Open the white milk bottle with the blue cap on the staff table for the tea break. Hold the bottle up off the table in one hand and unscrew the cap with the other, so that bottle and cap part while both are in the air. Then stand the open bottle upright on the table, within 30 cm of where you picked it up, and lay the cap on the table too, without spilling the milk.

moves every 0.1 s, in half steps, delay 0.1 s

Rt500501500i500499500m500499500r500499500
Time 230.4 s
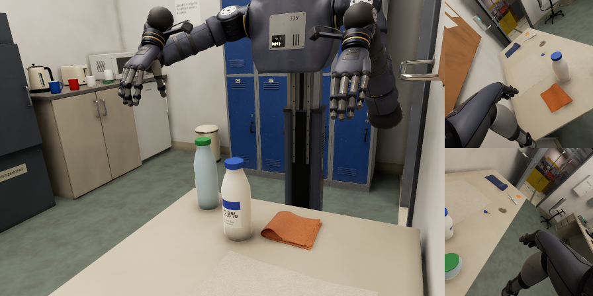C518 R448531463500600500452500412096t515488623i521606624m504606625r487607622l472604602e433510556 L565541431500600500548500588096t515512623i521394624m504394625r487393622l472396602e614557479

R506498498496502498500t500505501i500498501r500497500l500498501
R512498493492504494500t500519504i500490503m500494501
R527496483481510487500t500501500i500499500m500498500
R545494473471516480500
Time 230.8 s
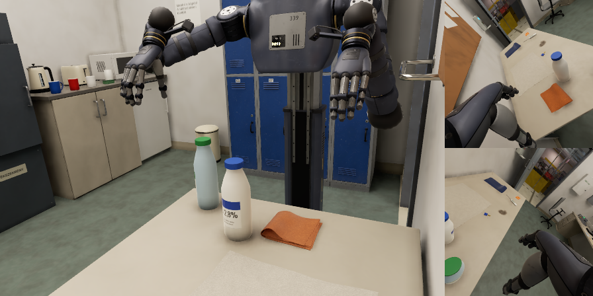C518 R452530461505600492449496414086t515499626i521599626m504602626r488604622l472602603e433512556 L565541431500600500548500588096t515512623i521394624m504394625r487393622l472396602e614557479

R554496469465518477500t500491498i500504499
R556500464464518475500
R555504463463520474500
R555506463463520474500
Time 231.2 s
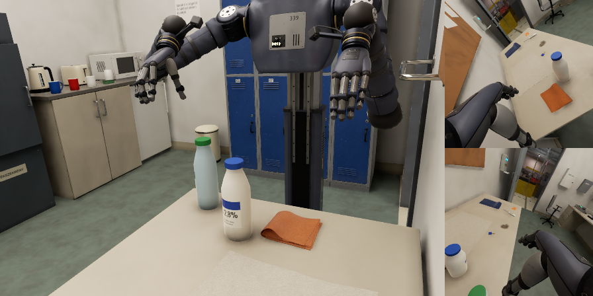C518 R464530452521591464435486425096t515490624i521603625m504604625r488604622l472602603e438522555 L565541431500600500548500588096t515512623i521394624m504394625r487393622l472396602e614557479

R555510463463520474500
R554512461463520474500
R555514460464520475500e554568487
R555518460463520476500e564570487
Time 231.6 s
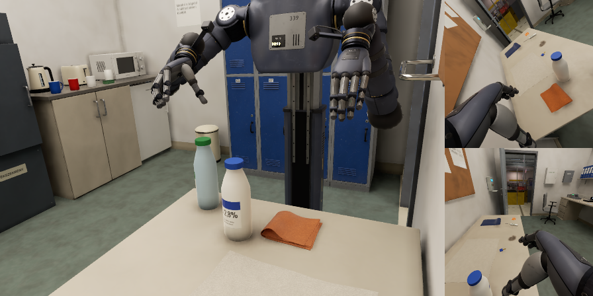C518 R477532443530572438421482441096t515490624i521603625m504604625r488604622l472602603e448536553 L565541431500600500548500588096t515512623i521394624m504394625r487393622l472396602e614557479

R554520459461520475500
R554522459463520474500
R551524458464520475500
R550524457463520476500e609560491
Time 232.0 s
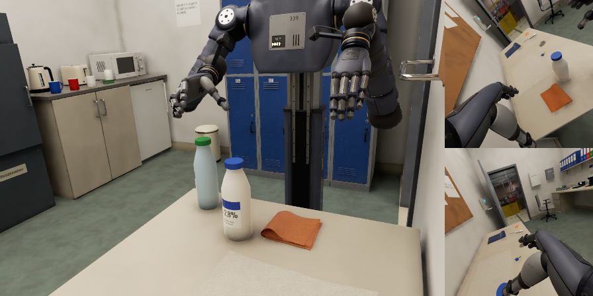C518 R488535434531549418411484457096t515490624i521603625m504604625r487604622l472602603e462549551 L565541431500600500548500588096t515512623i521394624m504394625r487393622l472396602e614557479

R547528454461520475500e602546486
R546530452463520474500e596532478
R540530454465518477500e596524476
R531526456468516480500e592516474
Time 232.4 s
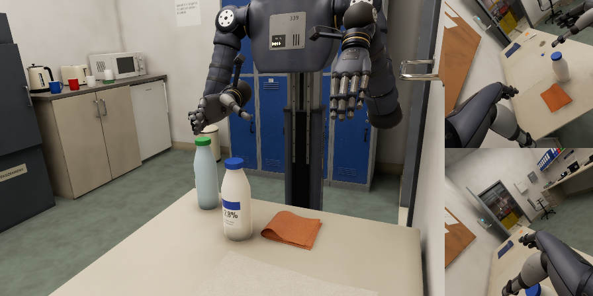C518 R499541422523515404403494475096t515490624i521603625m504604625r487604622l472602603e490560547 L565541431500600500548500588096t515512623i521394624m504394625r487393622l472396602e614557479

R522522467476514483500e571508476
R511514478486510489500e542500481
R503506487493504495500e520498489
Re505500496
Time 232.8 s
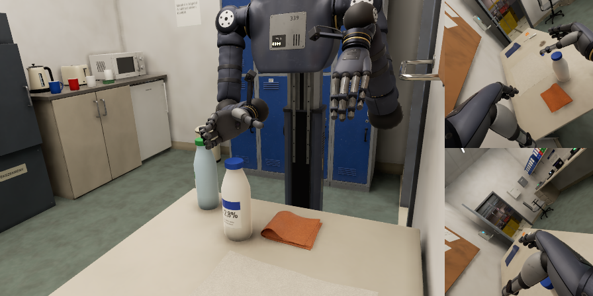C518 R502544416517501402402500483096t515490624i521603625m504604625r487604622l472602603e501561543 L565541431500600500548500588096t515512623i521394624m504394625r487393622l472396602e614557479

hold
hold
hold
R500504500 L500504500
R498514501e500514500 L500514500e501514502
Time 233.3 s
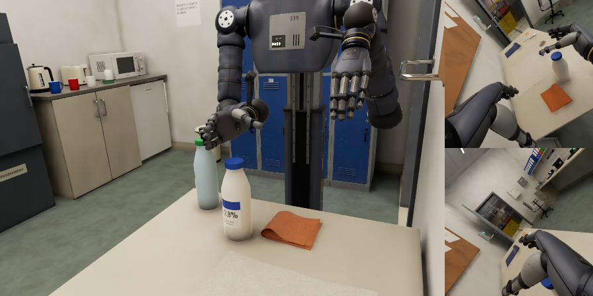C518 R502544416517501402402500483096t515490624i521603625m504604625r487604622l472602603e501561543 L565541431500600500548500588096t515512623i521394624m504394625r487393622l472396602e614557479

R500528503e500530500 L501528502e499530498
R500542500e500540500 L500542500e501540502
R502550499e503542500 L500550500e505544509
R500548500e503542500 L500550500e505544506
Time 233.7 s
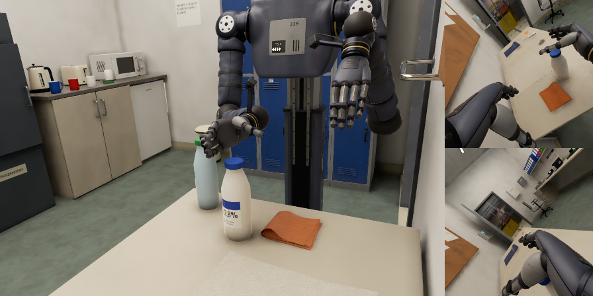C518 R502551416517501402402500483096t515490624i521603625m504604625r487604622l472602603e501569543 L565549431500600500548500588096t515512623i521394624m504394625r487393622l472396602e614566480

R500542500e500542500 L500542500e500542500
R500542500e500540500 L500540500e500542500
R500542500e500540500 L500538500e500540500
R500538500e500540500 L500538500e499540498
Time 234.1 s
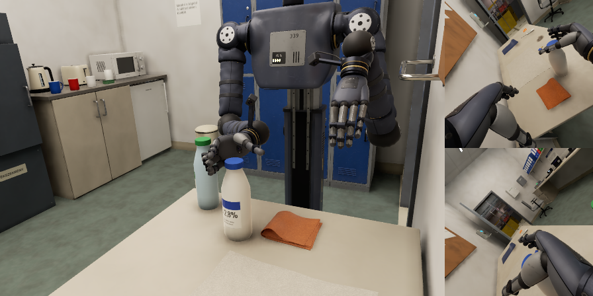C518 R502562416517501402402500483096t515490624i521603625m504604625r487604622l472602603e501578543 L565559431500600500548500588096t515512623i521394624m504394625r487393622l472396602e615575481

R500536500e500540500 L500538500e499540498
R498540501e500540500 L500540500e500540500
R500538500e500540500 L500538500e499540498
R500536500e499540498 L500534500e498538494
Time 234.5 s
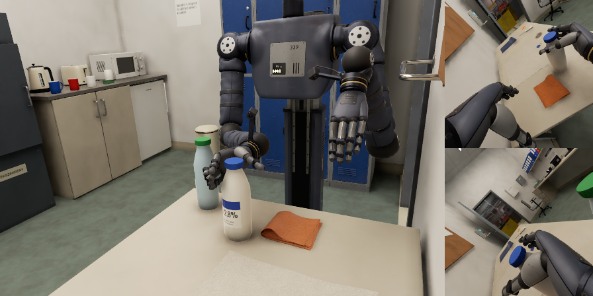C518 R502570416517501402402500483096t515490624i521603625m504604625r487604622l472602603e501587543 L565568431500600500548500588096t515512623i521394624m504394625r487393622l472396602e615584481

R500526500e497538497 L500526500e493534488
R500514500e499524498 L500514500e495520491
Re500506500
hold
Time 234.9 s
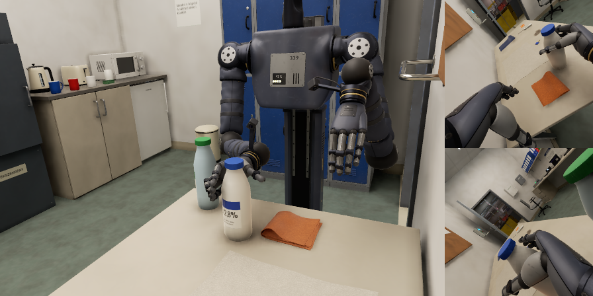C518 R502575416517501402402500483096t515490624i521603625m504604625r487604622l472602603e501593543 L565572431500600500548500588096t515512623i521394624m504394625r487393622l472396602e614589479

hold
hold
R500516500t500503501m500498500r500499500l500501500
R502530496499500498500t500507501i500496500m500495500r500495500l500499501
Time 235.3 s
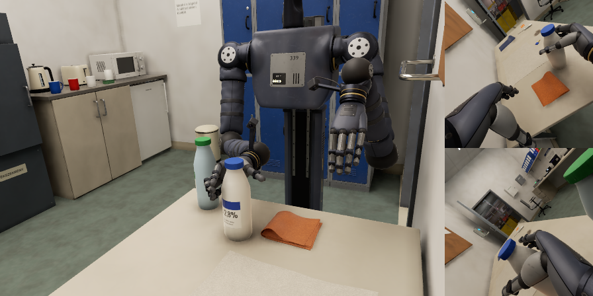C518 R502575416517501402402500483096t515490624i521603625m504604625r487604622l472602603e501592543 L565572431500600500548500588096t515512623i521394624m504394625r487393622l472396602e614588479

R505540488i500496500e494496489
R506542479t500504500m500495500r500495500l500496502e492492481
R502528477498502501500t500503500i500504499m500495500r500495500l500496502e504492479
R505514478t500503500i500508498m500495500r500495500e513494481
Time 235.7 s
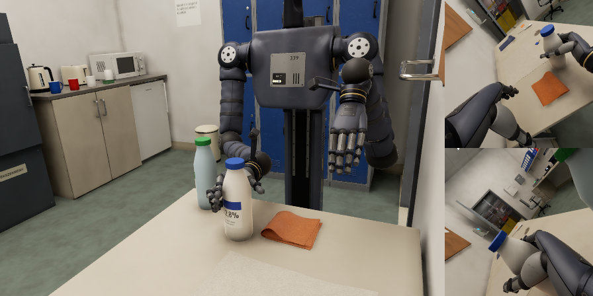C518 R503584413517500401401500483084t515497625i521596627m504598625r488598622l472600605e501591540 L565572431500600500548500588096t515512623i521394624m504394625r487393622l472396602e614588479

R503504487500500500500t500503500m500495500r500495500
Rt500503500m500495500r500495500l500499501
R500500500t500503500m500495500r500495500
R500500500t500503500m500495500r500495500l500501500
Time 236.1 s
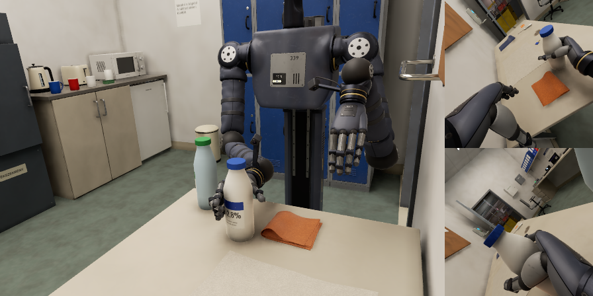C518 R503584411517499401401500483081t515501625i521603625m504591625r488591622l472598606e502591538 L565572431500600500548500588096t515512623i521394624m504394625r487393622l472396602e614588479

Rt500498500m500495500r500495500
Rm500495500r500495500 Lr500502500
Rm500495500r500495500 Li501500500m501500500r500520501l501508504
Rt500499500m500495500r500495500l500502499 Li502500500r501552487l503537506
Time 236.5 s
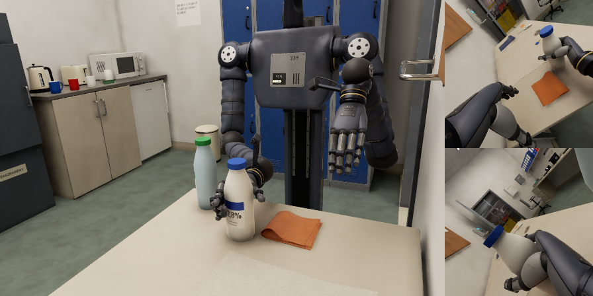C518 R504584411517499401401500483079t515500625i521603625m504585625r488585622l472599605e502591538 L565572431500600500548500588096t515512623i521394624m504394625r487395622l472396602e614588479

Rt500499500m500495500r500495500 Lm502500500r502563458l507561486
Rm500495500r500495500 Li502500500r502543447l506554461
Rt500499500m500495500r500495500l500502499 Lr502515460l505528455
Rt500499500m500495500r500495500 Lr501501486l501505473
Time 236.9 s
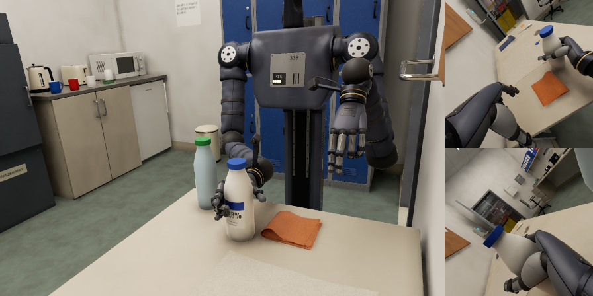C518 R503584411517499401401500483078t515498625i521603625m504579625r488579622l472600605e502591538 L565572431500600500548500588096t515512623i523395624m506394625r489460576l479460580e614589479

Rm500495500r500495500 Lr500500498
Rt500499500m500495500r500495500 Lr500500498l501500498
Rm500495500r500495500 L496498501r500500498l500500498
Rm500495500r500495500 L486494499500504503500r500500498
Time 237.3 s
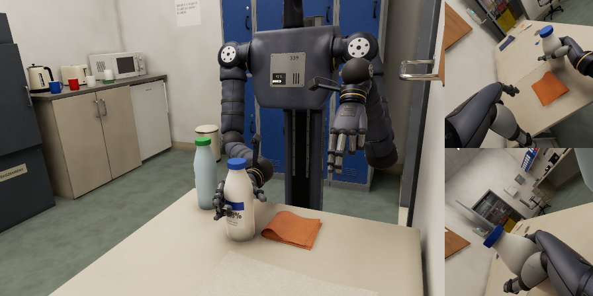C518 R503584411517499401401500483076t515497625i521603625m504574625r488574622l472602604e502591538 L565572431500600500548500588096t515512623i524395624m506394625r490460569l479461564e614589479

Rm500495500r500495500 L472488494500508503500r500500498l500500498e489492483
Rm500495500r500495500 L458482493499512506500l500500498e483486473
Rm500495500r500495500 L444476492499516506500e478482466
Rm500495500r500495500 L431470492501518507500e470474460
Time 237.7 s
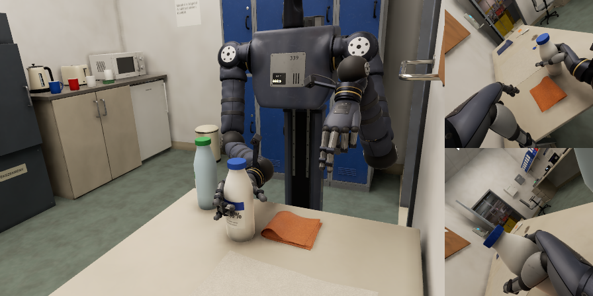C518 R503585411517499401401500483073t515496625i521603625m504567625r488567622l472602604e502591538 L558569430497600500554502584096t515512623i524395624m506394625r490460566l479461561e610585473

Rm500495500r500495500 L422462494499522508500l500500499e465468454
Rm500495500r500501500 L415456497499524508500e461462449
Rm500495500r500501500 L408450501499526508500e459452446
Rm500495500 L404444506498528507500e456442443
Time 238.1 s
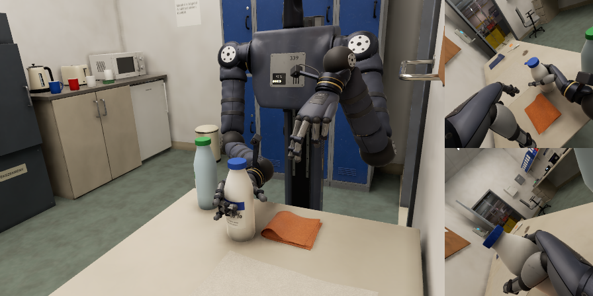C518 R503584411517499401401500483071t515496624i521603625m504561625r488565622l472602604e502591538 L539560429492600501568505573096t515512623i524395624m506394625r490460566l478461560e601577462

Rm500495500 L405438510498528504500e456434443
Rt500510501i500495501m500498498r500511500 L406436515500526503500e454426444
Rt501532500i499484503m500494496l501499501 L411434518498524501500e457418447
Rt503551494i499475504m500489494l501498501 L418434520499522498500e461410452
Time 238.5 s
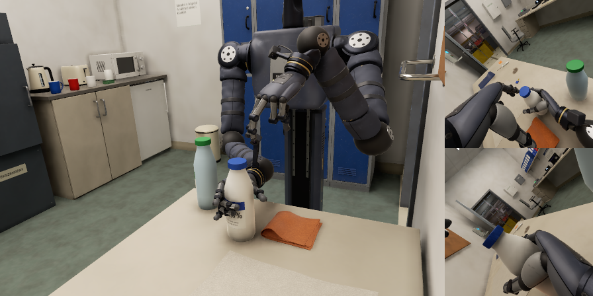C518 R503585411517499401401500483063t515500625i521599626m504558625r488571622l472602604e502591538 L518547431490600502581507558096t515512623i524395624m506394625r490460566l478461560e591560449

Rt503549491i499477502m501486493 L424434521499520498500e463404458
Rt503543488i500476500m501480491r500492498 L431434520500516497500e468402464
Ri500476498r500492498l500498501 L440436518499512496500e469398471
Rt502535490i500482498m500479491 L449438516498510494500e477398478
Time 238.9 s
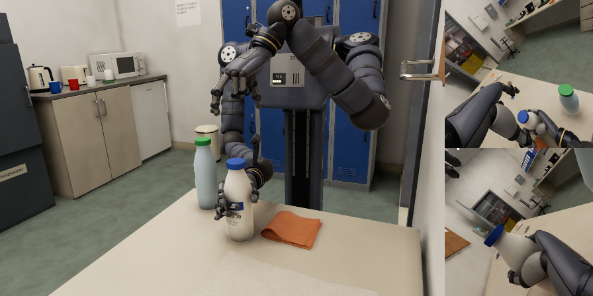C518 R503585410517499401401500483034t517521623i521584628m505557624r488572621l472600605e502591538 L502532435494600502589504546096t515512623i524395624m506394625r490460566l478461560e583538441

Rt501531492i500489499m500477489r500496500 L456440513499506496500e480400485
Rt500529492i500494500m500476488r500496500 L465440508499500496500e485402491
Rr500498500 L473444504499498496500e489410496
Rr500505501 L477446501499496498500e491416502
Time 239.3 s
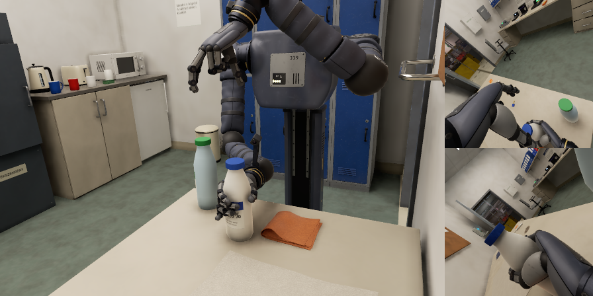C518 R503585410517499401401500483029t517523623i521578627m505557624r488567620l472599605e502591538 L494521437499600501590501543096t515512623i524395624m506394625r490460566l478461560e580521439

L483450498499494498500e497428505
L487454497499494498500e501436507
Rm501477489r500496499l501499500 L490460498500494500500e496446508
L495466497498494501500e501456507
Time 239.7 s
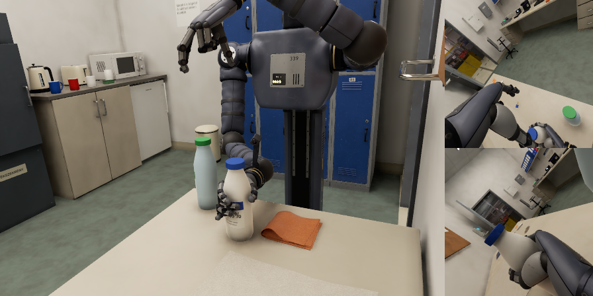C518 R503584411517499401401500483029t517523622i521578627m505557624r488571621l472599605e502591538 L490508437501600500588499547096t515512623i524395624m506394625r490460566l478461560e579501440

Rt499530492r500494499l501501500 L496476495498496501500e502468506
Rm501478489r500502501l500488504 L497482497e501480504
Rt499529493r500505501 L499490498500498500500e500490503
hold
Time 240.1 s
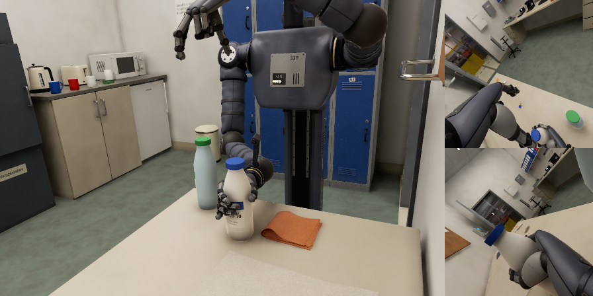C518 R503584411517499401401500483029t516523623i520578627m504557625r488567621l473592608e502591538 L489503436500600500587500549096t515512623i524395624m506394625r490460566l478461560e579496441

Rt499530492i500491499m501476488r500502500l500498501
Rt498531492r500495499
hold
R500494500i500494500l501499500e493498498 L500502500500504500500t500493501i500510501m500508500
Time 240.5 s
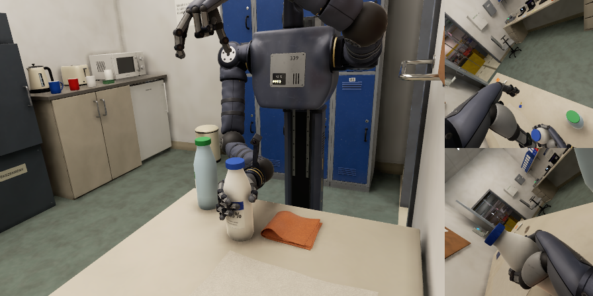C518 R503584411517499401401500483029t517522623i520576627m504556624r488570621l472590609e502591538 L489503436500600500587500550096t515512623i524395624m506394625r490460566l478461560e579496441

R500484500m502477488r500504501e481494495 L500502500500514500500t500488501i500515501m500512500
R499462498e468490490 L500502500500528500500t500488501m500512500
R499436498e467488485 L500502500500546500500t500494500i500504500m500505500
R501422502t498530492i501493500m502477489r500499500e472488484 L501502502501558502500t500495500i500501500m500505500
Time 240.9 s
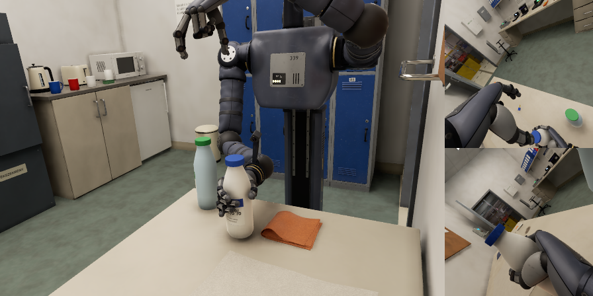C518 R503579410517499401401500483029t516522623i520576627m504556624r488570621l473590608e497589536 L489504436500600500593500536078t515500624i524409625m506406625r490460566l478461560e579498441

R501420502r500496499e482488484 L501504502501562502500t500491501i500505500m500504500r500500499
R498420501e490490482 L498506501500562500500t500498500i500501500m500502500r500499500
R497420503r500501500e492488481 L498504501500562500500m500501500
R497422505500498500500r500504501e486488483 L500504503500564500500
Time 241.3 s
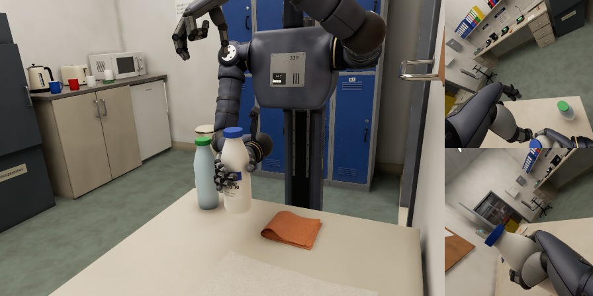C518 R503562411517499401401500483029t515522623i520576627m504557625r488567621l473590608e494587532 L489505436500600500599500489070t515495625i524411626m506409625r490460566l478461560e576501442

R496422508500492500500e476486486 L501504502498564501500t500501500
R493424516500478500500r500499500l500499500e446484497 L500504500498560501500
R489428524500456500500r500496499e402472516 L498502501500554500500
R485440535500440500500e359454536 L498502504499542498500
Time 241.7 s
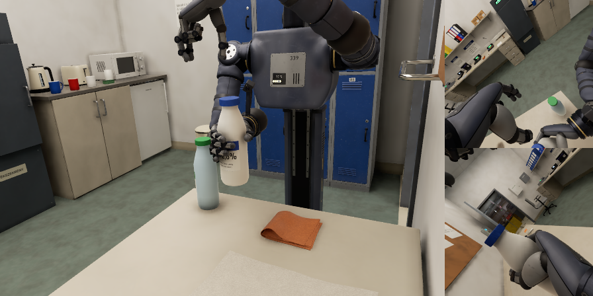C518 R503545413529499404404500471029t515522623i520576627m504557625r488570621l473590608e481583532 L489506436500600501584501445072t515497624i524410626m506409625r490459566l478461560e567498447

R481460546501428502500t499530493m502477489r500502500e329424557 L498502504499526498500r500501500
R484476550501422502500e321386566 L501500502500514500500
R483484545500430500500e347366556 L502500499500508500500
R482494535500446500500r500497500e388368537
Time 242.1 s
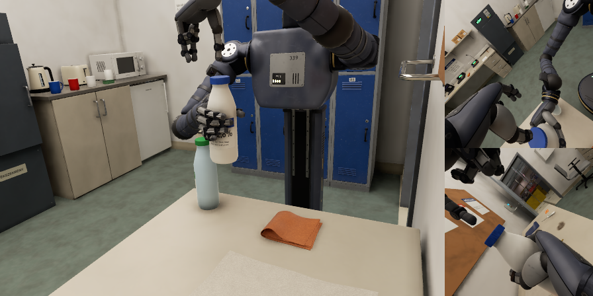C518 R501537424574500433433500426030t514521623i520576627m503557625r488570621l473590608e447561543 L489506436500600501572501431072t515497625i524410626m506409625r490460566l478461560e563495450

R485498525500456500500r500495499e419366517
R485498523500460500500e439358504
R484498521500462500500m502478489r500504501e458362493 L501498502
R484502521503464500500e477382485
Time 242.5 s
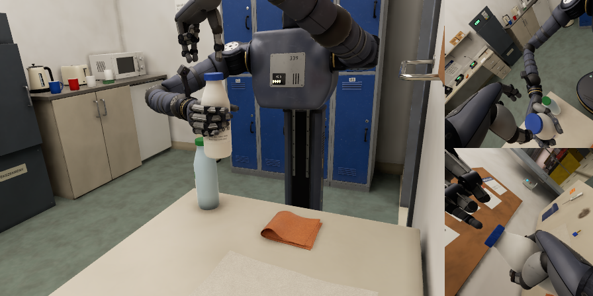C518 R500536431592499461461499408030t514521623i520576627m503557625r488566620l473590608e433533544 L489506436500600501572500430072t515497625i524410626m506409625r490460566l478461560e563495450

R485502517501470502500e492418484
R492500509503484503500t501531493r500499500l499500500e498458488
R500500503r500496499e499484498
Re500494497
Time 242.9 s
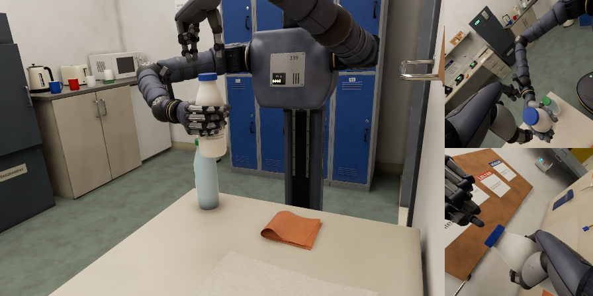C518 R497537434598499478478501402030t514521623i520576627m504557625r488570622l472590608e432523542 L489506436500600501572500430072t515497625i524410626m506409625r490460566l478461560e563495450

R501498502498500501500r500502500
hold
hold
Rm501478490r500497499l501500500 L503512500t500496500i500504500m500505500
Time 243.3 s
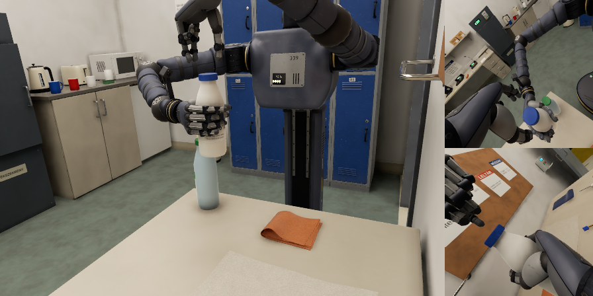C518 R497537434598499478478500402030t514521623i520576627m504557625r488570621l472590608e432523542 L489506436500600501572500430072t515497625i524410626m506409625r490460566l478461560e563495450

R502498499r500495499 L506528501
R502498499498500501500 L506540501t500496500i500505500m500505500
R502498499497500500500t501531493i500494500r500502501 L504544502t500496500i500505500m500505500e519532479
Rr500505501 L501536502t500496500i500505500m500505500
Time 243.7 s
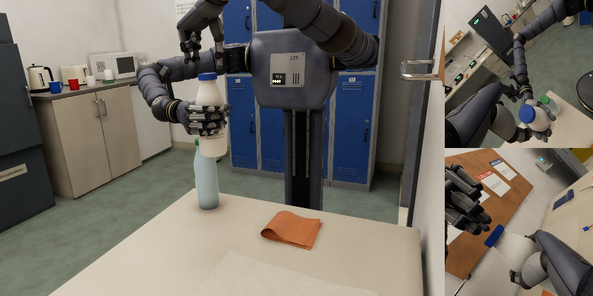C518 R498537434598499478478499402030t514521623i521576627m505557625r488567621l473591608e432523542 L490512436500600500572500430064t515493625i524414626m506414625r490460566l478461560e565500447

L501522502t500496500i500505500m500505500
Rt502531493m500478489r500501500 L501510502t500496500i500505500m500505500
Rr500495499 Lt500496500i500505500m500505500
Lt500496500i500505500m500505500
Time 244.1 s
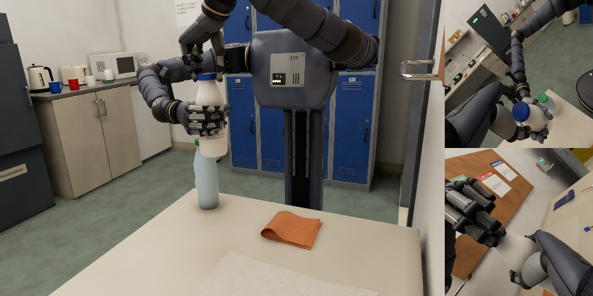C518 R498537434597498478478499403031t514521623i521577627m505557625r488571621l473591608e432523542 L490517436500600501572500430052t515488625i524421626m506421625r490460566l478461560e568504445

Rm501479490r500498499 Lt500496500i500505500m500505500
Rr500504501 Lt500496500i500505500m500505500
Lt500496500i500506500m500505500
Rt502531493r500502501 Lt500495500i500506500m500505500
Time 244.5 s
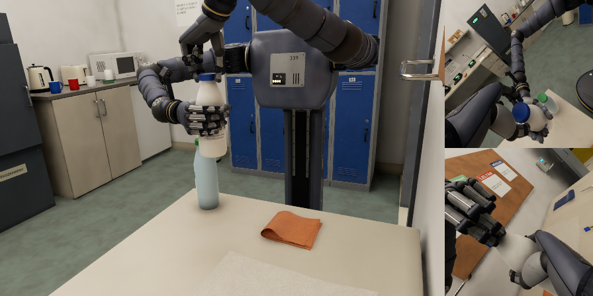C518 R498537434597498478478499403031t514521623i520577627m503557625r488569621l473591608e432523542 L490517436500600501572500430041t515484625i524427626m506427625r490460566l478461560e568504445

Rr500498499l499500500 Lt500495500i500506500m500505500
Lt500491499i499505499m500504499
R500498500 Lt502471492i498513496m500513495r500500498l501499498
Lt505454481i497522492m500521490r500500497
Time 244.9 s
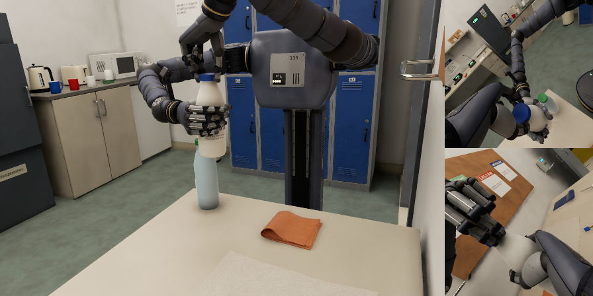C518 R498537434597499478478499403030t514521623i520577627m503557625r488568621l472591608e432523542 L490517436500600501572500430037t515482625i524430626m506430626r490460566l478461560e568504445

R500498500500502500500 Lt506451478i497525491m499523489r500500497l501499497
R500500497500518500500 Lt506450477i497527490m499525488r500500497
R501498494500536500500 Lr500500497l500500498
R502498496501540502500 Lm500526488r500500497l500500498
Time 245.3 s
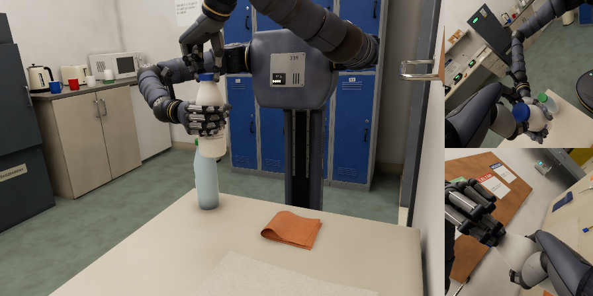C518 R497537433595498468468498405031t514521623i520577627m503557625r488568620l472591608e432532546 L490517436500600501572500430033t513479624i526432625m505430625r490460563l479460556e568504445

R500500497501536502500 Lt510451476r500500497l500500498
R499500496500534500500
R497500497500524500500t500532492i501496500m502480491r500499500l501492502 Lt516450476r500499497l500499498
hold
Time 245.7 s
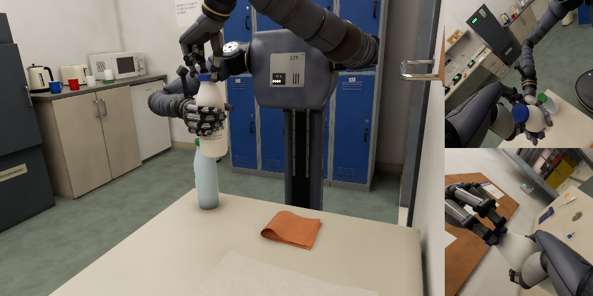C518 R496537431584498446446500416030t515521623i520577627m503557625r488568620l472591608e440556550 L490518436501600501571500430031t505479623i527435625m505430625r490460560l479460554e568504445

Ri501494499l500496501 Lt520451476l500499498
Rt500531492i500493499m501479490r500502501 Lt521450476i493523491m500527487r500499498l500499498
R500498500
Lt522450475i494524490r499499499
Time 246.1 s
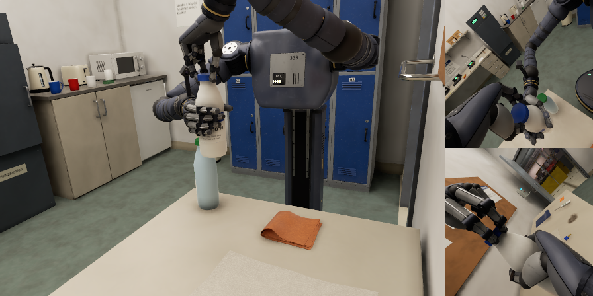C518 R496537431583498444444499417029t515522623i521576626m504557625r488568621l472587609e441556550 L490517436500600501571500429031t505479623i527434625m506430625r490459557l478459552e567504445

hold
L502496499t523450475r499498499
R500498500500506500500
L500498500t522450474i493526489m497528487
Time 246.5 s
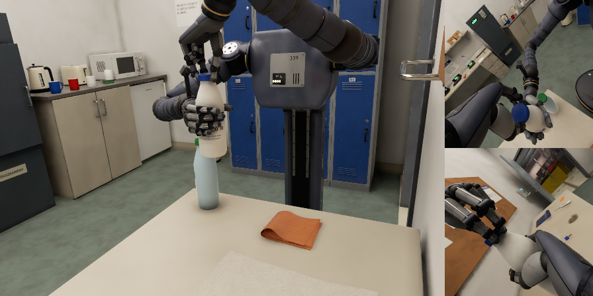C518 R496537431583498444444499417029t515522623i521576626m504557625r488569621l473587609e441557550 L490517436500600501571500429032t507479624i527434625m508430625r490458556l478458551e567504445

hold
hold
R500500497501526502500e546564496 L500498500498490501500
R496500495501548502500 L500498500498486501500
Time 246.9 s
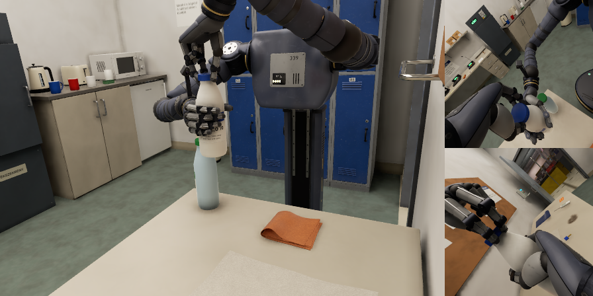C518 R496537431582499442442499418029t515522623i521576626m504557625r488569621l473587609e444561550 L490517436500600500571500429032t507479624i527434625m505430625r490457556l478458551e568504445

R495498497500538500500 L503498500500488500500
R497498500 L502496499t525450475i492526489
R497500500500510500500
hold
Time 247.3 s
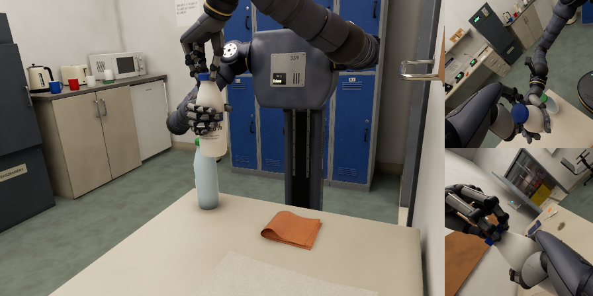C518 R495537429570499429429499430029t516522623i521576626m504557625r488569621l472587609e452570549 L490517436500600501573501432032t501478623i523434625m505430626r490457556l478458551e568505445

Lt528449475i500524490m500527487
L502496496498490501500
R500498503 L499496496498478501500m503525488
L498498494499470498500i497526489m507519491
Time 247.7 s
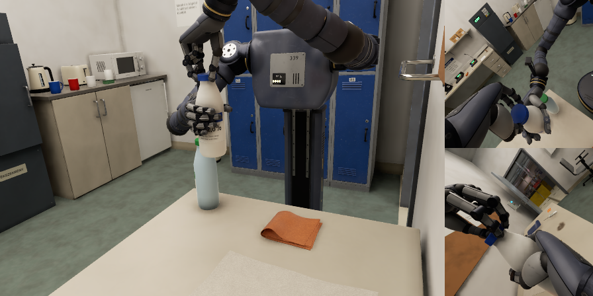C518 R495537429570499428428499430029t515522623i521576626m504557625r488569621l472587609e452571549 L490517436500600501574501432030t502479623i523433625m498434624r490457556l478458551e569505444

L498498494499478498500
L500498497i496527489m503523489
L502498499498492501500
hold
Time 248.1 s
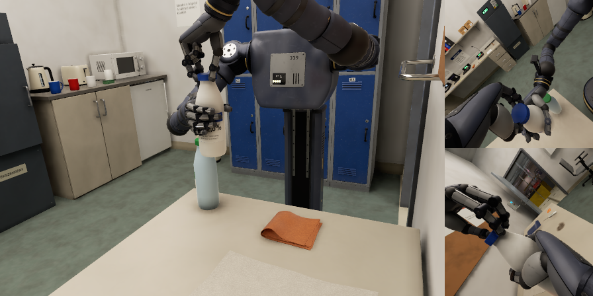C518 R495537429569499428428499431029t515522623i521576626m504557625r488569621l472587609e452571549 L489517436500600501581501441030t502478623i525433625m506432625r490457556l478458551e571506443

Li494528488m498525487
R498500501 L502498499499492498500
L502498499499472498500
L502498499499456498500m506516493
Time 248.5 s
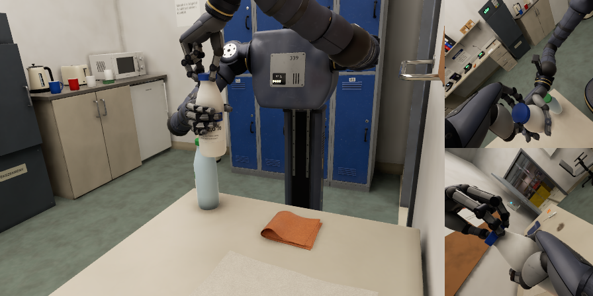C518 R495537430569499428428499431029t515522623i521576626m504557625r488569621l472587609e453571549 L489517436500600501583501444027t502477622i526433625m498436623r490457556l478458551e573507442

L503498497498466501500
Li494529487m506518492
Rt501530493m501480491l499499500 L501498502499492498500t527454477m503520491
L501498502
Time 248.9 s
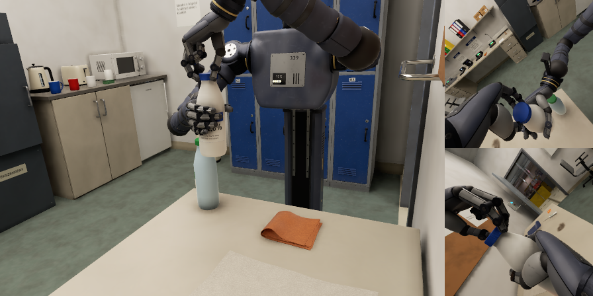C518 R496537430569499428428498431029t514522623i521576626m504557625r488569621l472588609e453571549 L489517435499600501591501459027t502475622i522431625m505435624r490457556l478458551e576508441

Lt525454476i501528489m499519490
Rt505531493l499497501
L506496513499488498500
L509498524500478500500i497533486m501508497
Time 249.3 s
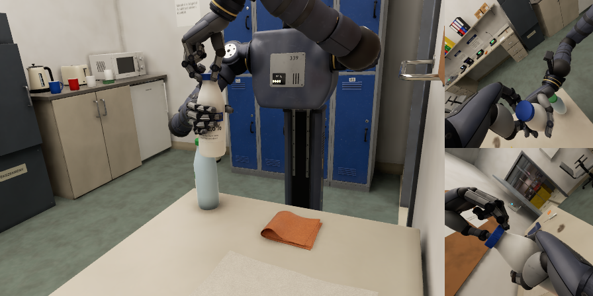C518 R496536430568499427427496432029t511521623i520574626m503557625r488569621l471588608e454573549 L489517435500600500592501462021t509472623i524430626m504443621r490457556l478458551e576509440

L508498522500484500500t520457476i496534485m502506498
Rt508533492i500499500l499498500
Li498533486m501509496
Rt508536490i500495500m502485493l502494501 Lt510462480i501528490m500512493
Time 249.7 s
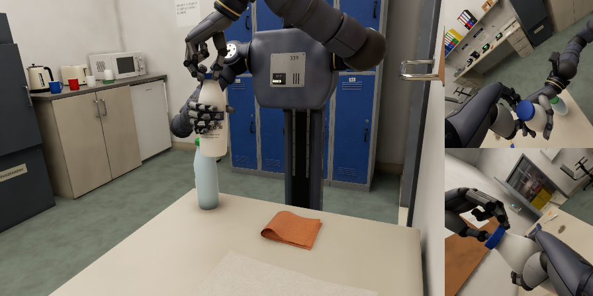C518 R496536431568498426426495433029t510520622i521573626m503556625r488569621l470587608e455574550 L490517436499600500596501470017t510468622i519430625m505443621r490457556l478458551e579509439

Rl502493501 L503498513502502499500t507471488i501523493m500509496
L503496513502512499500t503490497i500508498m500501499
L504496512500522497500t502503501i498500500m500497501
L504498512499524498500t502505501i499499500m500496501
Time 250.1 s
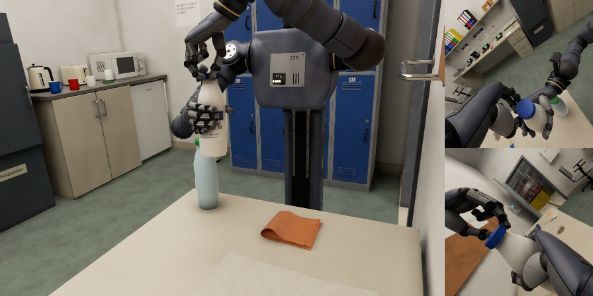C518 R496536430566498425425495434028t510521622i521573627m504556625r488569621l472584609e456574549 L490517436499600500595501468015t508466621i521428626m505444621r490457556l478458551e578509440

L502498512500522500500t502505500i499500499m500496500
L502498512502520499500t501506500i499500499m501495500
L503496510502520499500t502515501i501492499m501482502r500502504l501502502
L502496509500520500500t503522502i502482499m501469503r500501504l501503503
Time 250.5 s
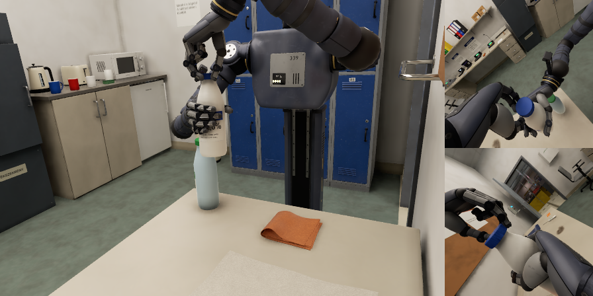C518 R495536430566498425425495434028t511521622i521573627m504556625r488569621l472583609e456574550 L490517436500600500589500455027t510473622i518421625m504440621r490457556l478458551e575508441

L500496510500522500500t504518502i505481499m502464502r500502507l500501504
L499498511502526499500t503511501i505486499m503466501l500501503
Rt503533491i500492499l499498500 L498498504500528500500i504498500m504482500r500500504
L499498498500524500500i501507501m501504501r500500502l501500502
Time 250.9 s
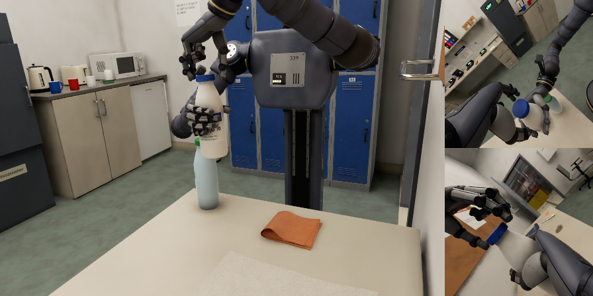C518 R495537430566498425425498434028t515522622i520575627m503556625r488569621l472581609e455574549 L490517436500600500582500443074t514492624i523401624m506405624r490459562l478460555e572507443

L500500500500520500500i500511501m500512501r500500502l501500502
R501498502502498499500t500532491m502485493l500498500 L501500502500514500500i499509500m499512501r500500502
L500498500500508500500i500505500l500500502
R501498502500498500500 Lr500500501
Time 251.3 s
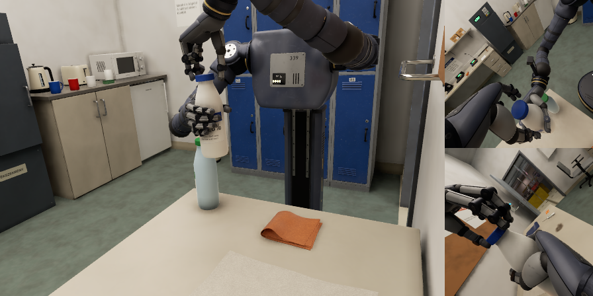C518 R495537430568499426426500432027t514522622i520574626m504556624r488569621l471580609e454572549 L490517436500600500572500431068t514494624i524412625m507411625r490459565l479461558e567505445

Rt500532491i500493500l500497500 Ll500500502
L501500502
Lt501500500
R501498502501500502500t499532492 Lt501495500i500505500m500504500
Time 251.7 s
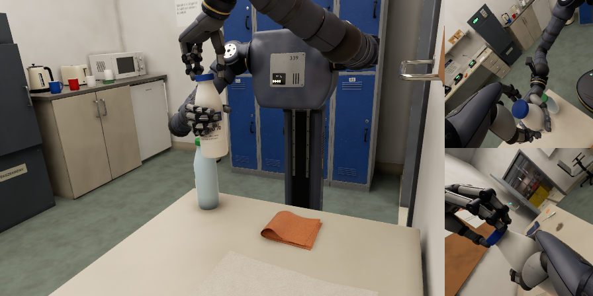C518 R495537430568498427427500432028t514522622i521575627m505556624r488569621l472579609e454572549 L490517436500600500572500430066t514494624i524412625m507412625r490459566l478461560e567505445

R500498503504500505500 L497500505t500494500i500506500m500505500
R498500504506500508500 L493502511t500494500m500505500
R494502505506500508500t499533491m500485494 L493502511t500495500i500505500m500505500
R494500505506500508500 Lt500495500i500505500m500505500
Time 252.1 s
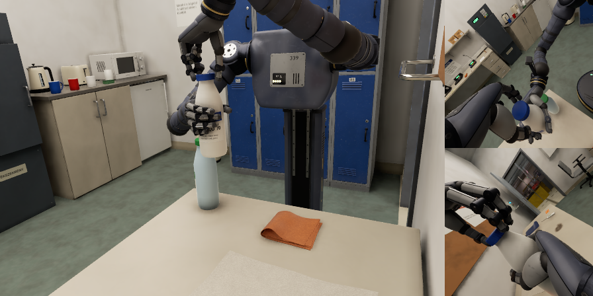C518 R494538430568503427427499432028t513522622i521575627m504556624r488569621l472579609e451569549 L489517437500600500572500430055t515488624i524418625m507417625r490459566l478461560e567505446

L500500503i500505500m500505500
Lt500496500i500505500m500505500
R501500502t500532491i501491499r500501500l501497501 Lt500496500i500505500m500505500
Lt500501500i500505500m500505500
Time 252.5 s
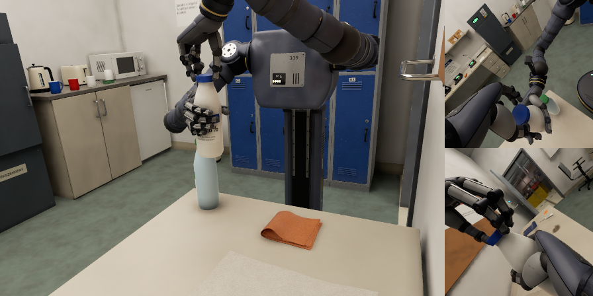C518 R494538431568506427427498432028t512522622i520575627m501556625r487569621l471578609e450568550 L488517438500600500572500430045t515484624i524424625m506424625r490459566l478461560e567505446

Li500505500m500505500
Rt499532491i501493500m504484493r501499500l501499500 Li500504500m500505500
Li500505500m500505500
Li500504500m500499500
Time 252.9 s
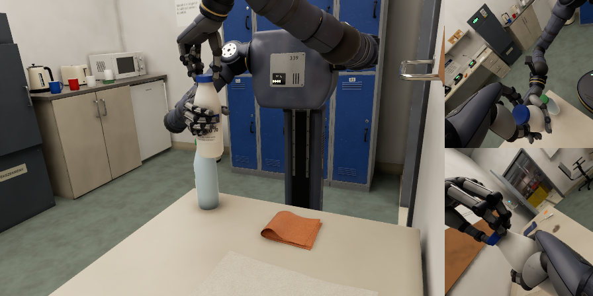C518 R494538431568506427427498432028t511522622i520574626m501556625r487570622l471579609e450568550 L488517438500600500572500430041t515485624i524430625m506429625r490459566l478461560e567505446

Li500504500m500499500
Li500505500
Rt498532491i501491499r501500500l500498500 Lt501482498i499508498m499510497r500500499l501500499
L500500500500496500500t502469493i498513496m499516495r500500497l501500497
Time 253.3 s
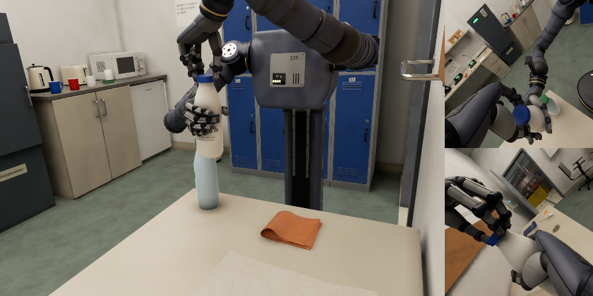C518 R494538431568506427427498432028t511522622i520575627m501556625r487570622l471579609e450568550 L488517438500600500572500430039t515486624i524434626m506429625r490459566l478461560e567505446

L500500500500480500500t502475495i498511496m500512496
L501500502500460500500t502471493i498513496m500513496r500500497e535512477
L501500502500452500500t505467491i497515495m500516494r500500497l501499497
L500498500500454500500t507462488i497517494m499519493
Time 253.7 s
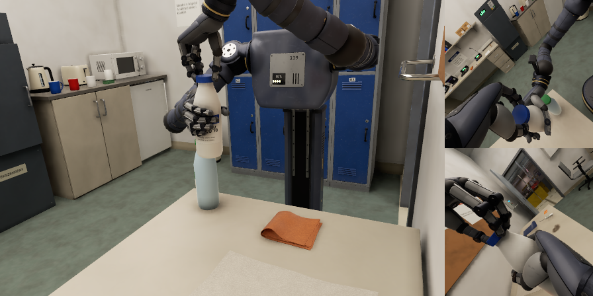C518 R494538431568506427427499431027t510522622i520574626m501556625r487570622l471579609e449568550 L488517438500600500584500446034t511482624i524435625m507430625r490459563l479461557e573508442

L500498500500470500500t511458485i497518493m498521491r500500497
Lt514453481i497520492m498524489r500499497l500500498
Lt517452479i496520491m498525488l500500498
Lr500499497l500500498
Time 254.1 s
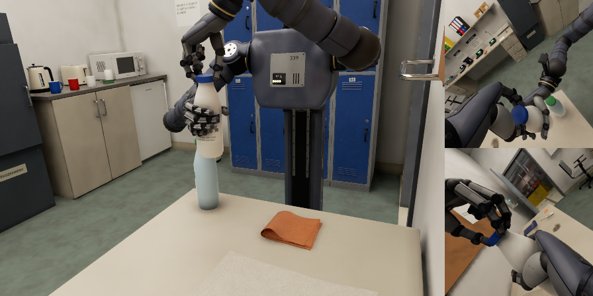C518 R494538431569506428428499431027t510522622i520574626m501556625r487570622l471579609e449567550 L488517438500600501592500461032t507481623i525437624m507430625r490459559l479460554e576509441

L500498497498496501500t517452479m498526488l500499498
L498498494498484501500
R501498502 L496498493500474500500t518452479r500499499
L498498494499480498500
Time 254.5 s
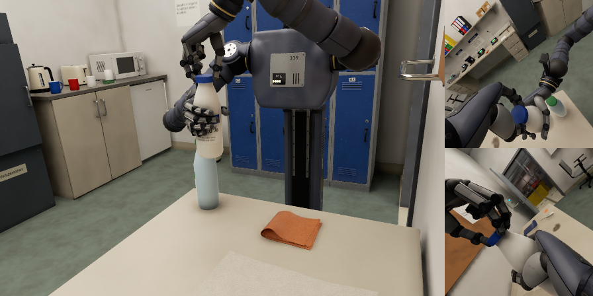C518 R494538430569506428428500431027t510522622i520574626m501556625r487570622l471578609e449567550 L488517438499600501594501467032t506481623i523437624m509430625r490458557l478459551e577509440

Rt497532491i501493500m504483492l500498500 Lt521452478m495526487l500499499
hold
Lt523452478r499499499l500499500
Ri500491500m501485494r500499499l499497501 L499498493500492500500t523451477i497519492m505524489
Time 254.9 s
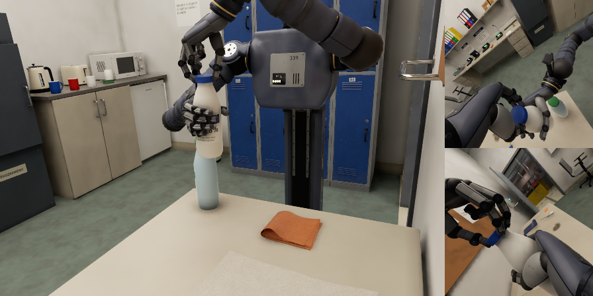C518 R494538430570506429429500430028t510522622i521575627m505556625r488570622l471579609e448566549 L488517438500600500596500471031t506481623i523438624m499431625r490458556l478458551e577509440

L500498490500480500500m508522490
L498498488500470500500
Ri500489499m500485494r500497500l499498500 L498498488t521452478i496522491m501526488
L499498493497488500500
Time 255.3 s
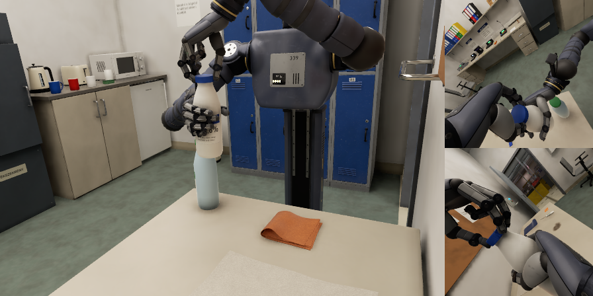C518 R494538430570507429429500430029t510522622i521576627m505556625r488569621l471579609e448566549 L488517437500600501598501481033t509480623i524435625m507430625r489457556l478458551e578509440

L499500493
Ri500491499m501484493r500504501l500497500
L501498494500490500500
L501498494500464500500
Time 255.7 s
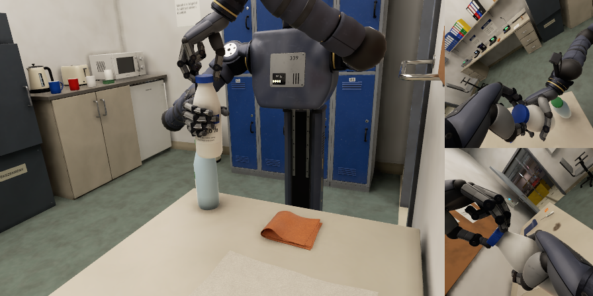C518 R494538430570506429429500430028t509522622i521575627m502556625r488567621l470579609e448566550 L488517437499600500598501482033t509481624i525435625m506430625r489457556l478458551e579509439

Rm505483492l501497501 L502498496499442498500e521484494
Rt500532492r501498499 L502496496499456498500
L502496496
L499496496499490498500t527452478m499527487
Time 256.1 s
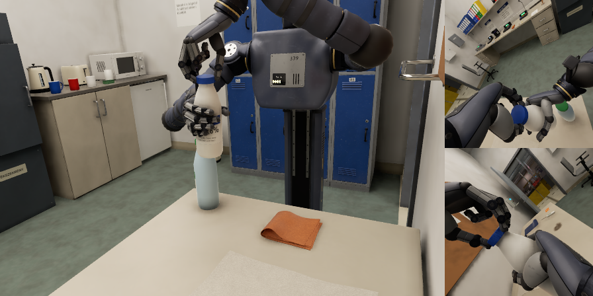C518 R494537431571506429429500429028t508522622i521575626m500555625r487571622l470577609e448566549 L488517437499600501600501508031t502480622i524438624m506430625r489457556l478458551e582508438

Rt500533491i500492500r501497499l501499500
hold
L502496496497490500500i495521490m492529485
L502496493497480500500
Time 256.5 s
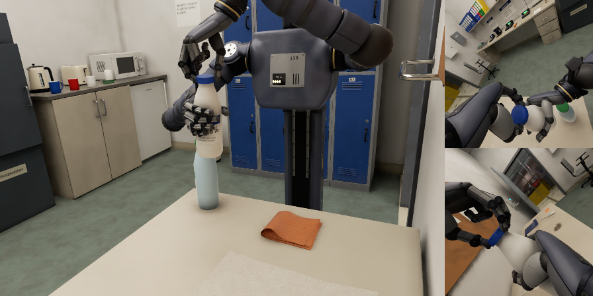C518 R494537430570506429429499430028t508522622i521576627m501555625r487570621l470578609e448566549 L488517437499600501600501509031t502480622i525438624m513430625r489457556l478458551e582508438

L504498489499472498500
L503496487499476498500i496520492m498527487
hold
hold
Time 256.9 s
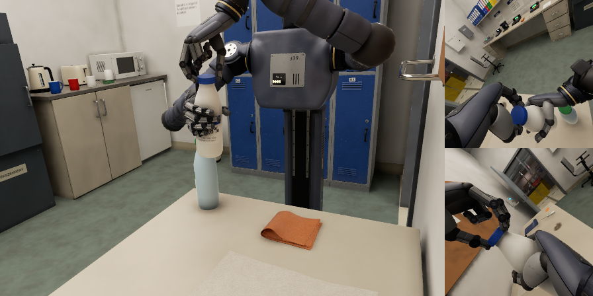C518 R494537430571506430429500429029t508522622i521576627m501555625r487570621l470578609e448566549 L488517436499600501598501520031t500480622i524439624m505430625r489457556l478458551e583507438

L504496489497478497500m501525488
L506496485499468498500
L507496486499474498500
Lt517451477i496526489m500524489
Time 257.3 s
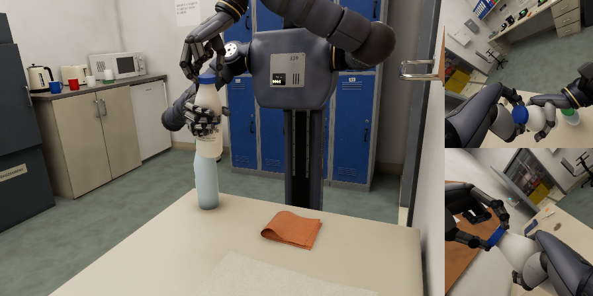C518 R494538430570507429429499430028t507522622i521575627m501555624r487570621l470578609e448567549 L488517435499600501595501532033t522480624i523432626m505433624r489457556l478458551e583506438

Lt503455479m500519490
Rt502533491l500498500 Lt495464486i499527490m500514493
Lt488470491i501521493m501510495
Lt484472492i501520493m501508495
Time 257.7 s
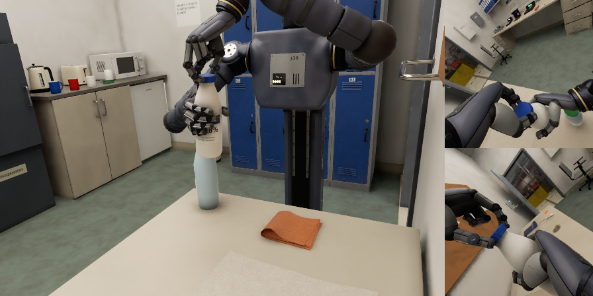C518 R494537431568506427427498432028t507522622i521575627m501555624r487570621l470578609e450568550 L489518434499600500594501535026t539475621i521431626m504438624r489457556l478458551e583506438

L499496506500496500500t482475494i499519494m502506496
L496496514500478500500t482478495i500517495m502506497
L492496522499456498500t484478494
Rt503533491i499491499m504484493l499498500 L494496518499430498500t489478494i498518495e471464516
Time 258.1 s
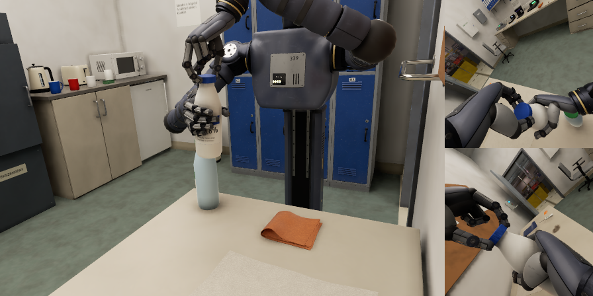C518 R494538430568506427427498432028t507522622i521575627m501555624r487570621l470578609e450568550 L488517435500600500589500546033t523479624i524430626m505431625r489457556l478458551e581504439

L496498511500408500500t495479495i498516496m500512495e458458524
L497498505500398500500t501480495i498514496e452436536
Rm503485494 L498498504500396500500t504480496e449410552
Rt504533492i499493500r500501500l499497501 L500498503500396500500t506481496i498512497e445402568
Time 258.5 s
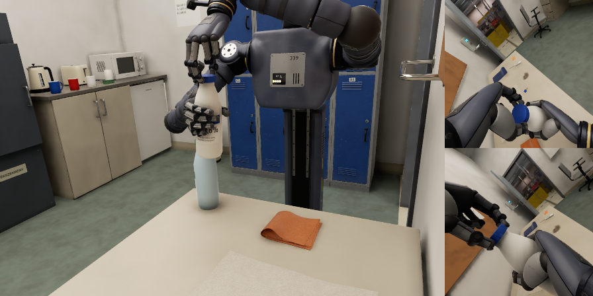C518 R494538431568506427427498432028t508522622i521574626m503556625r487568621l470578609e450569550 L487517437500600500539500592034t511480624i524433625m506429626r489457556l478458551e572490446

Rm501486495 L501498502500394500500t506481496e432424578
Rm498488496 L501496502500396500500
Rt503533491i499491499r500498500l500497500 L500498500500402497500e414494581
Rm501485493 L501502502500418497500e426488584
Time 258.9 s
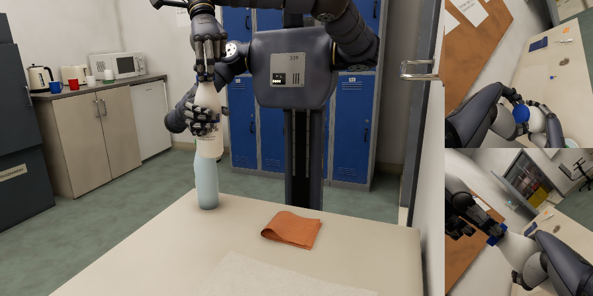C518 R494537431568506427427498432029t509521622i520575627m504557626r487569621l469578609e450569550 L488517437499600500462500593035t514481624i525432626m506430625r489457556l478458551e556481463

L501498504500448500500e449486565
Rr500504501l501497500 L499496506498476501500
Ri500493500m499487495
L501500502
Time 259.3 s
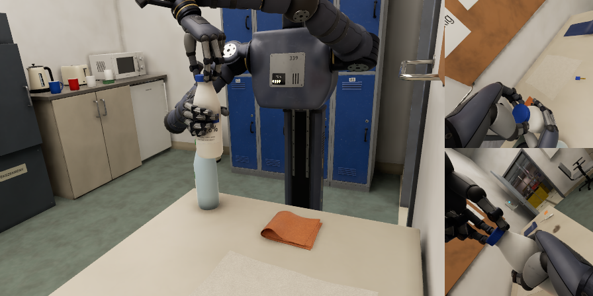C518 R493538431568505427427498432028t510522622i520574626m506556625r487569621l470578609e450569550 L488517437500600499434501575035t514481624i525432626m506430625r489457556l478458551e549479471

Ri500492499r500498499 Lt503481496m500512496
Rm500486494r500495499l501498500 Lt502485497i498510497m500509497
Lt501494499i499504499m500504499
Ri500493500r500499500 Lt500501500i500499500m500499500
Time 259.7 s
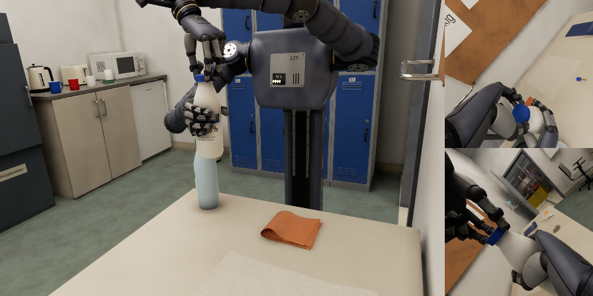C518 R493538431568505427427498432028t510522622i520574626m505556626r487568621l470578609e450569550 L488517436500600499434501575035t515481624i525432626m506430625r489457556l478458551e549479471

Rr500504501 Lt500502500i500498500m500498500
Lt500503500i500497500m500497500
Lt500505500i500497500m500497500
Ri499491499r500499500l501497501 Lt500510500i499486499m500490499r500501502l500500502
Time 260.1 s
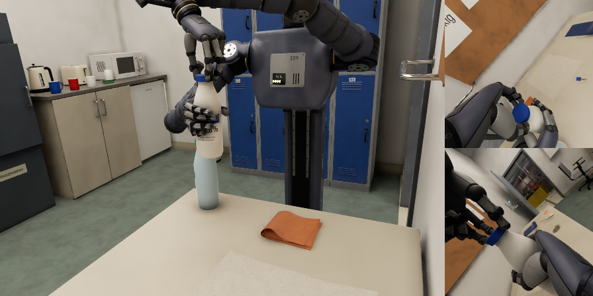C518 R494538431568506427427498432029t510522622i521575627m506556626r487570622l470578608e450568550 L488517437500600499434501575042t515483624i525428626m506425626r489457556l478458551e549479471

Rr500497499 Lt500506500i499485498m501489499r500502506l501502505
Li499490499m501492499r500501504l501503505
Rr500501500l502498500 Li499499500m500498500r501503504l501502505
Lm500502500r501502504l500500503
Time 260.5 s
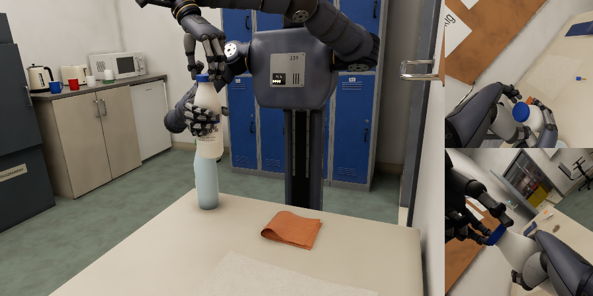C518 R494538431568506427427498432028t510522622i520574626m506556626r487568621l470578609e450568550 L487517437500600499434500575061t514490624i524414625m506415625r490459561l478460556e549479471

Ll500500503
Rt503533491r500499500 L501498502500502500500i500501500r500500502
L501496502502514499500r500499502
L500492500500532500500e531488472
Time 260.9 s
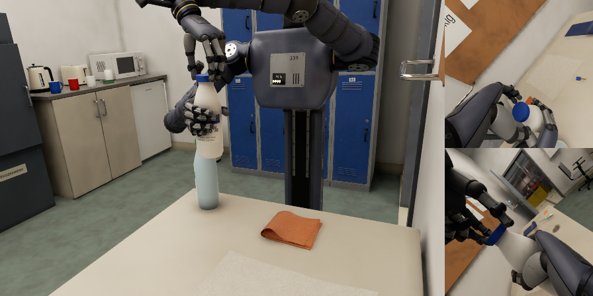C518 R494538431568506427427498432028t510522622i520574626m506556626r487569621l471578609e450568550 L487517437500600499435500576059t515490624i523416625m506417625r490461564l478461559e550478470

Rr500501500 L502494499500562500500e560476451
L503498500501588502500e581480431
L504498502501600502500
Ri500493500r500499500 L501498502500602500500
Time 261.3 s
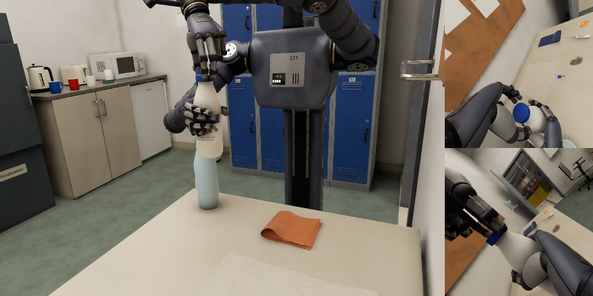C518 R494538431568506427427498432028t510522622i520574626m506556626r487569621l471578609e450568550 L487516437500600500473500596058t515490624i524416625m506417625r491460566l478461559e561475461

L501498502500602500500
L500500503501604502500
Ri500491499r500501500 L501500502501604502500
L503500500500602500500
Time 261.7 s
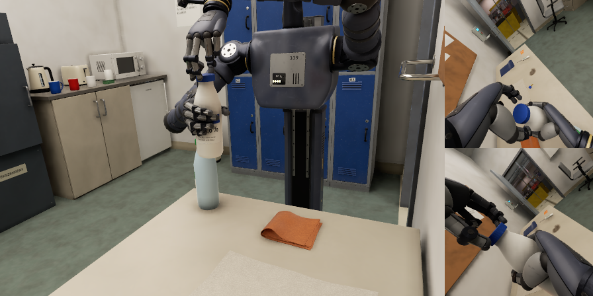C518 R494538431568506427427498432029t510522622i520575627m506556626r487569621l471578609e450568550 L487516437500600500559500581058t515490624i524416625m506417625r491460566l478461559e583481445

L503500500500600500500e536548468
Rr500499500l502498500 L500502500502598499500
L500500500502598499500
L500500500501598502500
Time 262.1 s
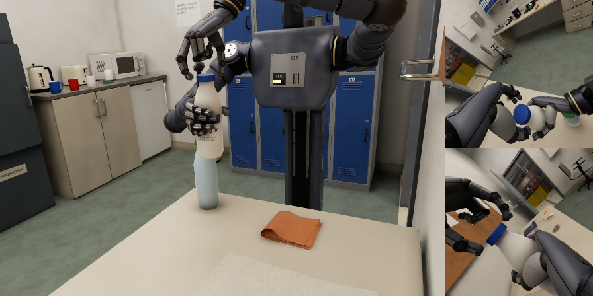C518 R494538431568506427427498432028t510522622i521574626m506556626r487569621l471578609e450568550 L488516437501600500598499518058t515490624i524416625m506417625r491460566l478461559e587492440

Ri500493500r500501500 L500502500501586502500e464530503
L501502502500566500500
L501498502498538501500
Rt504533491i500491499r500499500 L501500502498514501500
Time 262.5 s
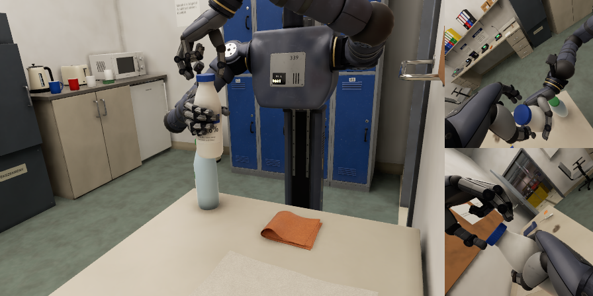C518 R494538430568506427427498432028t510522622i521575627m506556626r487570621l471578609e450568550 L488516437500600501592500461058t515490624i524416625m506417625r491460566l478461559e580497441

L501500502
hold
Ri500493500r500501500
hold
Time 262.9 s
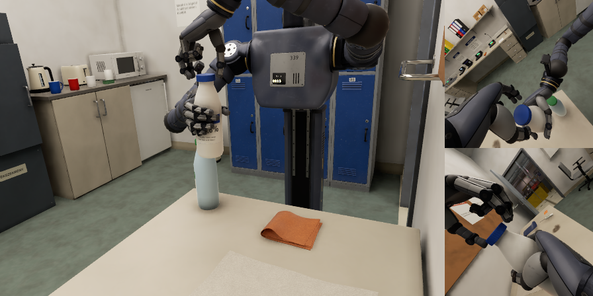C518 R494538430568506427427498432028t511522622i521574626m506556626r487569621l472578609e450568550 L488516437500600500591501459058t515490624i524416625m506417625r491460566l478461559e580497441

hold
Ri499491499m499485493r500499500 L501500502
hold
hold
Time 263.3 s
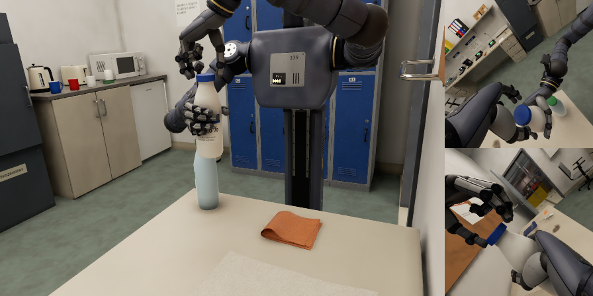C518 R494538431568506427427498432028t511522622i521575627m504556625r487569621l472578609e450568550 L488516437500600500591500459058t515490624i524416625m506417625r491460566l478461559e580497441

Rm502487495r500501500 Lt500494500i500505500m500505500
Rr500503500
Li500505500
Ri501492500m500486494r500498499 Lt500496500i500505500m500504500
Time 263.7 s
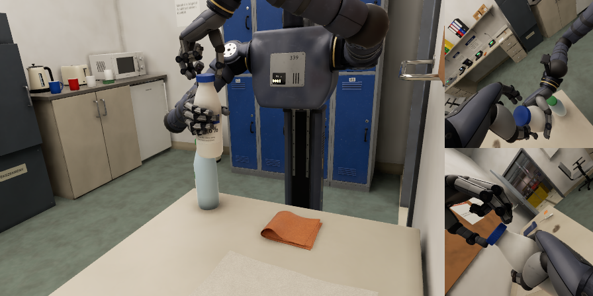C518 R494538431568506427427498432028t511522622i521574626m505556625r487570621l473578609e450568550 L488516437500600500591500459050t515486624i524421625m506421625r491460566l478461559e580497441

Rr500494499 Lt500501500i500505500m500504500
Li500505500m500504500
Rr500499500l499499500 Li500505500m500504500
Ri500490499r500505501 Li500505500m500504500
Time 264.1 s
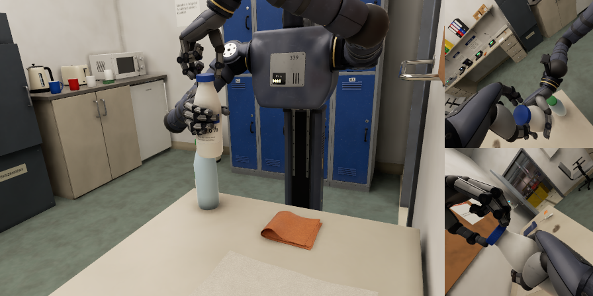C518 R494538431568506427427498432029t511522622i521576627m505556625r487566620l473578609e450568550 L488516437500600500591500459045t515486624i524426625m506425625r491460566l478461559e580497441

Li500505500m500504500
Li500505500m500504500
Ri500492500r500496499l499498501 Li500505500m500504500
Rr500494499 Li500505500m500504500
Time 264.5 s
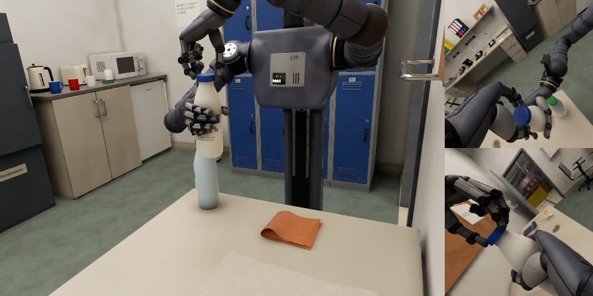C518 R494538431568506427427498432028t511522622i522575626m505556625r487571621l473578608e450568550 L488516437500600500591500459040t515486624i524432625m506430625r491460566l478461559e580497441

Lt500498500i500501500m500499500
Ri500490499r500504501l499499500 Lt501489499i500503499m500503499r500500499
Lt501480498i499507498m500506498r500500497l501500497
Lt502477496i498511497m500510497
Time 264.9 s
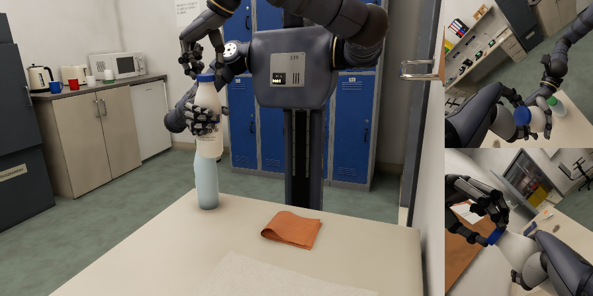C518 R494538431568506427427498432028t511522622i522575627m505556625r487568621l472579609e450568550 L488516437500600500591500459037t515485624i524434625m506431625r491460565l478461559e580497441

Ri500492500r500499500 Lr500500497
Rr500495499 Lt501478495i498513496m499513496r499500497l501499498
Lm499512496l500500498
Ri500490499r500502500 Lr500500497l500500498
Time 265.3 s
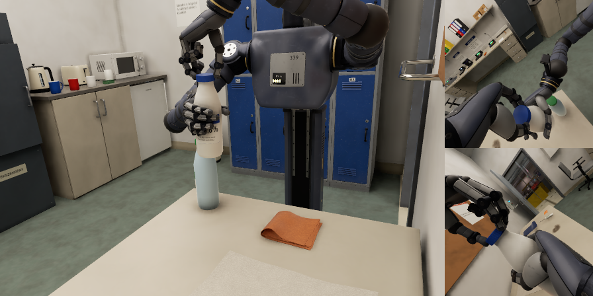C518 R494538431568506427427498432029t511522622i522576627m505556625r487567621l472579609e450568550 L488516437500600500591500459035t515483624i523434625m506432625r490460561l479460555e580497441

Lt502477496r500499497l500500498
hold
Rr500498500 L500498503500494500500r500499498l500499498
Rt504532492r500495499 L500498503500476500500e520486496
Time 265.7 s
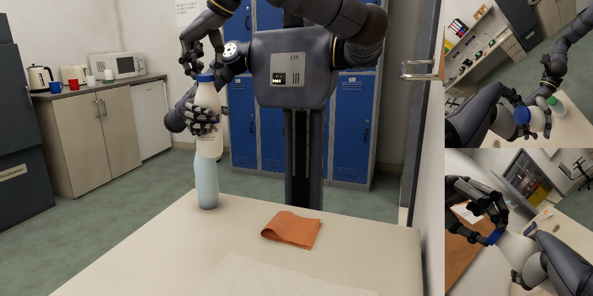C518 R494538431568506427427498432028t511522622i522575627m505556625r487570621l472579609e450568550 L488516437500600500591500459035t515484624i523435625m506432625r490459558l479460553e580497441

L500498500500452500500
Ri500492500r500503501l500498500 L503498500500426500500t502476495i499511497r500499499l500499499
L501498502500408500500
L500498503500400500500
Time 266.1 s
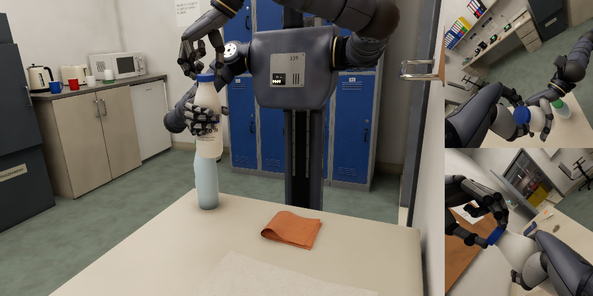C518 R494538431568506427427498432029t511522622i522575627m505556625r487568621l472578609e450568550 L488516437500600500600500502035t513483624i524435625m506432625r490458557l478459552e588491440

L500500503500400500500t504477495r499499499e499436524
L500500503500400500500
Rr500499499 L498500501500400500500
L500500503499400498500e441454548
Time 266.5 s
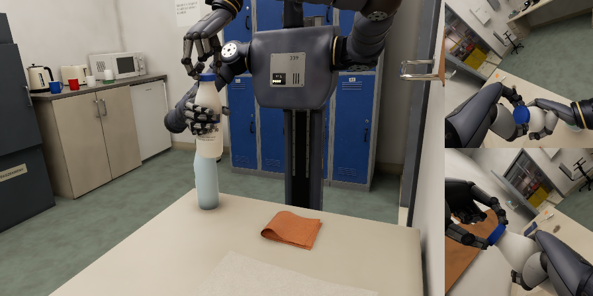C518 R494538431568506427427497432029t511521622i522576627m505556625r487571622l473578609e450569550 L487516437500600501571500570034t512482624i524435625m506431625r490457556l478458551e584478446

L501500502499400498500t506478496i498512497m500514495
Rt505533491r500497499 L500500503499398498500
L500500503499398498500e409508553
L500500503500400497500
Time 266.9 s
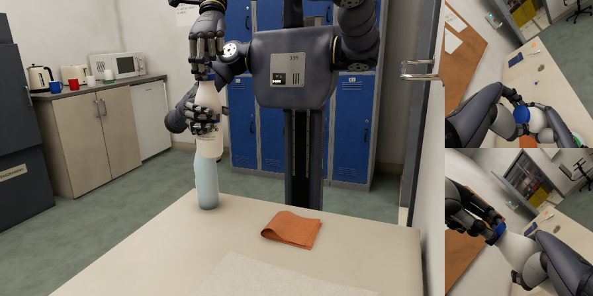C518 R494538431568506427427497432029t511522622i522576627m506556625r487568621l472579609e450569550 L487515437499600500502500600034t514482624i525434626m506430626r490457556l478458551e567475457

Rt505533492r500501501 L501500504502406499500
L502500506502426499500
Rr500503501 L501498507500450497500e448508553
L501490507500474497500t501479495i497514495
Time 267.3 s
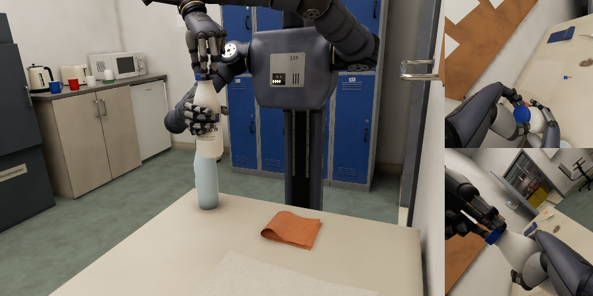C518 R493538431568505427427498432029t511521622i522576627m506556625r487568621l472578609e450569550 L487515436499600500447500585034t517482624i525434626m506431626r490457556l478458551e554479466

L501484507
Rt505533491r500499500 L501490504
Rr500497499
Lt501477495i498511497m500511496
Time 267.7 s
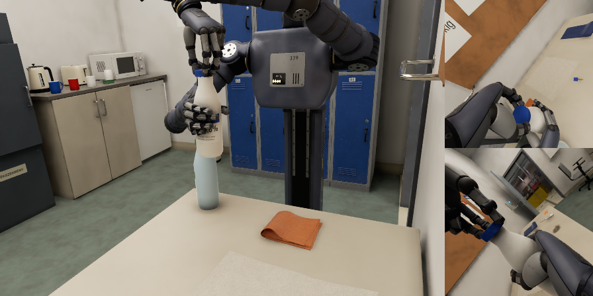C518 R494538431568506427427498432029t512522622i522576627m505556625r487569621l472578609e450568550 L487513437500600499438501578034t516484624i524436625m506433625r490457556l478458551e550478471

Ri499490499r500501500
L503494503500506500500
L503480500500526500500
R500498500t503532491i500491499r500499500 L506466495500544500500
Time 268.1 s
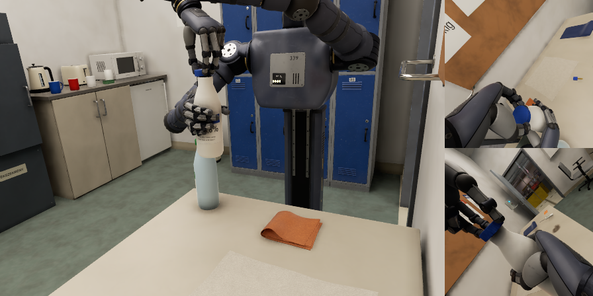C518 R494538431568506427427498432028t513522622i522575627m505556625r487569621l472578609e450568550 L487512437500600500442501581035t516484624i523435625m507432625r490457556l478458551e552476470

R496498498 L513462481501548502500t500477495
R486498496 L514472460501550502500
R470500491r500501500l500498500 L508502431500560500500
R456504487r500503501 L500534415500568500500
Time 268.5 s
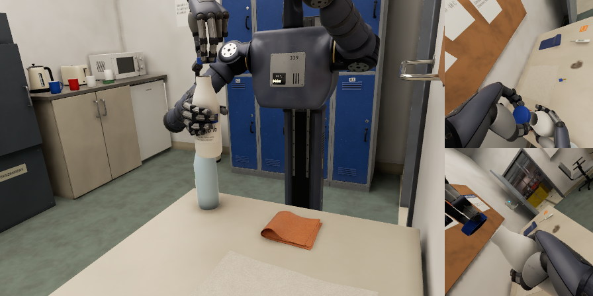C518 R491538430568506427427498432028t513522622i522574626m505556625r487568621l472578609e448566550 L490506431500600500477500597034t515484624i523436625m507432625r490457556l478458551e565472460

R446508485 L494562420500572500500
R443510484r500499500 L490582434500572500500
R442512486 L488594450501572502500e554560443
R446520487 L488600460500574503500e551566448
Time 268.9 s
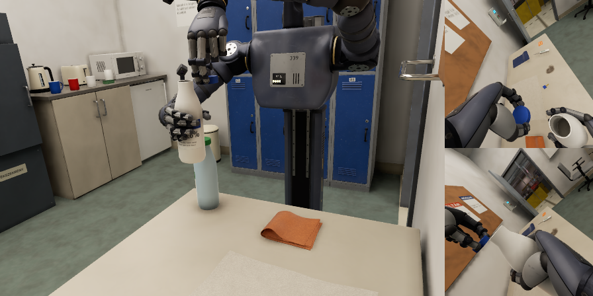C518 R479540426568506427427498432028t513522622i522574626m505556625r487570622l472577609e443561552 L488521414501600500531500595034t515484624i523436625m507432625r490457556l478458551e577483447

R449530488t502532492r500501500 L490604469500574503500e543574455
R457538489 L490606475501568502500
R464544491 L489608480501556502500
R472552494t502533491i500493500r500499500l501498500 L489608486498544501500
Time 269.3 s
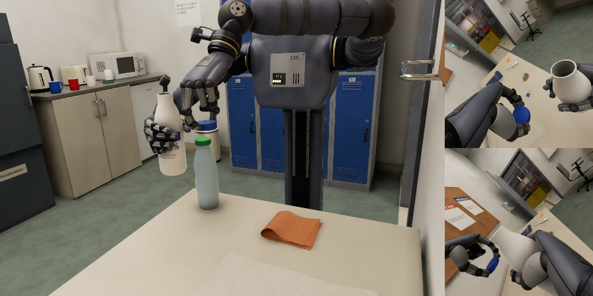C518 R469547423568506427427498432028t512522622i522574626m505556625r487570621l472577609e441558553 L486543407500600500575500566034t515484624i523436625m507432625r490457556l478458551e584500439

R482558497 L491606489498530501500e495568491
R487560497 L494606492500516500500e490558498
R493560498i500491499r500501500 L493608495500506500500t500477495i499510497m499511496e488554502
R494560499 L495608497e483556504
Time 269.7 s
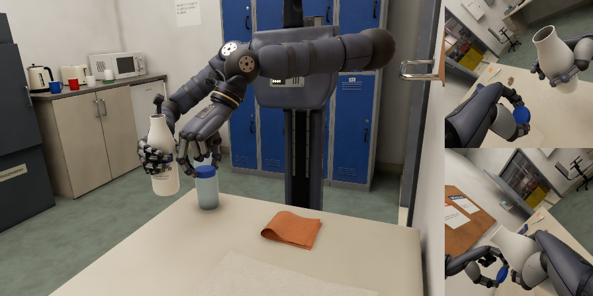C518 R465561422568506427427498432028t512522622i522576627m505556625r487569621l473577608e444562553 L484567405500600500587500550034t515484624i523436625m507432625r490457556l478458551e582514438

R497560500 L496606498e485558507
R500560500i500493500r500499500 L494604499e480558511
R501554502 L496596501e483554514
R501548502 L498586501e483548514
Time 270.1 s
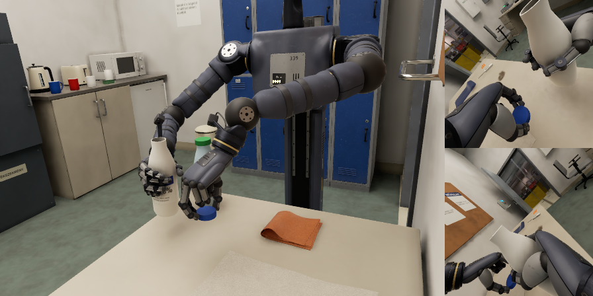C518 R464574422568506427427498432028t512522622i522575627m505556625r487569621l473577608e448567553 L483591404500600500587500550034t514483624i524436625m506432625r490457556l478458551e578527440

R500538500i500491499r500501500 L500570500e486538514
R501530502 L500552500
R501518502 L500532500
R500510500 L501518502
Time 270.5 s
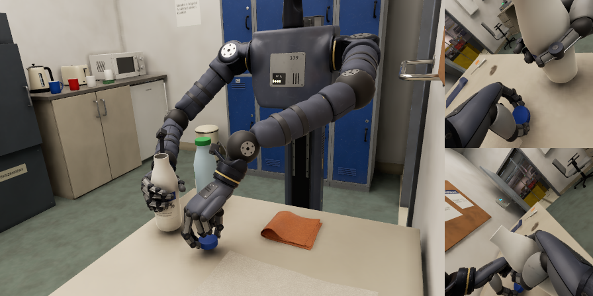C518 R464583422568506427427498432028t512522622i522574626m505556625r487570621l473577608e450569552 L482605404500600500587500550034t514483624i524436625m506432625r490457556l478458551e575534443

R500502500i500493500r500498499 L500508503
hold
hold
hold
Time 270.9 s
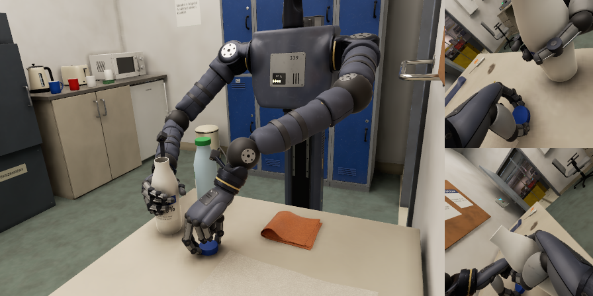C518 R464584422568506427427498432028t512522622i522575627m505556625r487568621l473577608e450569552 L482607405500600500587500550034t514483624i524436625m506432625r490457556l478458551e575535443

hold
R500502500 L502500499
R500506500 L502502499
hold
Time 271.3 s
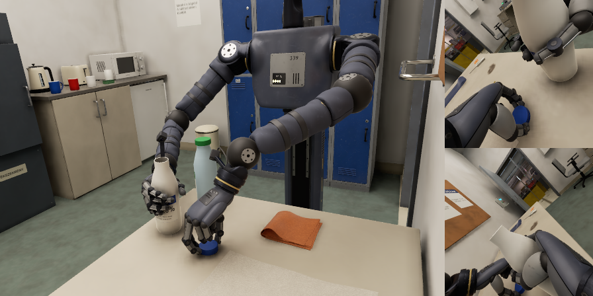C518 R464584422568506427427498432028t512522622i522575627m505556625r487568620l473577608e450570551 L482607404500600500587500550034t514483624i524436625m506432625r490457556l478458551e575535443

hold
hold
Rt501515498i500496500m499493498l500499500
Rt499500500i499500500m500499500l500500501
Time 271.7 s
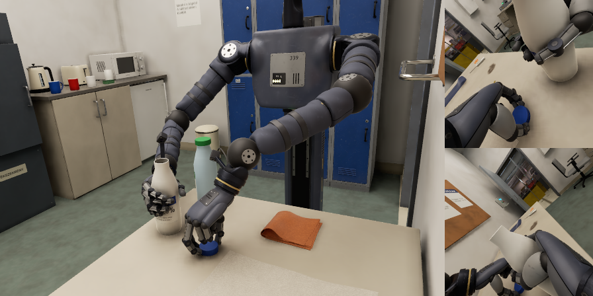C518 R464584422568506427427498432028t512522622i522575627m505556625r487568620l473577608e450569551 L482607404500600500587500550034t514483624i524436625m506432625r490457556l478458551e575535444

Rt500499500i500501500m500501500r500502500l500502500
Rt500499500i500502500m501502500r500503500l500503500
Rt500501500i501503500m501504500r500505500l500504499
Rt501496500i500505499m500510499r500508501l500507500
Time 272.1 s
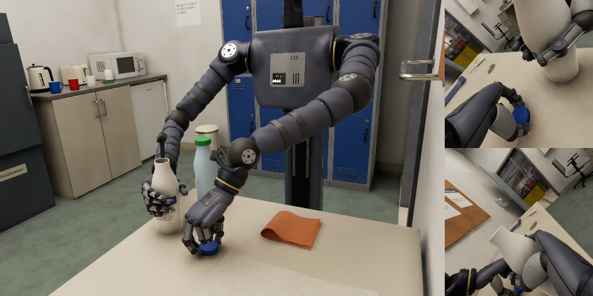C518 R464584422568506427427498432039t512515623i522579627m506559626r487570620l472580608e450569551 L482607404500600500587500550034t514483624i524436625m506432625r490457556l478458551e575535444

Rt502487501i499510498m500533499r500513501l499517498
Rt503477501i498517498m499535498r500519501l500517497
Rt503476500i499524498m499527501r500523502l501515495
R500500503t502488500m499518499r500520500l501510495 Lt501487498i499506498m500507498
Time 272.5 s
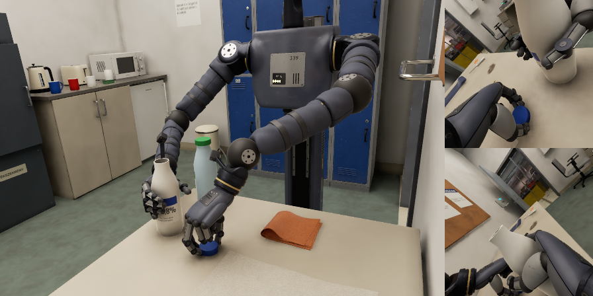C518 R464584422568506427427498432079t514498624i521594625m505592625r487587622l472598606e450569551 L482607404500600500587500550034t514483624i524436625m506432625r490457556l478458551e575535444

R495500509t501495499i500508499m499511500l500506497 Lt500499500i500501500m500501500
R487498519t500498499m499508499r500508499 Lt500501500i500499500m500499500
R477494532i500499500 Lt500502500i500497500m500497500
R467492542t500499500 Lt500503500i500496500m500496500
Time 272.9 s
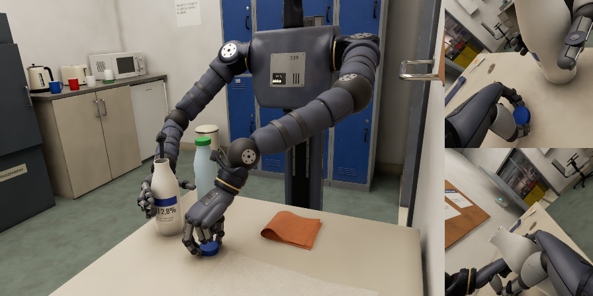C518 R462584425568507427427498432096t515488623i521606624m504606625r487605622l472604602e448568555 L482607404500600500587500550038t514486624i524434626m506431626r490457556l478458551e575535444

R461488547 Lt500506500i500489500m500491500r500501502l500501501
R458482550 L500494500t501510500i500482500m500486500r500500504l501502503
R457478548 L500484500t501506500r500501503l501503504
R460472546 L500466500t501501500r500501506l501501505
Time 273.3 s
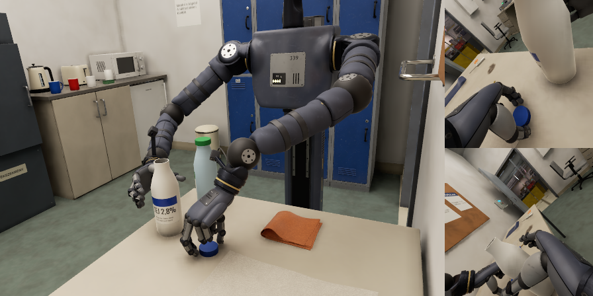C518 R453581435568507427427498432096t515488623i521606624m504607625r487607622l472604602e442562565 L482607404500600500587500550058t514493624i524420626m506419626r490458559l478460553e575534443

R461464544 L501444502
R468464537 L501426502t500498500r500501505l500500503
R479472522 L500414500e511450486
R490484510 L500420500l500500502e512452490
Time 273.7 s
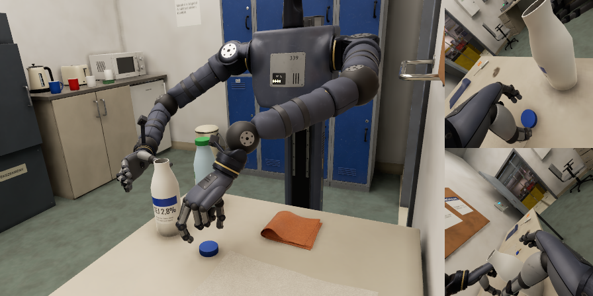C518 R445574444568507427427498432096t515488623i521606624m504607625r487607622l472604602e437554572 L482593405500600500586500550062t515492624i524415625m506415626r490460565l478461558e578525440

R497494503 L502438499r500500501e506464492
R500498500 L500460500
L500482500
hold
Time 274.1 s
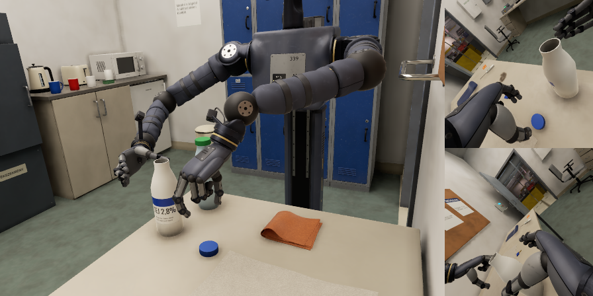C518 R444572445568506427427498432096t515488623i521606624m504607625r487607622l472604602e436554573 L482581404500600500586500550062t515492624i524415625m506415626r490460566l478461559e579520439

hold
hold
hold
hold
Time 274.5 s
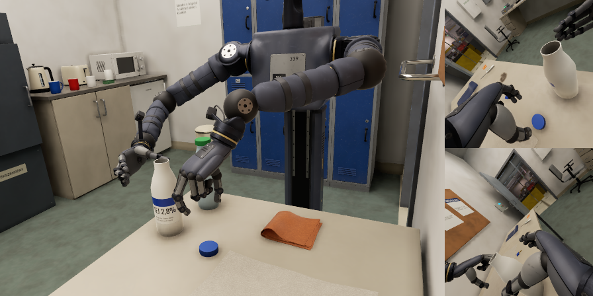C518 R444572445568506427427498432096t515488623i521606624m504607625r487607622l472604602e436554573 L482581405500600500587500550062t515492624i524415625m506415626r490460566l478461559e579520439

hold
hold
hold
hold
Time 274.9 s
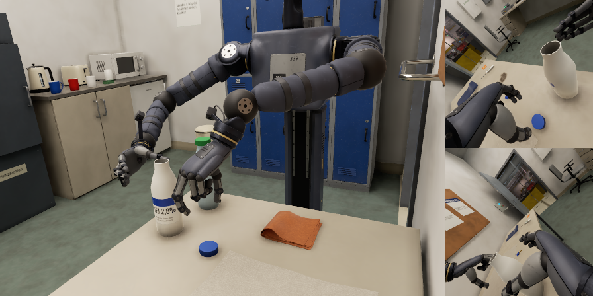C518 R444572445568506427427498432096t515488623i521606624m504607625r487607622l472604602e436554573 L482581405500600500587500550062t515492624i524415625m506415626r490460566l478461559e579520439

done
